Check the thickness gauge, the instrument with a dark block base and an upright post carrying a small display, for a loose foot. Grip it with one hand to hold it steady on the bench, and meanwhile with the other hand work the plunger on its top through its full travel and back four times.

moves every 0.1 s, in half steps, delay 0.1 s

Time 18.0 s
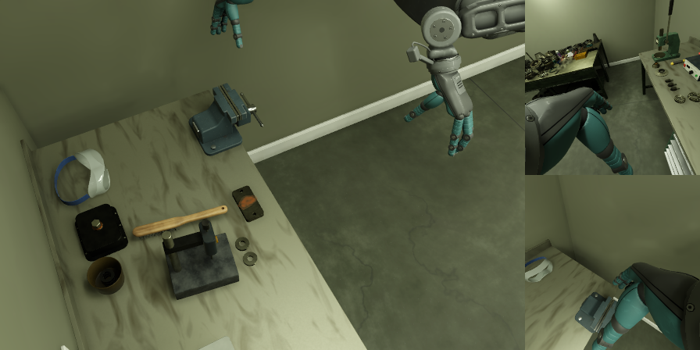C555 R480706507492592462442527577096t515488623i521606624m504606625r487607622e519646592 L594701420475596488429491570096t515512623i521394624m504394625r487393622e675628446

hold
B503500501
B510500503
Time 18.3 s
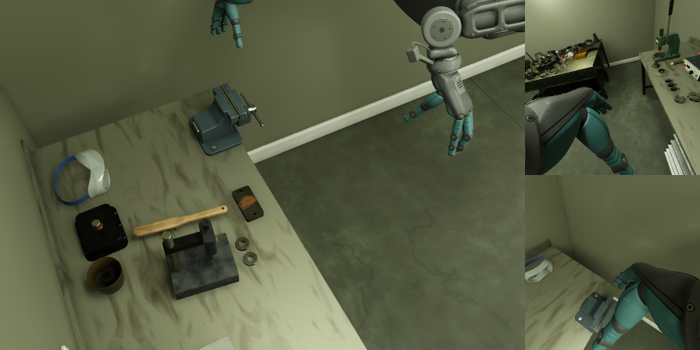C555 R480706507492592462442527577096t515488623i521606624m504606625r487607622e519646592 L594701420475596488429491570096t515512623i521394624m504394625r487393622e675628446

B520500506
B531499509
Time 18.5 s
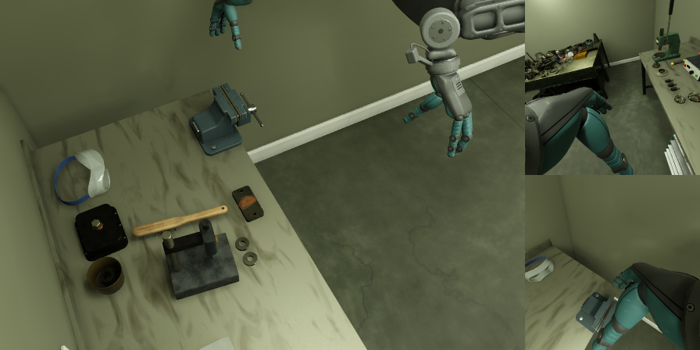C555 R478706505493592462442527577096t515488623i521606624m504606625r487607622e517646591 L592701419475596488429491570096t515512623i521394624m504394625r487393622e674628445

B540499512
B549498515
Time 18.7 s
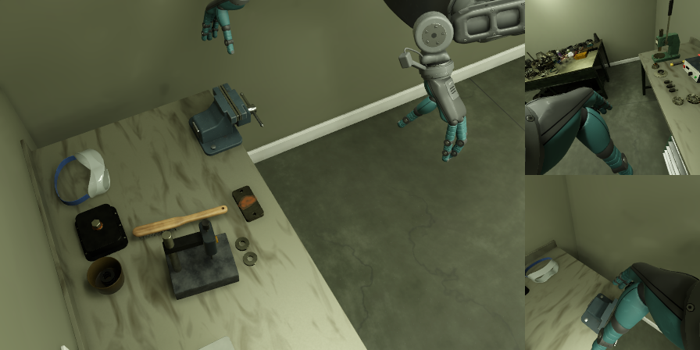C555 R473706499493592462441527576096t515488623i521606624m504606625r487607622e512646587 L588701415475596487428491569096t515512623i521394624m504394625r487393622e670628443

B556497517
B562497518
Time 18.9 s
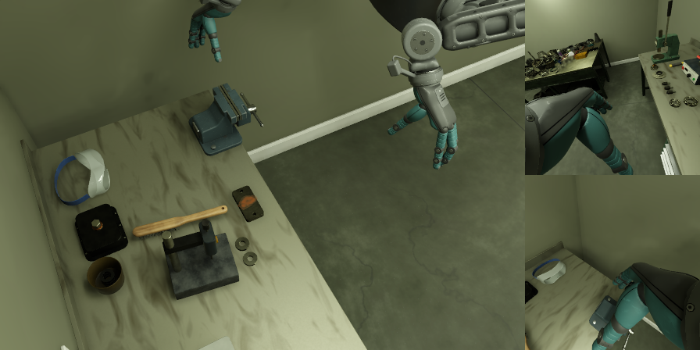C555 R464706491494592462439527575096t515488623i521606624m504606625r487607622e502646581 L582701410476596487426491567096t515512623i521394624m504394625r487393622e663628440

B566496520
B568494521
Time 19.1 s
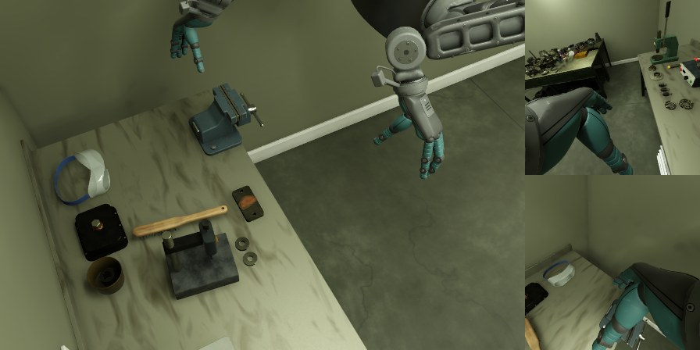C555 R454706481495592462437527573096t515488623i521606624m504606625r487607622e490646572 L573701403476596486425490565096t515512623i521394624m504394625r487393622e655628435

B569493521
B569493521
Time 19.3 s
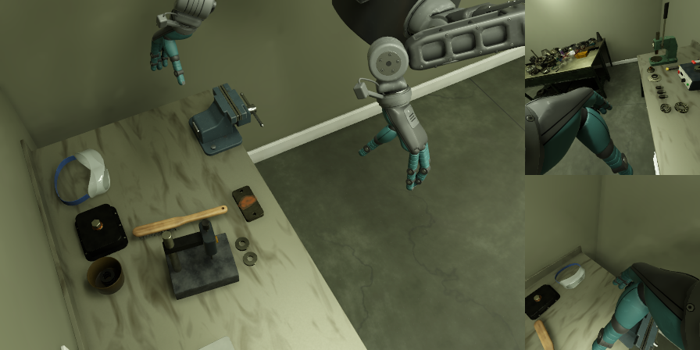C555 R442706470496592462435526571096t515488623i521606624m504606625r487607622e476646562 L564701396476596485423490563096t515512623i521394624m504394625r487393622e645628431

B568492521
B564491520
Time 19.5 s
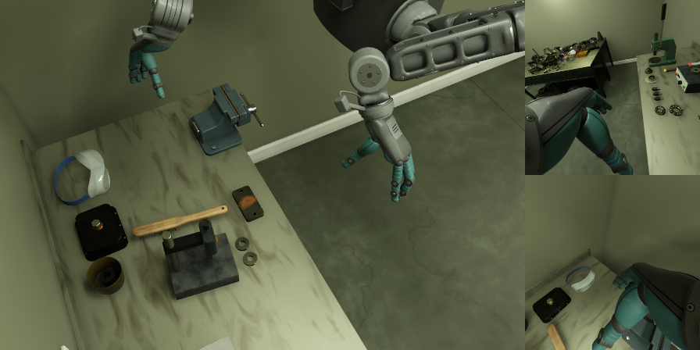C555 R432706459497592462433527569096t515488623i521606624m504606625r487607622e462646552 L556701388477596485421490560096t515512623i521394624m504394625r487393622e635628426

B559490518
B552490516
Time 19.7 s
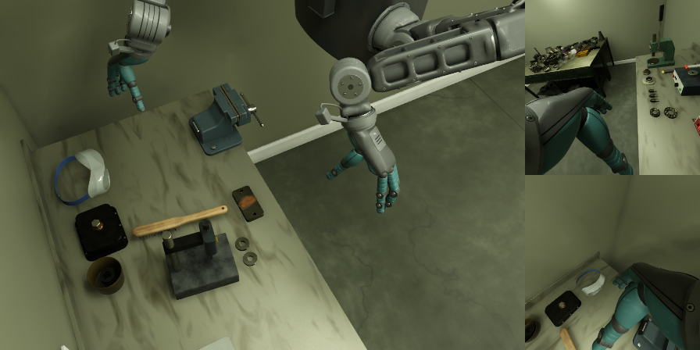C555 R421706449498592462431526567096t515488623i521606624m504606625r487607622e449646542 L547701382477596484419490558096t515512623i521394624m504394625r487393622e626628421

B545492514
B537493512
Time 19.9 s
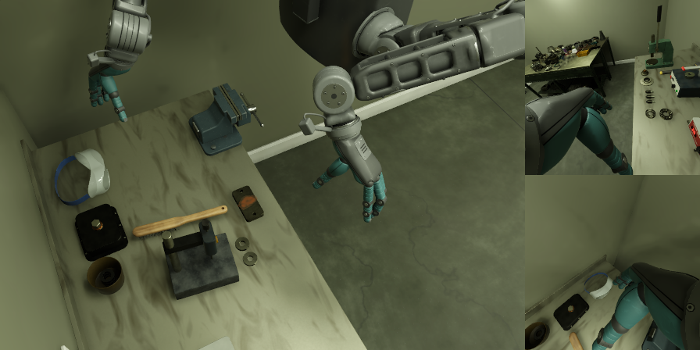C555 R413706441499592462429526565096t515488623i521606624m504606625r487607622e438646534 L541701377478596483418490556096t515512623i521394624m504394625r487393622e618628418

B528494509
B518496506
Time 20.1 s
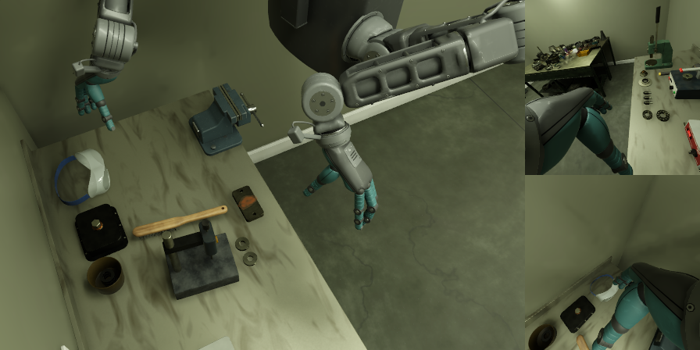C555 R408706435500592462428527564096t515488623i521606624m504606625r487607622e430646529 L537701373478596483417491555096t515512623i521394624m504394625r487393622e612628415

B509498503
hold
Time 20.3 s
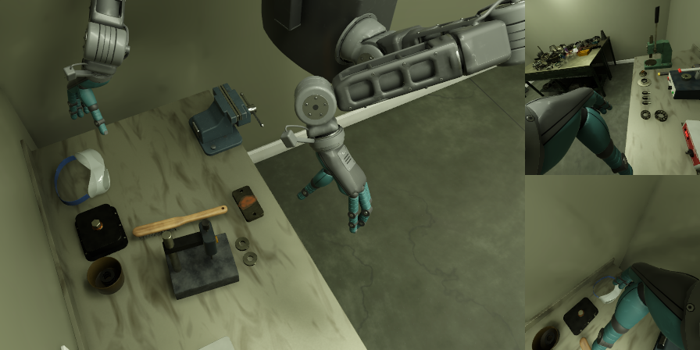C555 R405706433500592462428527564096t515488623i521606624m504606625r487607622e426646525 L534701372478596483416490554096t515512623i521394624m504394625r487393622e609628414

hold
hold
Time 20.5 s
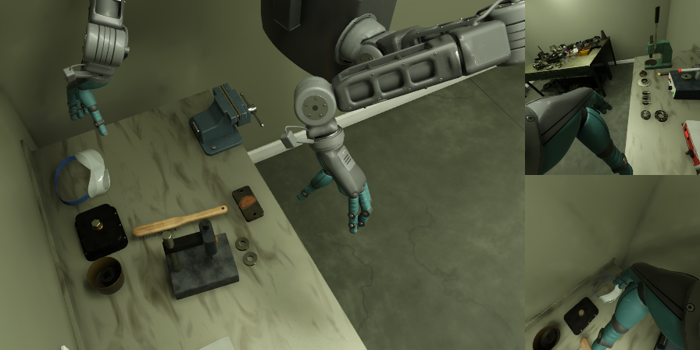C555 R405706433500592462428527564096t515488623i521606624m504606625r487607622e426646525 L535701372478596483416491554096t515512623i521394624m504394625r487393622e609628414

hold
hold
hold
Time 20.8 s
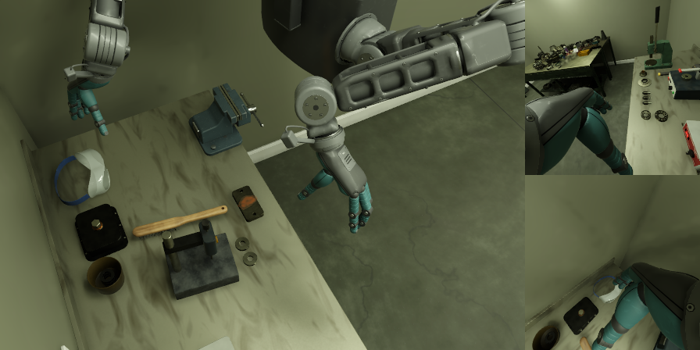C555 R406706433500592462428527564096t515488623i521606624m504606625r487607622e426646525 L535701372478596483416491554096t515512623i521394624m504394625r487393622e609628414

Li498500500m500513500r500505501
Li496500500m500539491r500528499
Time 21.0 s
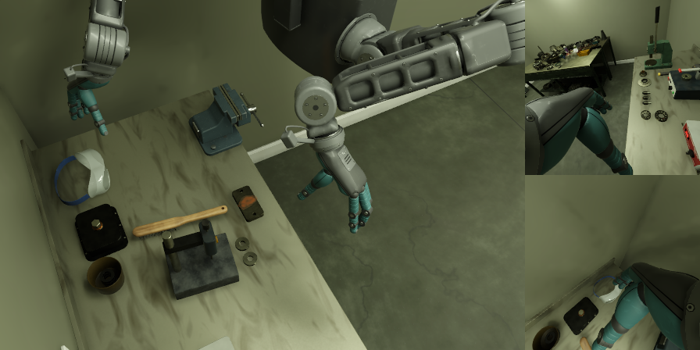C555 R405706433500592462428527564096t515488623i521606624m504606625r487607622e426646525 L535701372478596483416491554096t515512623i521394624m504394625r487393622e609628414

Li495500500m501555468r501559478
Lm502544454r502557452
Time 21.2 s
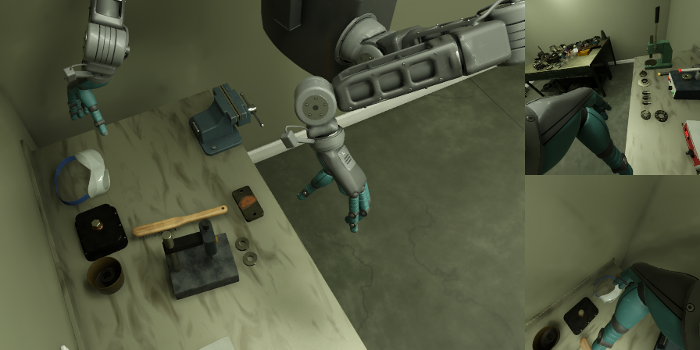C555 R405706433500592462428527564096t515488623i521606624m504606625r487607622e426646525 L535701372478596483416491554088t515512623i518395624m504424620r487415622e609628414

Li498500500m502520462r504531449
Lm501505481
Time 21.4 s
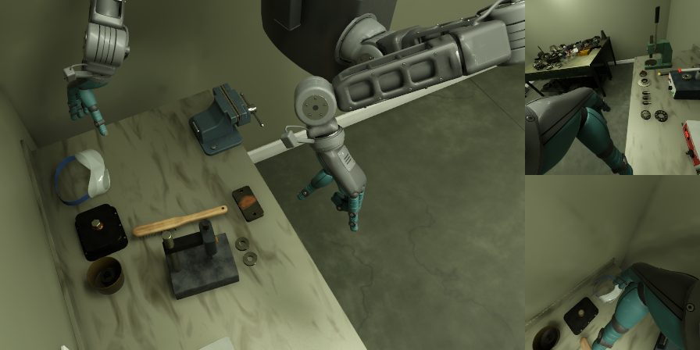C555 R405706433500592462428527564096t515488623i521606624m504606625r487607622e426646525 L535701372478596483416491554074t515512623i516396624m505452594r489453597e609628414

Lr500501492
Lr500500497
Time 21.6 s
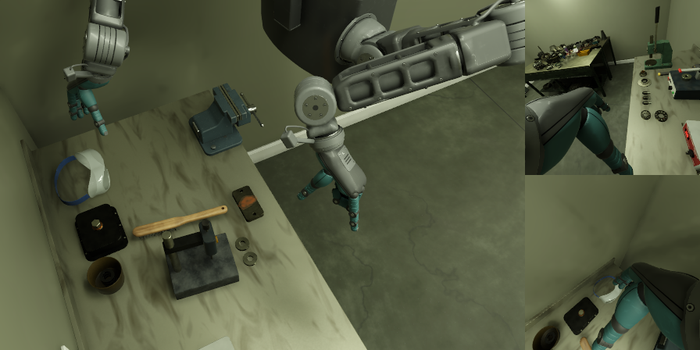C555 R405706433500592462428527564096t515488623i521606624m504606625r487607622e426646525 L535701372478596483416491554072t515512623i515395624m506456575r490460568e609628414

R501502498t500509501i500491501m500491500r500491500 L498500499t500491501i500509501
R502506497499496502500t500512501i500488501m500488500r500488500 L493500499499504502500t500488502i500511502
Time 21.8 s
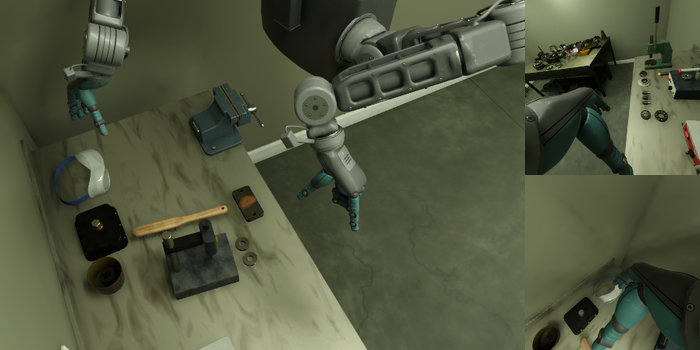C555 R405706433500592462428527564096t515488623i521605624m504606625r487606622e426646525 L535701372478596483416491554071t515512623i515395624m506456575r490460567e609628414

R506512492496492502500t500514501i500487500m500488500r500488500 L487502500499510502500t500486501i500514501
R510522487493486502500t500512500i500489500m500488500r500488500 L477506500499516504500t500488500i500513500
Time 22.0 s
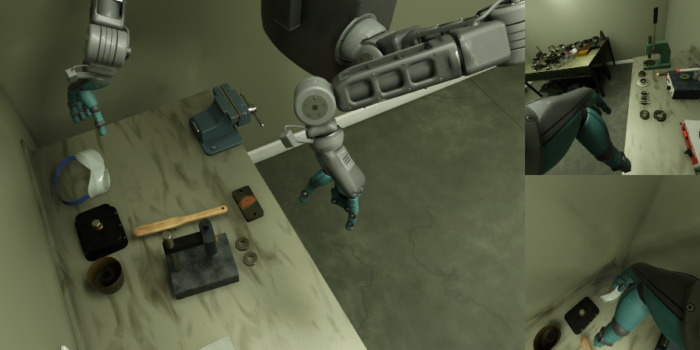C555 R406707432500592461426526562082t515498624i521595625m504596625r488596622e426646525 L534701372477596483418490556057t515502625i515404625m506457575r490460566e609628414

R515532481493482502500t500512500i500488500m500488500r500488500 L468508498498520506500t500490500i500511500
R517540475492476504500t500511500i500489500m500488500r500488500 L461510497497526507500t500499500i500501500
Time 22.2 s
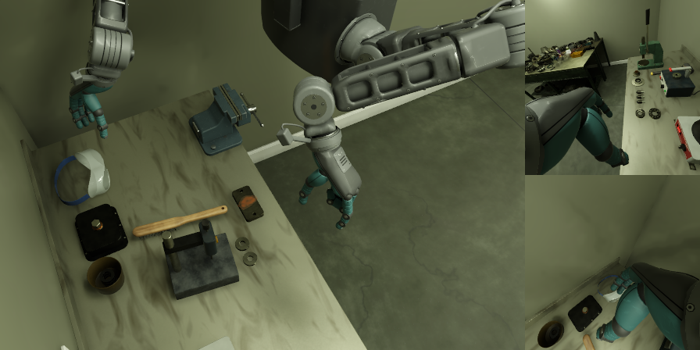C555 R407710431502591459423527557067t515506625i521587625m504589625r488589622e425647525 L531702372475595484421489561044t515494625i515414625m506457575r490460566e609629413

R521544471488472506500t500504500i500495500m500495500r500495500 L456512498497530510500t500489500i500510500m500500498r500500499
R524548470485470506500t500503500i500497500m500496500r500496500 L449516500496534512500t500497500i500503500m500500499r500499500
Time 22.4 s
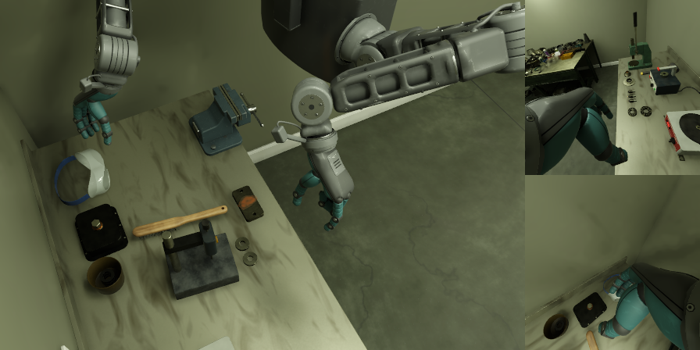C555 R409714428504590456417528549053t515512625i521580625m504581625r488581622e424648525 L526703371470594486428488569042t515493625i515415626m506456575r490460566e609630411

R527552470486470504500t500501500m500499500 L448518502496536512500
R526552467486468504500t500509499i500494499m500497499 L448520502496536512500t500501500m500500501r500500501
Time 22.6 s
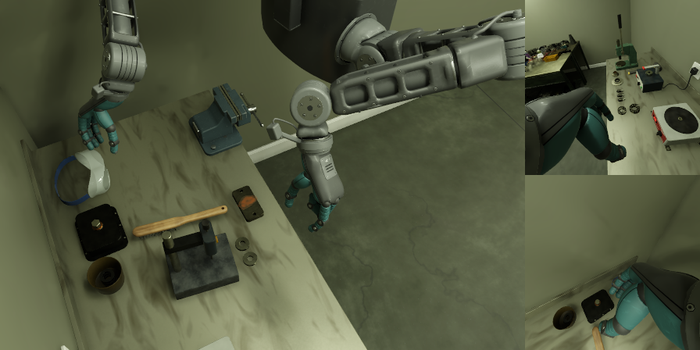C555 R412719424507588452412528538051t515513625i521579625m504580625r488580622e423650526 L521705371465593488438486577034t515488625i515420626m506456573r490460566e609632409

R527554466485468506500t500501500i500499500m500499500 L448522502496536512500
R525552466485468506500i500501500 L448524504496536512500
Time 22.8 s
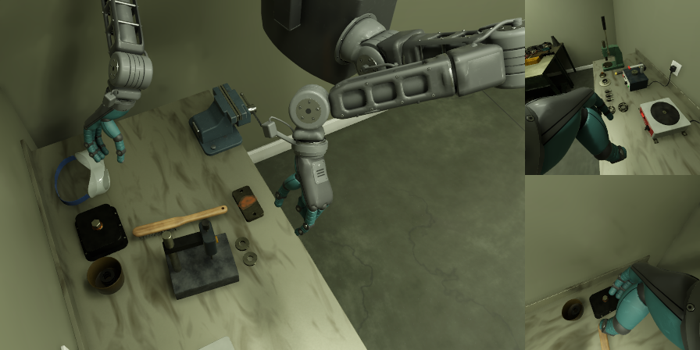C555 R415725421512585449408528526045t515518624i521576625m504579625r488579622e422653525 L515707372460591492449485585036t515488625i515419626m506457574r490460566e609635407

R526552467485468506500 L449528506496536512500
R525552466485468506500t500499500 L451528507496536512500
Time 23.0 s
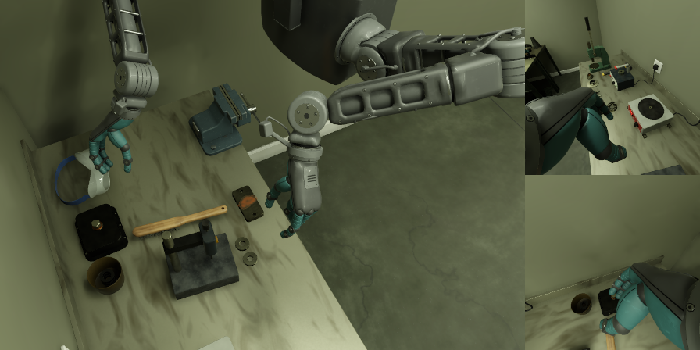C555 R418730417516583447405527514048t515515624i521578625m504579625r488579622e421656525 L509709372455589496461485591036t515488625i515419626m506456574r490460567e609637405

R526552467485468506500i500501500e494532488 L453530508496536512500
R526554467485468506500e496532486 L451532510494538513500
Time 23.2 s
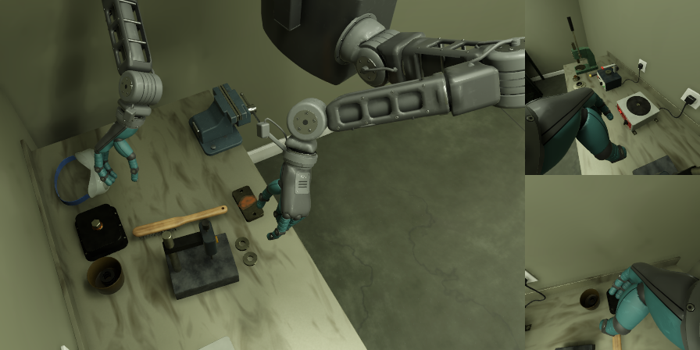C555 R420736413520581444403525501049t515515624i521578625m504579625r488579622e420660524 L504712373451587501474485595036t515488625i515419626m506456574r490460567e608640402

R527554466486466504500 L453534511494538513500
R526552464486468504500 L457536512496536512500
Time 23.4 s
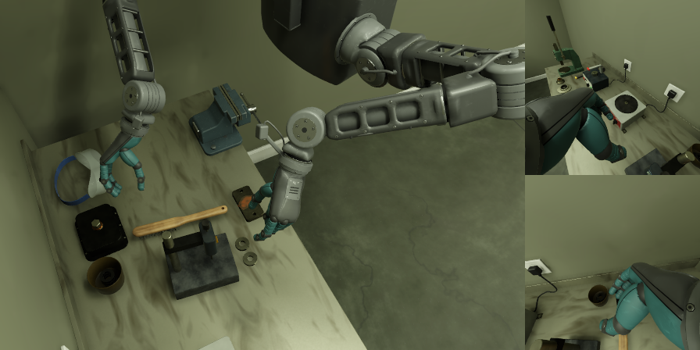C555 R424741409525578443403522488049t515515624i521579625m504579625r488579622e419663522 L499716375448585506489486598036t515488625i515419626m506456574r490460567e608644399

R525552466485468506500 L457538512496536512500
R525550466485468506500 L459538513496536512500
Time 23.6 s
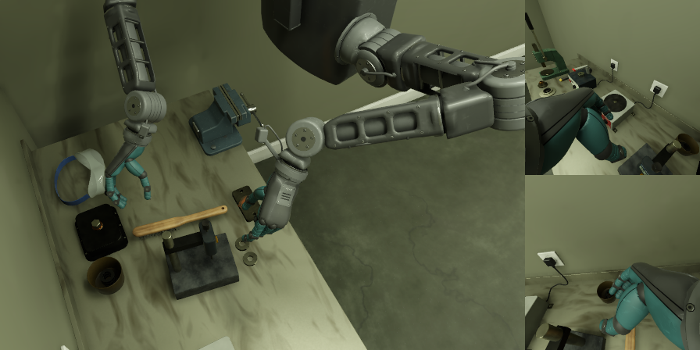C555 R426747406531576443405520475049t515515624i521579625m504579625r488579622e419668521 L494720376446583512502487599036t515488625i515419626m506456574r490460567e608648397

R525550466485468506500 L459538516496536512500
R526550464485468506500 L460538514496536512500
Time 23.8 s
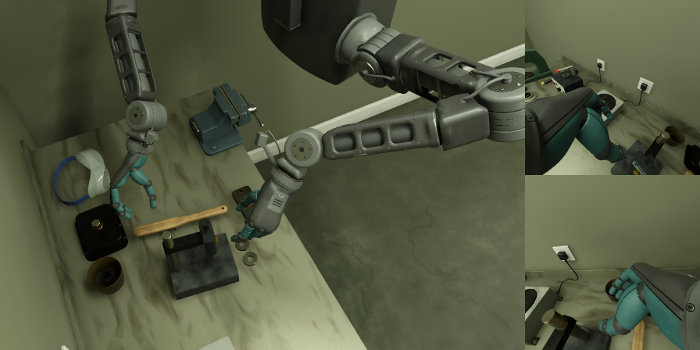C555 R429752402536574443408516463049t515515624i521579625m504579625r488579622e419673519 L490724378444581518516489598036t515488625i515419626m506456574r490460567e607652394

R527550466485470506500 L463538514496534512500
R526546467488472506500 L466538514497532510500
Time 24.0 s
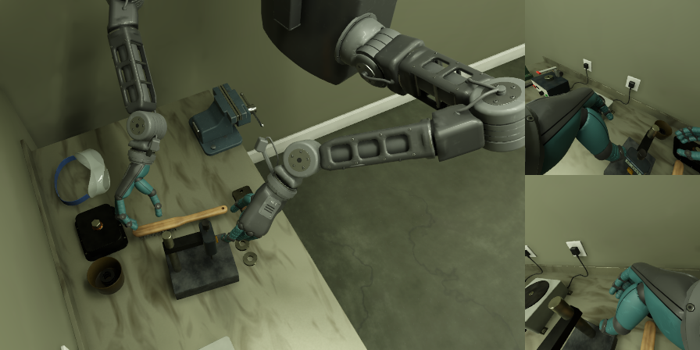C555 R432757398541572444413512452049t515515624i521579625m504579625r488579622e419679517 L485728380444579524529492595036t515488625i515419626m506456574r490460567e606655392

R524542470488474506500e507568491 L469536516497530510500
R520536472489476504500e507572498 L473532514495528509500
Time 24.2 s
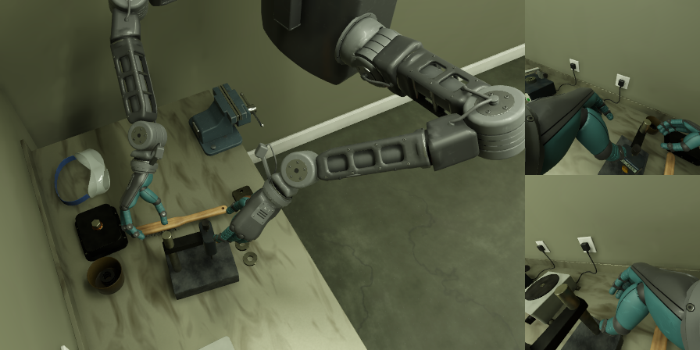C555 R435761396544571445417509445049t515515624i521579625m504579625r488579622e420685515 L483731381444578528538494592036t515488625i515419626m506456574r490460567e604658390

R517534478490478503500 L477528513497524507500
R516526480490482503500 L480524509498520506500
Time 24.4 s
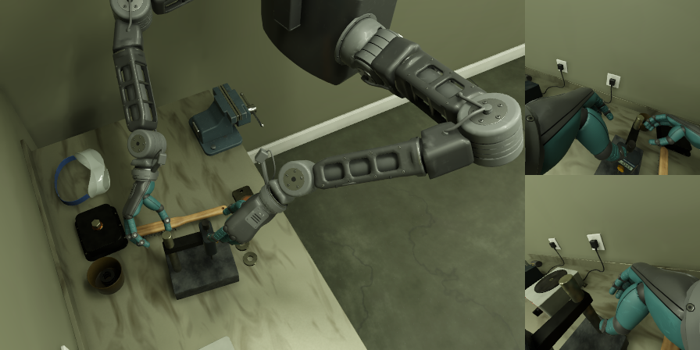C555 R437765393548569446422505437049t515515624i521579625m504579625r488579622e421692515 L480734383444576533547497588036t515488625i515419626m506456574r490460567e602661388

R514518483492488504500 L485518509499516504500
R509514489496492502500e508526496 L492514507499510504500
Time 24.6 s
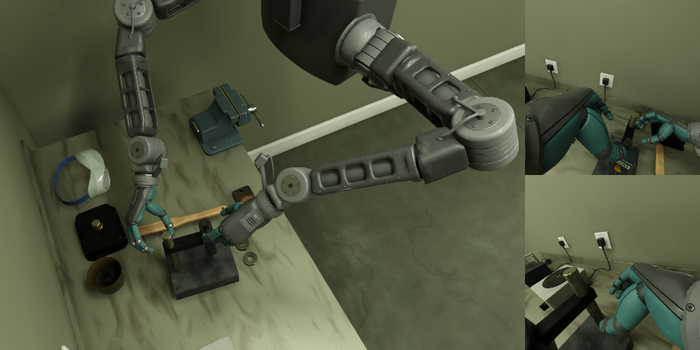C555 R439769390552568448428502431049t515515624i521579625m504579625r488579622e422697514 L477737384446575537555499583036t515488625i515419626m506456574r490460567e599662387

R505508494 L495508503
R502502497500498500500
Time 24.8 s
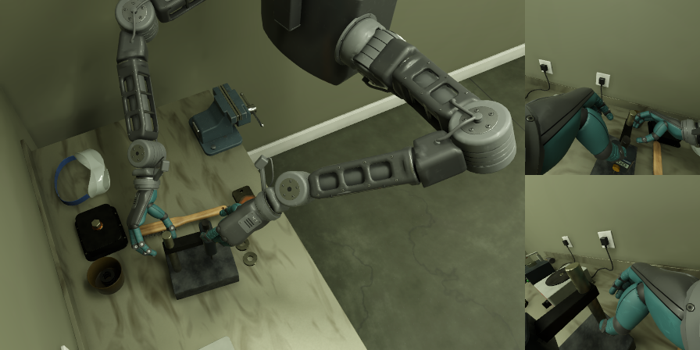C555 R440770389553568449430501429049t515515624i521579625m504579625r488579622e423699513 L477738385446575539558500582036t515488625i515419626m506456574r490460567e599663386

L498500499500500500500
hold
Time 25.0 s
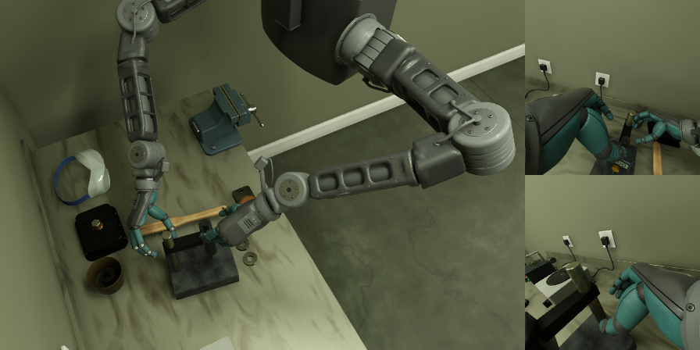C555 R440770389553568449430500428049t515515624i521579625m504579625r488579622e423700513 L476739385446575538558500582036t515488625i515419626m506456574r490460567e599664386

hold
R509508495t500505500i500495500m500495500r500495500 L498508506t500491500i500509500
R520518488e512538497 L494516513t500488500i500512500
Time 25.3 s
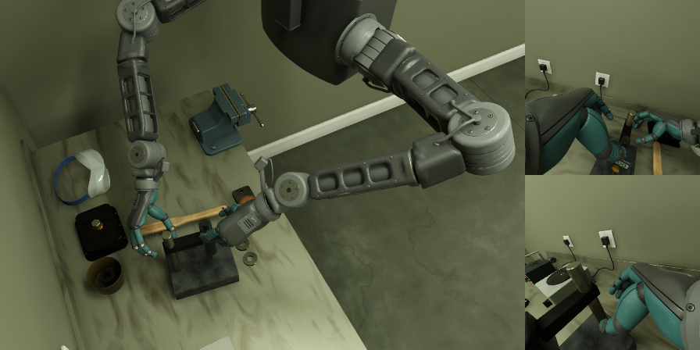C555 R440770389553568449430500428049t515515624i521579625m504579625r488579622e423700513 L476739385446575539558500582036t515488625i515419626m506456574r490460567e598664386

R527526483497500500500t500505500i500495500m500495500r500495500 L490522515t500488500i500511500
R523528480t500504500i500496500m500495500r500495500 L488524516t500495499i500506499m500500499r500500499
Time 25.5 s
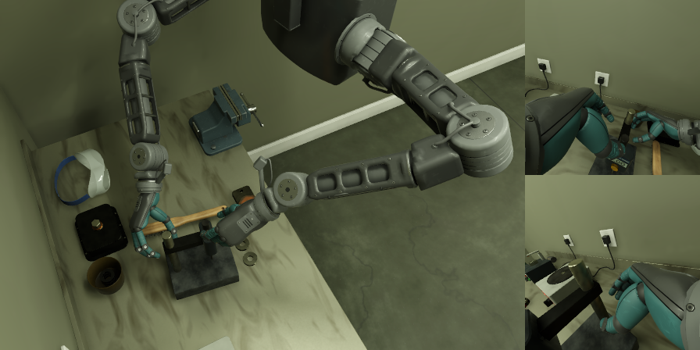C555 R443772388553568449430501428042t515518624i521575625m504575625r488575622e425703512 L476740386446575539558500582025t515481625i515426626m506456574r490460567e598666385

R521524481t500504500i500496500m500495500r500495500e523540487 L486524514500502500500t500497500i500503500m500499500
R518520481t500504500i500496500m500495500r500495500e522536489 L484522513t500494498i500507498m500500499
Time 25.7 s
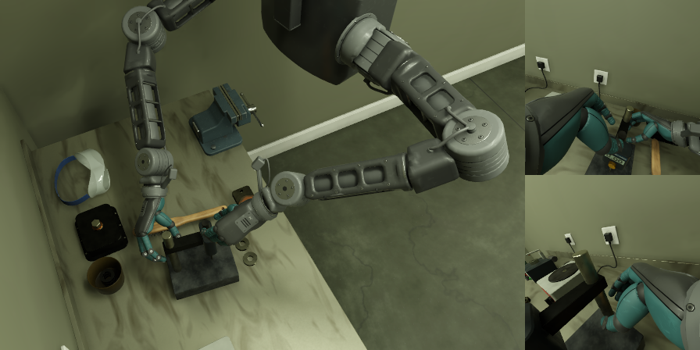C555 R444774387553567448430500428038t515520624i521573625m504573625r488574622e427708511 L475742387446575539558500582018t515476625i515431626m506457574r490460566e596668384

R512518489t500504500i500496500m500495500r500495500e516526492 L487520510t499500500i499500500m500500501
R509510492t500505500i500496500m500495500r500495500 L490516510t500501500
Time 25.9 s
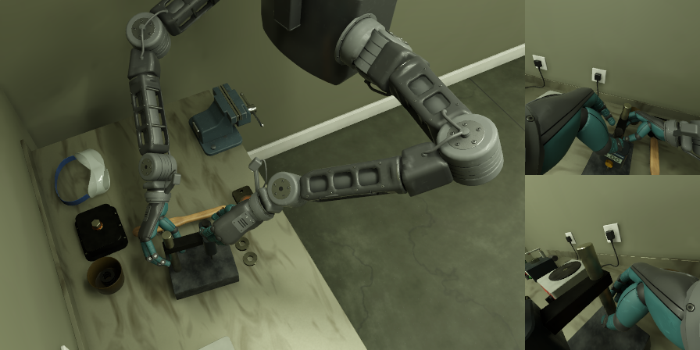C555 R447777384553567448430500428031t515523625i521570625m504569625r488569622e429712510 L473745389446575539559500581014t515474624i516434625m506456574r490460566e594669383

R502504497t500505500i500496500m500495500r500495500 L492510507
Rt500505500i500496500m500499500r500495500 L493508505i500499500
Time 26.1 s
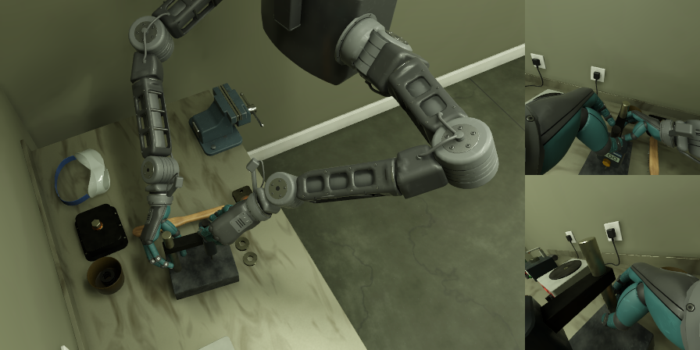C555 R448778383553567448430500429026t515526625i521567625m504566626r488566622e430713509 L472747390446575539558500581014t515474624i515433625m506456574r490460566e592670382

Rt500505500i500496500r500495500
Rt500505500i500496500m500501499r500494500
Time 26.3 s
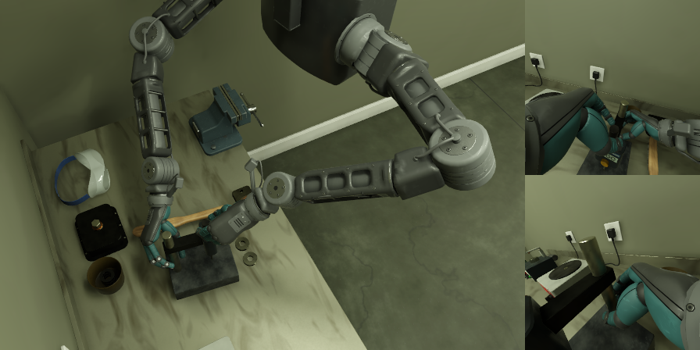C555 R448778383553567448430499429021t515529625i521565625m504565626r488563622e431713509 L471748391446575539559500581016t515475624i515432625m506456575r490460566e591671382

Rt500505500i500495500r500494500
Rt500505500i501500500r500494500
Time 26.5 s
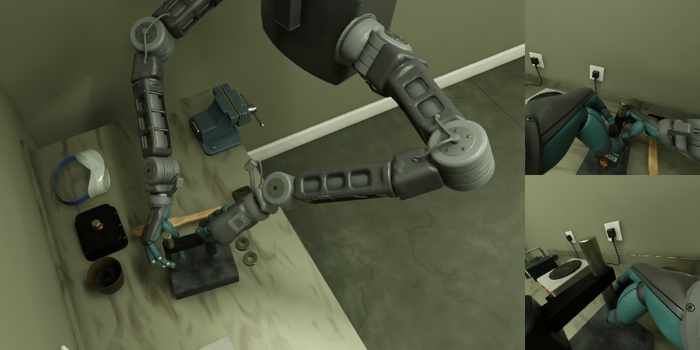C555 R448778383553567448430500429018t515532625i521563625m504566626r488559622e431713509 L471748391446575539559500581016t515475624i515432625m506456575r490460566e591671382

Rt500505498i500498499m500498500r500500499
Rt501513495i499493497m500496499
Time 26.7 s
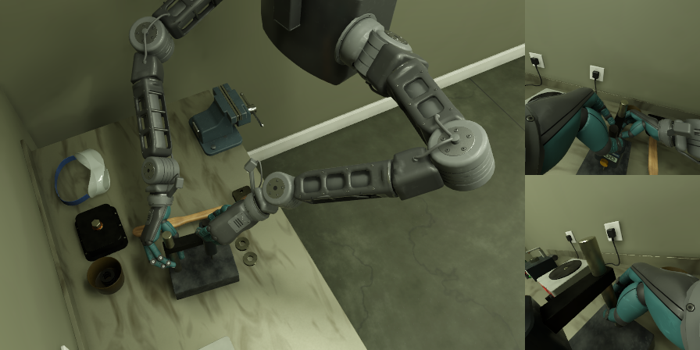C555 R448778383553567448430499429016t515533625i522562626m504566625r487558623e431713509 L471748391446575539559500581016t515475624i515432625m506456575r490460566e591671382

Rt501520492i499488496m500494498
Rt501517494i499490497r501497499
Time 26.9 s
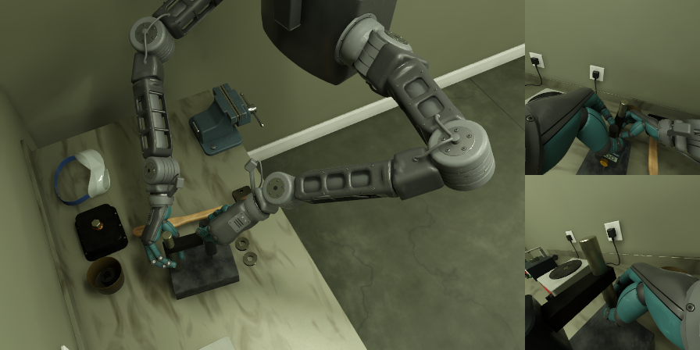C555 R448779383553567448430500428013t516535624i521561625m504566625r487559622e431713509 L471748391446575539559500581016t515475624i515432625m506456575r490460566e591671382

Rt501513496i500493498m500496499 Lt500495500i500504500
hold
Rt501515495i499492498m500495499 Lt500495500i500504500
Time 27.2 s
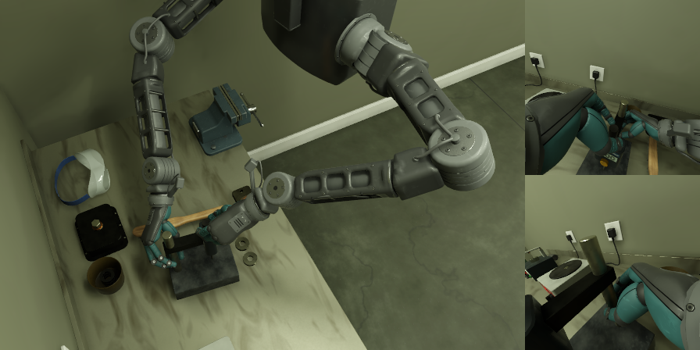C555 R448779383553567448430499428013t516535624i521561625m504565625r487559622e431713509 L471748391446575539559500581014t515474624i515433625m506456575r490460566e591671382

Rt501517494i499491497 Lt500496500i500504500
Rt501519493i499489496m500494498 Lt500496500i500504500
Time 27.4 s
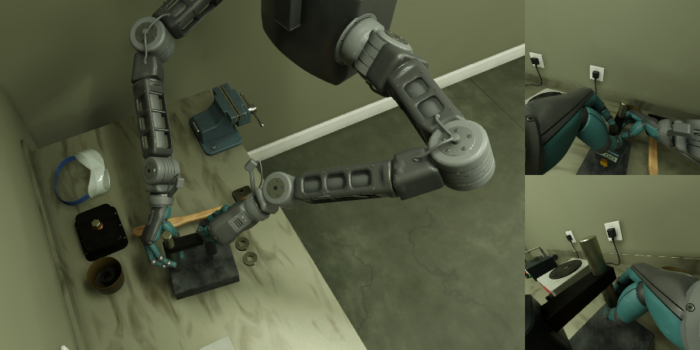C555 R448779383553568448430499428014t516534624i521561625m504565625r488559622e431713509 L471748391446575539559500581009t515470624i515436625m506456575r490460566e591671382

Lt500496500i501504500
Lt500499500i500501500
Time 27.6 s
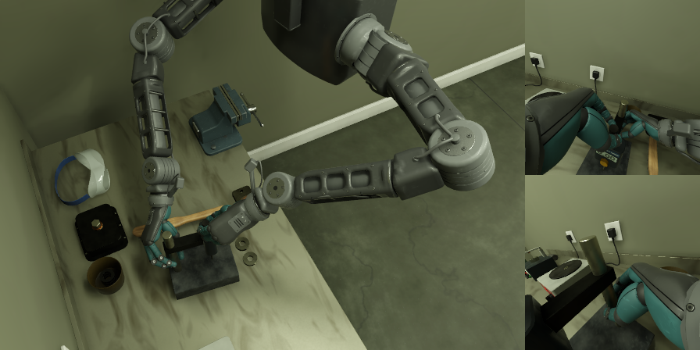C555 R448779383552568448430499428013t516534624i521560625m504565625r488559622e431713509 L471748391446575539559500581006t515468625i515438626m506456575r490460566e591671382

Ri499490497 Lt500495498i501505498m500500499
Lt500491497i501509497m500500497r500500497
Li501509497
L500498500t501491497i501510497m500500497r500500497
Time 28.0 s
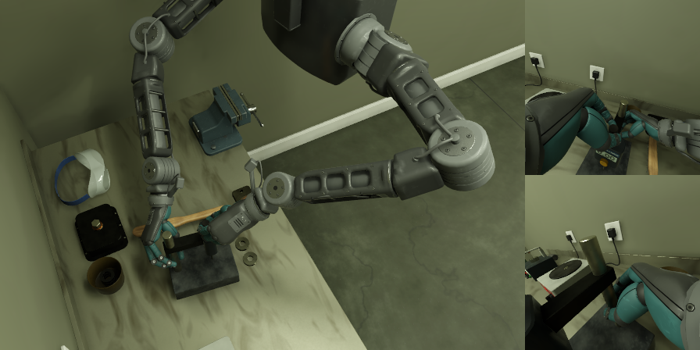C555 R448779383552568448430499428013t516534624i521560625m503565625r488559622e431713509 L471748391446575539559500581004t515466624i516439625m506456573r490460564e591671382

L501492498m500500497r500500497
L501484498m500500497
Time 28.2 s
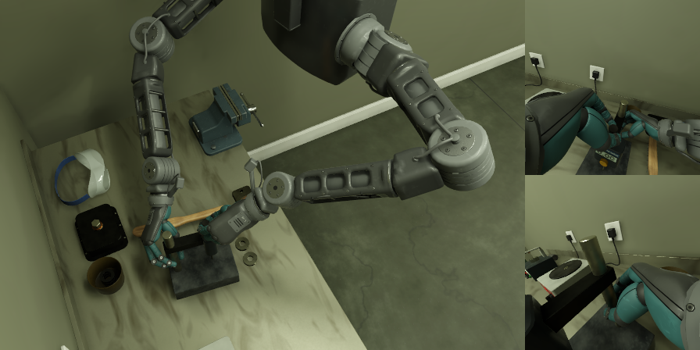C555 R448778383552568448430499428013t516534624i521560625m503565625r488559622e431713509 L471748391446575539559500581004t515466624i516439625m506456571r490460562e591671382

L501476498t501490497m500500497r500500497
L501472498m500500497r500499497
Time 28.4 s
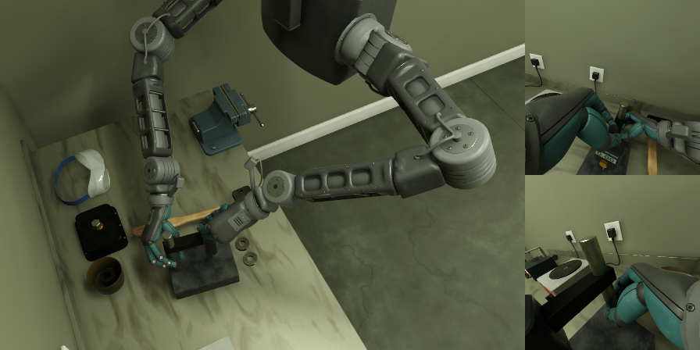C555 R448779383552568448430499428013t516534624i521560625m503565625r488559622e431713509 L471746391446575539559500581004t515466624i516439625m506456569r490460560e591670382

L501474498m500500497
L501480498m500500497r500499498
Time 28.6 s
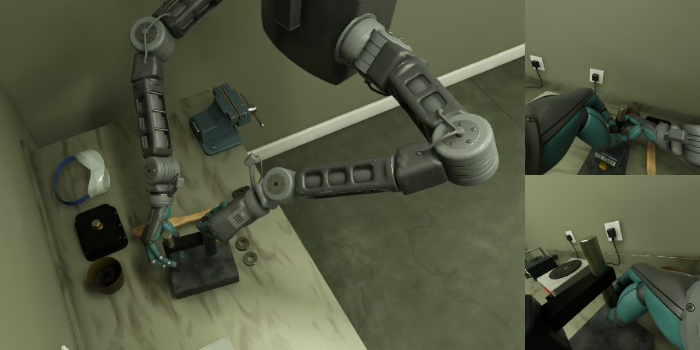C555 R448778383552568448430499428013t516534624i521560625m503565625r488559622e431713509 L471743391446575539559500581004t515466624i516439625m506456567r490459558e592668383

L501488498
Li502510497m500500497r500499498
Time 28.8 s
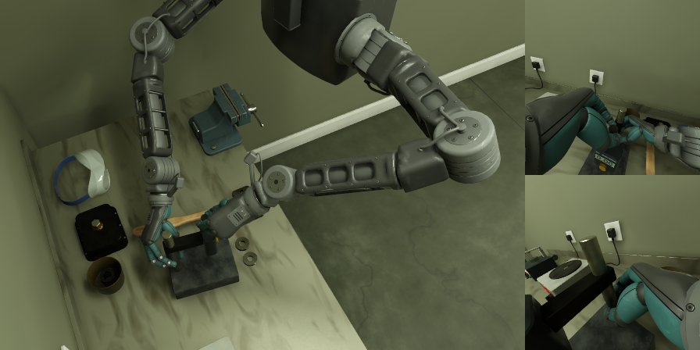C555 R448779383552568448430499429013t516534624i521560625m503565625r488559622e431713509 L471741391446575539559500581004t515466624i515439625m507456565r490458557e592666383

hold
hold
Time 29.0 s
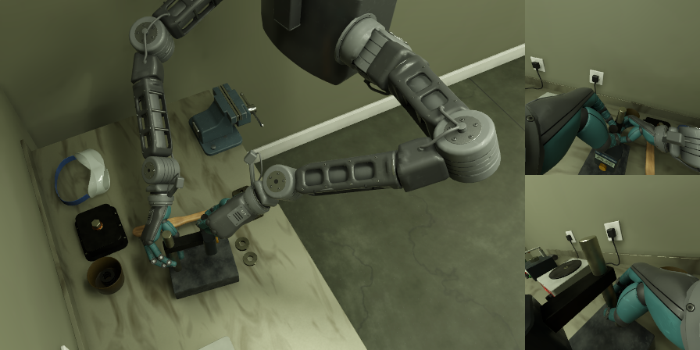C555 R448779383552568448430499429013t516534624i521560625m503565625r488559622e431713509 L471741391446575539559500581004t515466624i516439625m507456564r490458556e592666383

L501504498
L500514497
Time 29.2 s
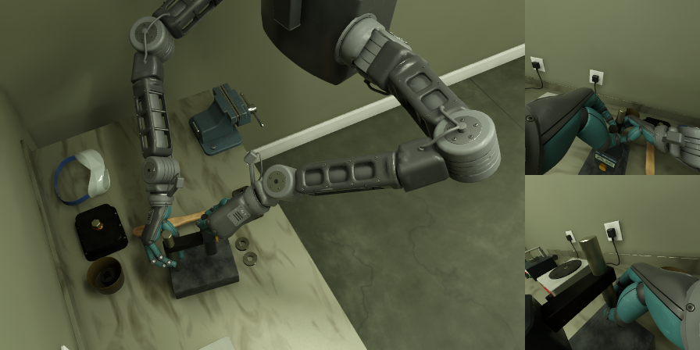C555 R448779383552568448430499429013t516534624i521560625m503565625r488559622e431713509 L471741391446575539559500581004t515466624i516439625m507456563r490458556e592666383

L500526497
L501528498
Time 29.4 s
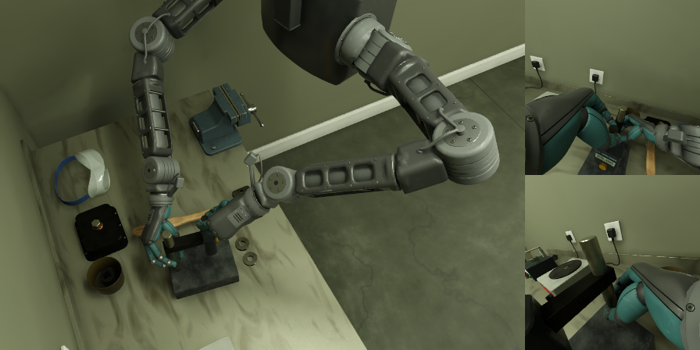C555 R448778383552568448430499429013t516534624i521560625m503565625r488559622e430713509 L471743391446575539559500581004t515466624i516440625m507456563r490458556e592667383

L501526498
L501520498
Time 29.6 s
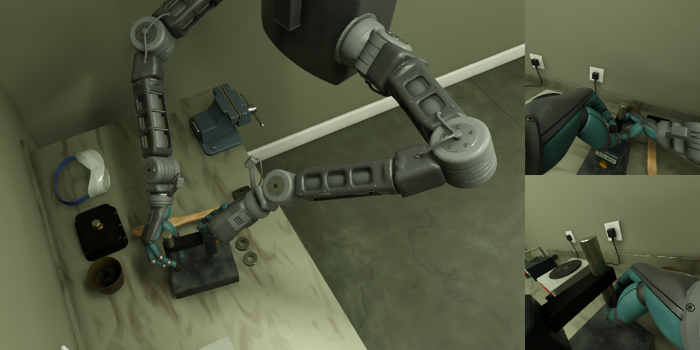C555 R448779383552568448430499428013t516534624i521560625m503565625r488559622e431713509 L471746391446575539559500581004t515466624i516439625m507456563r490458556e592669382

L501512498
L501504498
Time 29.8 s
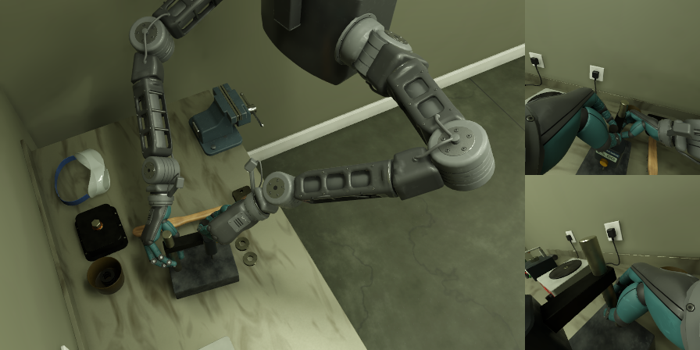C555 R448778383552568448430499428013t516534624i521560625m503565625r488559622e431713509 L471748391446575539559500581004t516466624i516440625m507456563r490458556e591671382

L501496498
L501486498
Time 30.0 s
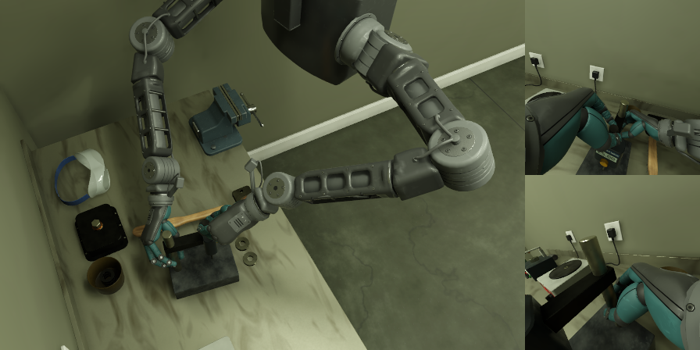C555 R448778383552568448430499428013t516534624i521560625m503565625r488559622e431713509 L471748391446575539559500581004t516466624i516440625m507456563r490458556e591671382

L501474498
L501468498
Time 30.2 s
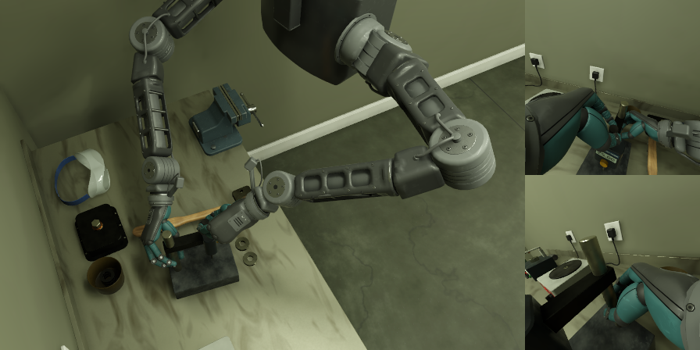C555 R448779383552568448430499428013t516534624i521560625m503565625r488559622e431713509 L471746391446575539559500581004t516466624i516440625m507456563r490458556e591670382

L501472498
Rt500519493m501495498 L501478498
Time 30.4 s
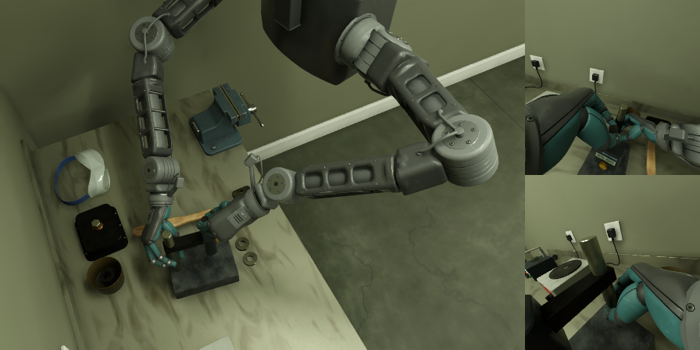C555 R448778383552568448430499428013t516534624i521560625m503565625r488559622e430713509 L471743391446575539559500581004t516466624i516440625m507456563r490458556e592668383

L501486498
L501494498t502490497m500499500r500499500
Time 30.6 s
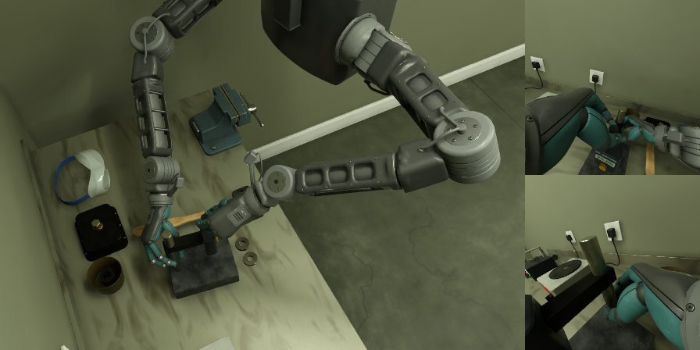C555 R448779383552568448430499428013t515534624i521560625m504565625r488559622e430713509 L471741391446575539559500581004t515466624i516439625m507456563r490458556e592667383

L501504496
Rt499513496i500494498m500497499 L501514496
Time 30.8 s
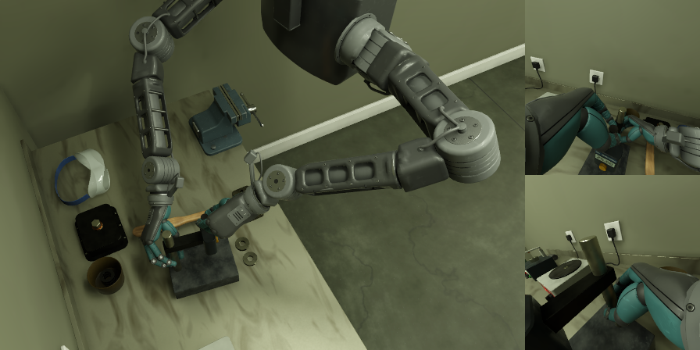C555 R448779383552568448430499429013t515534624i521560625m504565625r488559622e430713509 L471741391446575539559500581004t516466624i516439625m507455563r490457556e592666383

Rt499515495m500496499r500497499 L501524498
Rt499513496 L500528497
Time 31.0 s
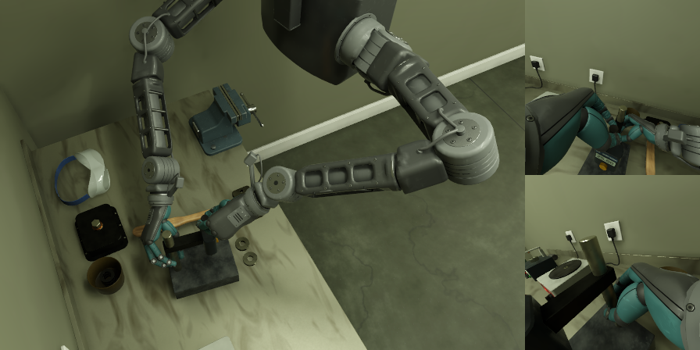C555 R448778383552568448430499429013t515534624i521560625m504565625r488558622e430713509 L471743391446575539559500581004t516466624i516440625m507455563r490457556e592667383

Rt500515495 L501526496
Rt500517494i499493497 L502520497
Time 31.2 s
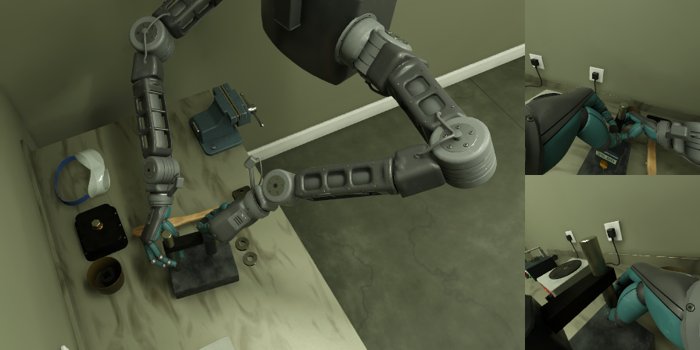C555 R448778383552568448430500429013t515534624i521560625m504565625r487558622e430713509 L471747391446575539559500581004t516467624i516440625m507455563r490457556e591669382

Rt500514496i500495498r500498499 L502512497
Rt500516495i500494498 L501502496
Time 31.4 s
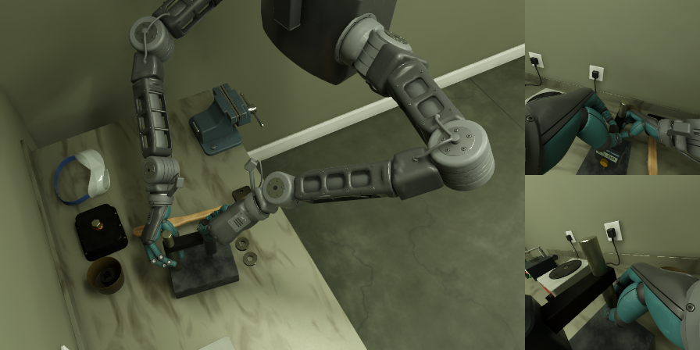C555 R448778383552568448430500428013t515534624i521560625m504565625r487558622e430713509 L471748391446575539559500581004t517467624i516440625m507455563r490457556e591671382

Rt501518493i500492497m501495498r501497499 L501494498
Rt501520493i499491497 L501486498
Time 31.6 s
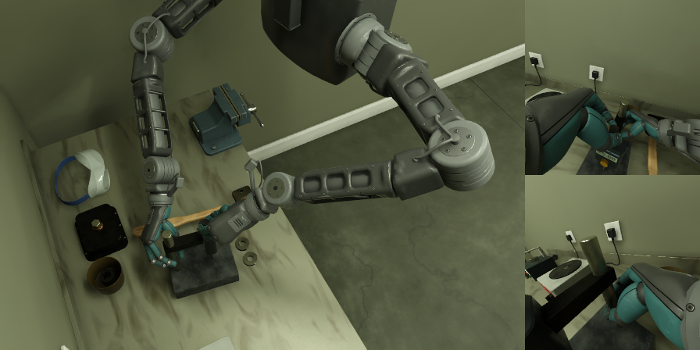C555 R448778383553568448430500428013t515534624i521560625m504565625r487558621e430713509 L471748391446575539559500581004t517467624i517440625m507455563r490457556e591671382

L501476496
L502468497
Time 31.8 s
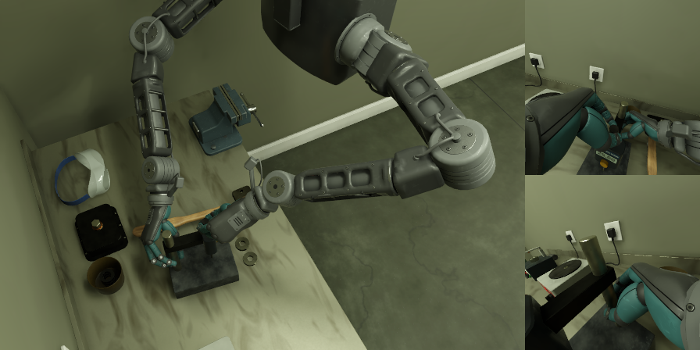C555 R448779384552568448430500428013t515534624i521560625m504565625r487559621e430713509 L471746391446575539559500581004t516467624i516440625m507455563r490457556e591670382

L502470497
L501476496
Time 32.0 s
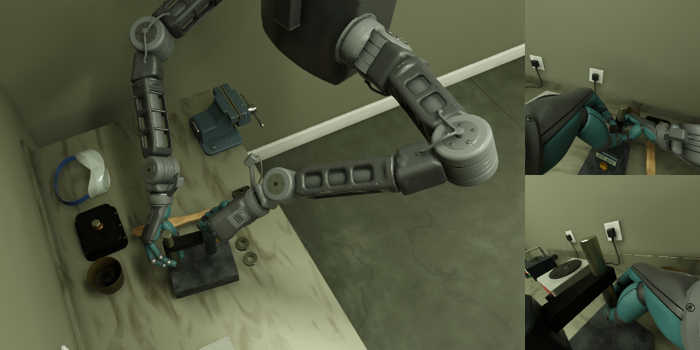C555 R448779384552568448430500428013t515534624i521560625m505565625r487559621e430713509 L471743391446574539559500581004t516467624i516440625m507455563r490457556e592668383

hold
hold
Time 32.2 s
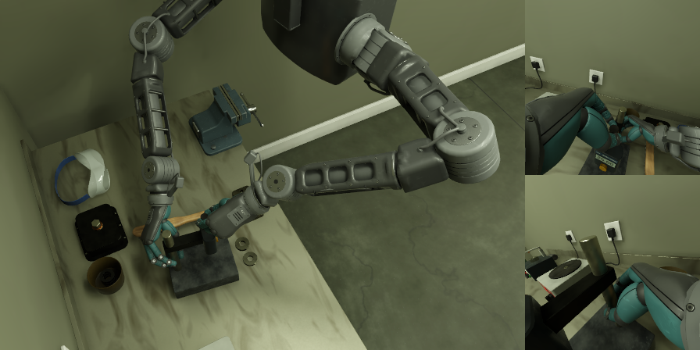C555 R448779384552568448430500428013t515534624i521560625m505565625r488559621e430713509 L471741391446575539559500581005t516467624i516440625m507455563r490457556e592667383

L501504496
L502514494
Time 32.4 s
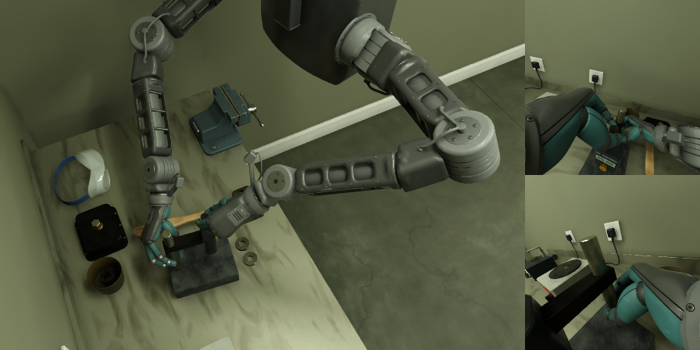C555 R448779384552568448430500428013t515534624i521559625m505565625r488559621e430713509 L471742391446575539559500581005t516467624i516440625m507455563r490457556e592666383

L502522494
L502528494
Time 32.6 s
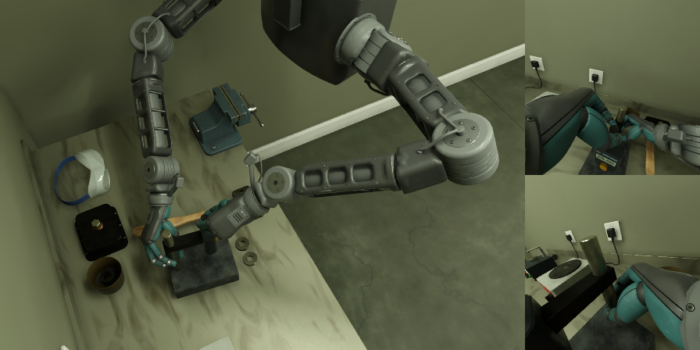C555 R448779384552568448430500428013t515534624i521559625m505565625r488559621e430713509 L471744391446575539559500581005t517467624i516440625m507455563r490457556e592667383

L502526494
L502520494
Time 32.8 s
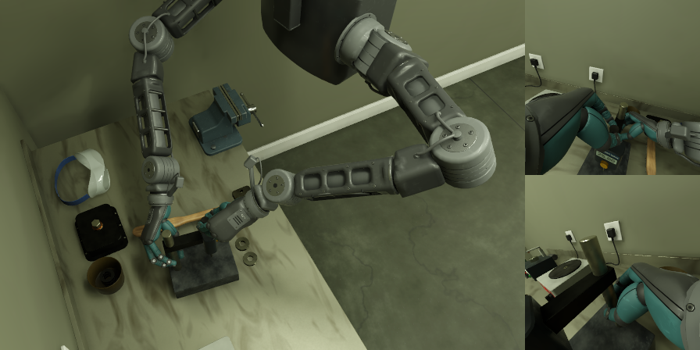C555 R448779384552568448430500429013t515534624i521559625m505565625r488559621e430713509 L471747391446575539559500581005t517467624i516440625m507455563r490457556e591669382

L502510494
hold
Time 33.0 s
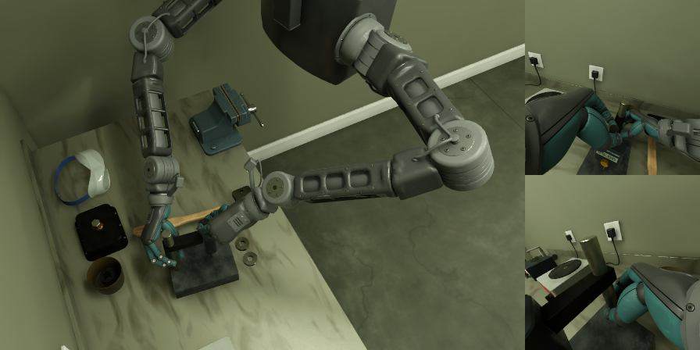C555 R448779384552568448430500429013t515534624i521559625m505565625r488559621e430713509 L471748391446574539559500581005t517467624i517440625m507455563r490457556e591671382

L504494495
L504486495
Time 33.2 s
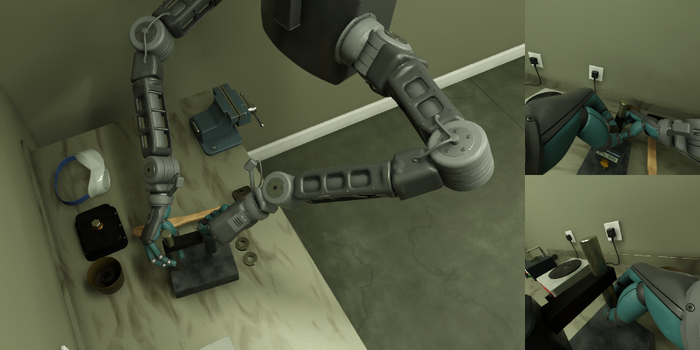C555 R448779384552568448430500428013t515534624i521559625m505565625r488559621e430713509 L471748391446574539559500581005t517467624i517440625m507455563r490457556e591671382

L502476494
L502468494
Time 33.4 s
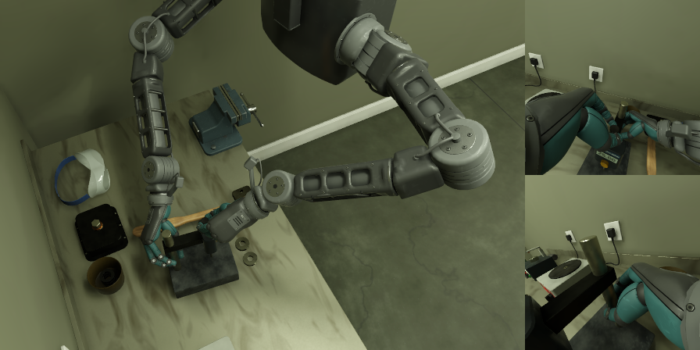C555 R448779384552568448430500428013t515534624i521559625m505565625r488559621e430713509 L471746391446574539559500581005t517467624i517440625m507455563r490457556e591670382

L503470493
L503476493
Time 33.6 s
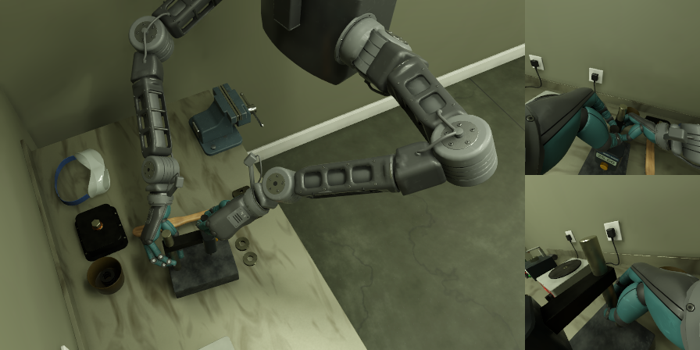C555 R448779384552568448430500428013t515534624i521559625m505565625r488559621e430713509 L471743391446574539559500581005t517467624i517440625m507455563r490457556e592668382

L503486493
L503494493
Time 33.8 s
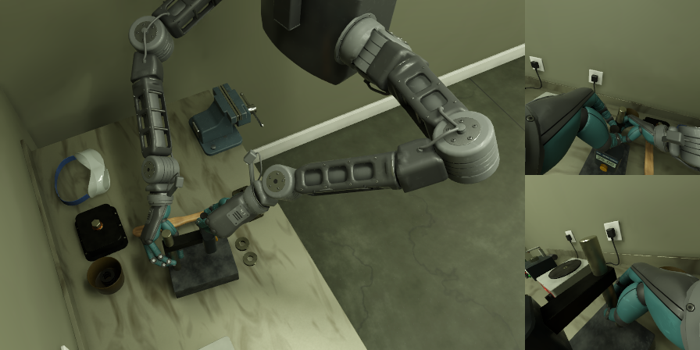C555 R448779384552568448430500428013t515534624i521559625m505565625r488559621e430713509 L471741392446575539559500581005t517467624i517440625m507455563r490457556e592667383

L503504493
L503514493
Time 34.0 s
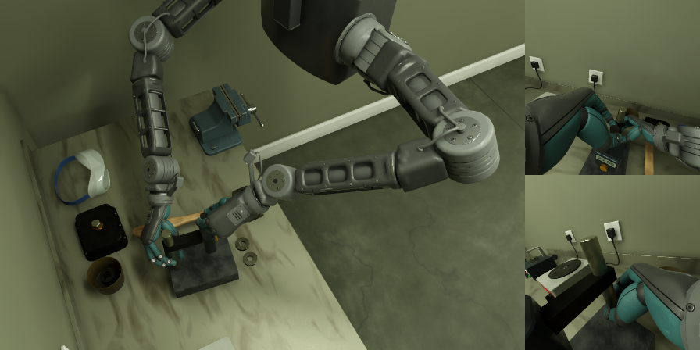C555 R448779384552568448430500429013t515534624i521559625m505565625r488559621e430713509 L471742392446575539559500581005t517467624i517440625m507455563r490457556e592666383

L503522493
L503528493
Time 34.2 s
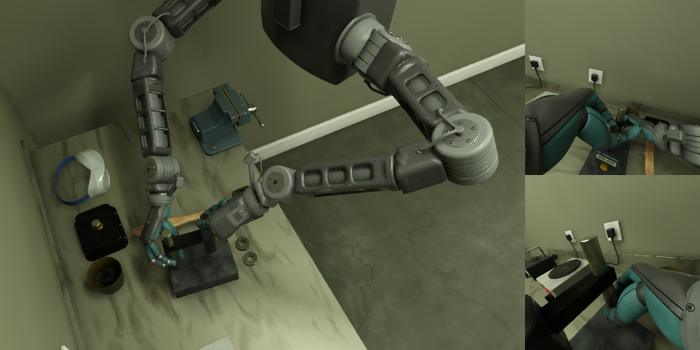C555 R448779384552568448430500429013t515534624i521559625m505565625r488559621e430713509 L470743392446574540559500581005t517467624i517440625m507455563r490457556e592667383

L503526493
L505520491
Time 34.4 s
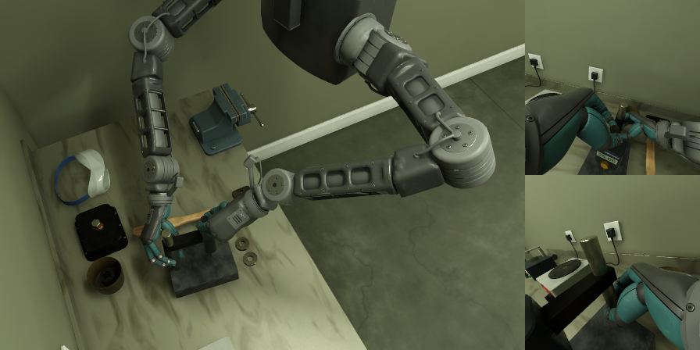C555 R448779384552568448430500429013t515534624i521559625m505565625r488559621e430713509 L470747392446575540559500581005t517467624i517440625m507455563r490457556e591669382

L505510491
hold
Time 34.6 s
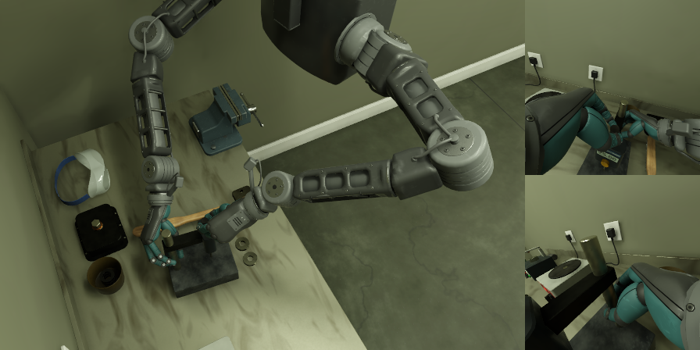C555 R448779384552568448430500429013t515534624i521559625m505565625r488559621e430713509 L470748392446574540559500581005t518467624i517440625m507455563r490457556e591671382

Lt498489497
hold
Rt501515495i500495498m500496499r500497499 Lt498491498i500506498
Rt500505499i500498500m500499500r500499500 Lt499497499i500502499
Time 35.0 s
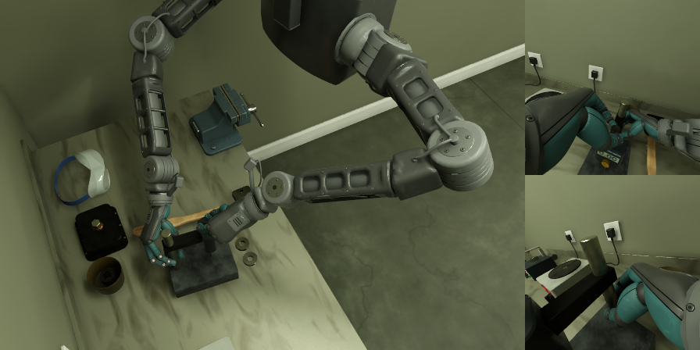C555 R448779384552568448430499429013t515534624i521559625m505564624r488559621e430713509 L470748392446574540559500581006t518468625i517441625m507455563r490457556e591671382

R504498495t500499500i500501500m500501500r500501500 L506500492t500501500i500499500
R502496497t500497500i500504500m500504500r500504500 L507498491t499502499i500496500
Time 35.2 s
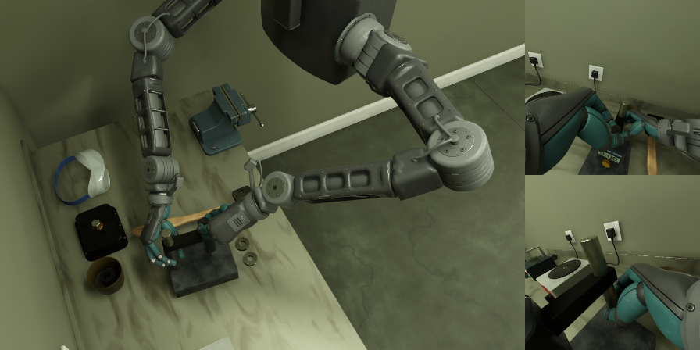C555 R448778384552568448430499429013t515533625i521558625m505565625r487559622e430713509 L471748391446574539559500581007t519470625i516441625m507455563r490457556e591671382

R499496502t500495500i500506500m500506500r500504500 L506494492t499503499i500494500
R495494503t500482500i500517501m500515501r500516500 L509486492t498515499i499484500m500502503r500502504
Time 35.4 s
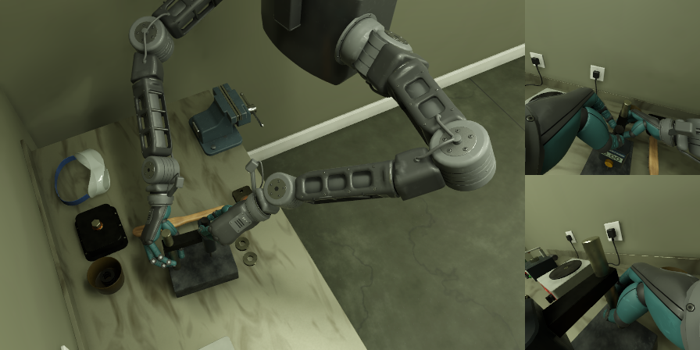C555 R448778383553567448430500428017t515532624i521561625m504567625r487561621e430713509 L472748390446575539558500581010t518471624i516438625m507455563r490457556e592671382

R491492508t500476500i500523501m500518501r501521500 L516476490t497524500i499477501m500501506r500503506
R486482514i500519500r501516500 L527466483t498518500m500500506r500503507
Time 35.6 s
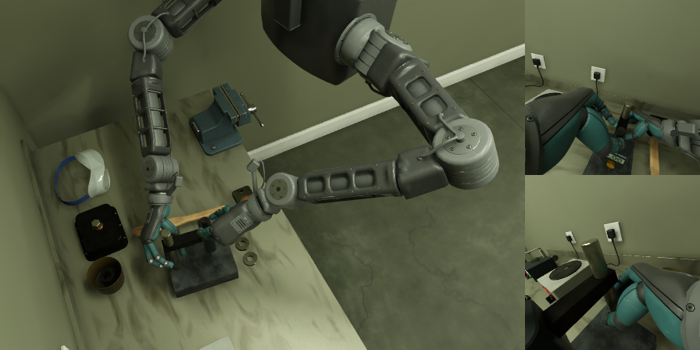C555 R447777384553567448430500428038t515521625i521571625m504576625r487571622e430713510 L473746389446575539558500581023t517480624i516428625m507456565r490458558e593670382

R481474521r500512500 L534456476t499508500m500500506r500501506
R470462528 L538448472m500500505e550466527
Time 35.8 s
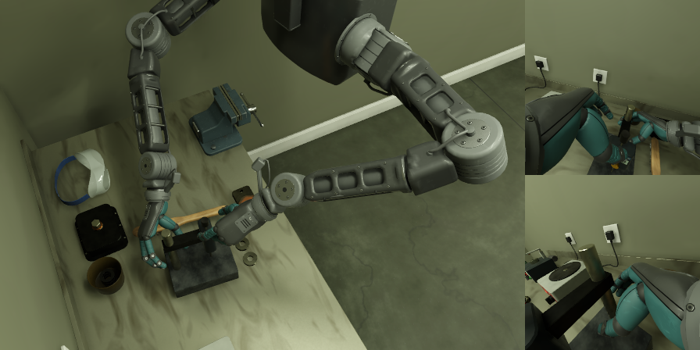C555 R446775386553567448430500429061t515508625i521584625m504585626r488582622e428712511 L476742387446575539558500581042t516493624i515415626m507456569r490460563e597668384

R464456535 L539444470m500500504e547464530
R456446542i500501500 L540444473r500500501e539450534
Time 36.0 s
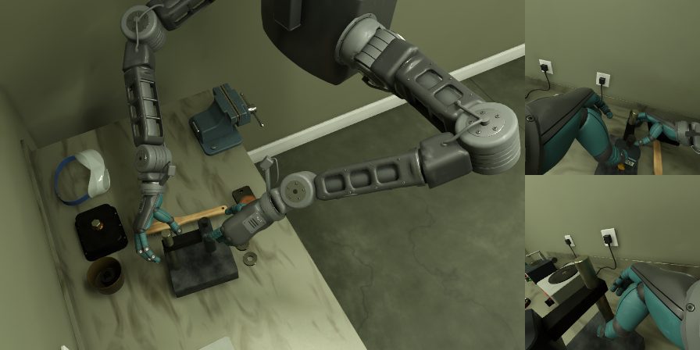C555 R442771389552567448430499429064t515507624i521586625m504586626r487586622e425709514 L480737384446574539558500581043t516493624i515414626m507456573r490460565e602665387

R454440545 L540444473e519418541
R454440545 L535450472e498396544
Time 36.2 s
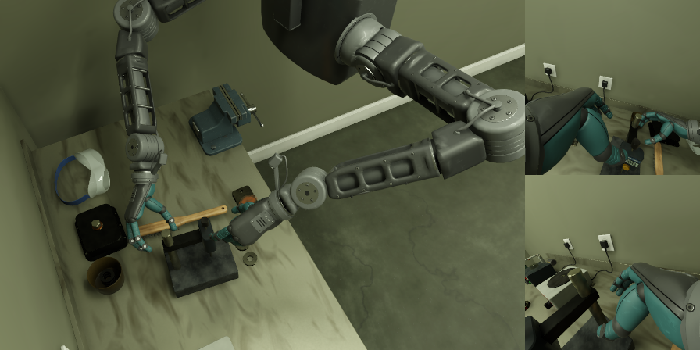C555 R438765393552567448430499429065t515507624i521586625m504586626r487587622e421703519 L484731382446574539559500581043t516493624i515414626m507456574r490460565e606661390

R459446542 L531458474e479396545
R469460532 L522472482e476418537
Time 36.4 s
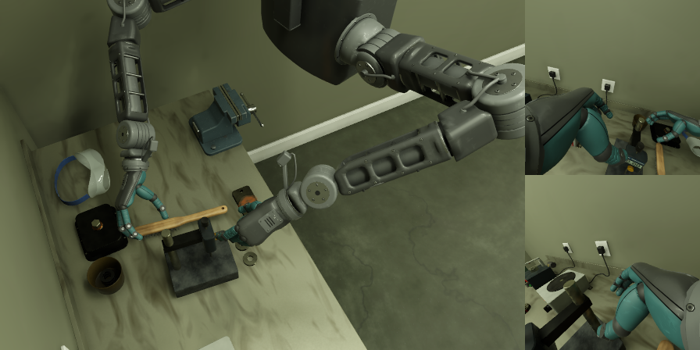C555 R433759398552567448430499429065t515507624i521587625m504586626r487587622e417697524 L488726378446574539559500581043t516493624i515414626m507456574r490460566e607650395

R480474522 L513482490
R490486510 L507492495
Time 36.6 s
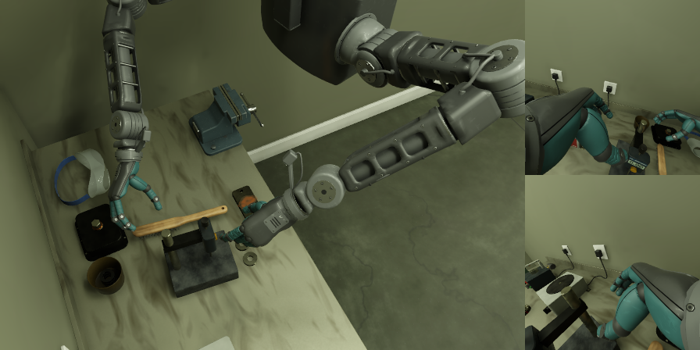C555 R430755401553567448430499429065t515507624i521587625m504586626r487587622e415691527 L490723377446574539558500581043t516493624i515414626m507456574r490460566e604641399

L501496498
R500500500
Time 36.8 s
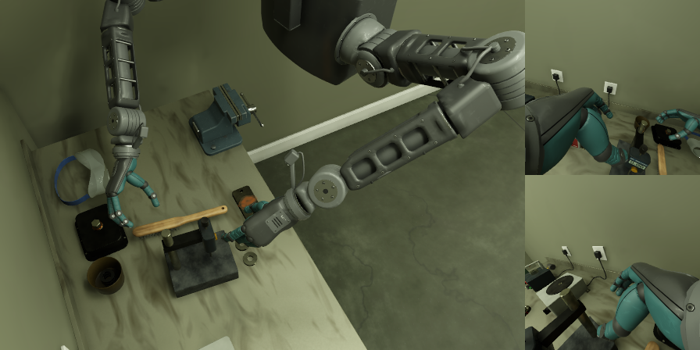C555 R429754402553567448430499429065t515507624i521587625m504586626r487587622e414689528 L490722376446574539559500581043t516493624i515414626m507456574r490460566e603638401

hold
hold
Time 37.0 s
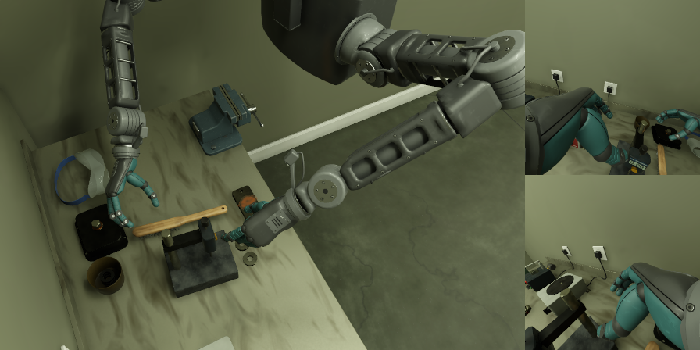C555 R429754402553567448430499428065t515507624i521587625m504586626r487587622e414689528 L490722376446574539559500581043t516493624i515414626m507456574r490460566e603638401

hold
hold
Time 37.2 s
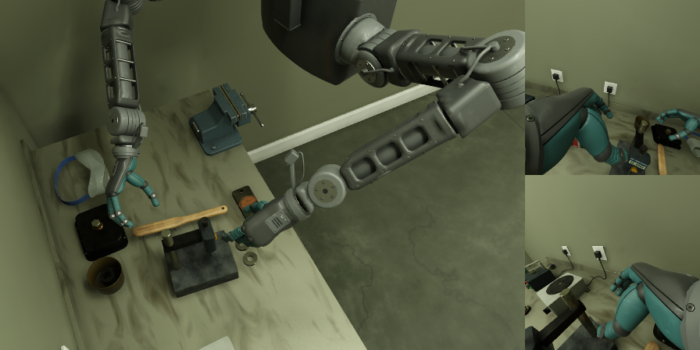C555 R429754402553567448430500428065t515507624i521587625m504586626r487587622e414689528 L490722376446574539559500581043t516493624i515414626m507456574r490460566e603638401

hold
hold
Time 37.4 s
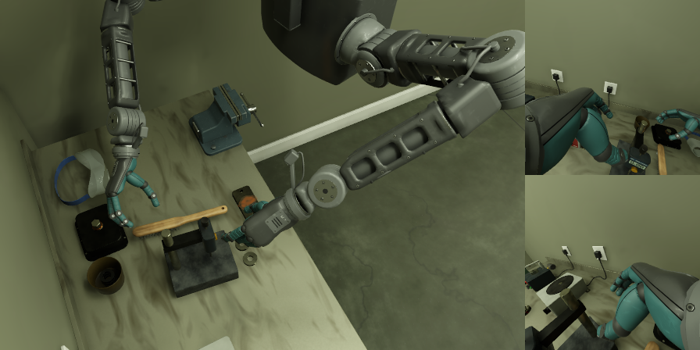C555 R429754402553567448430500428065t515507624i521587625m504586626r487587622e414689528 L490722376446575539559500581043t516493624i515414626m507456574r490460566e603638401

hold
hold
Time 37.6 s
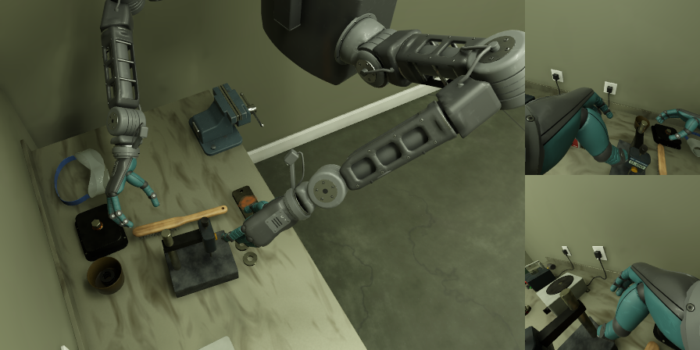C555 R429754402553567448430500428065t515507624i521587625m504586626r487587622e414689528 L490722376446575539559500581043t516493624i515414626m507456574r490460566e603638401

done
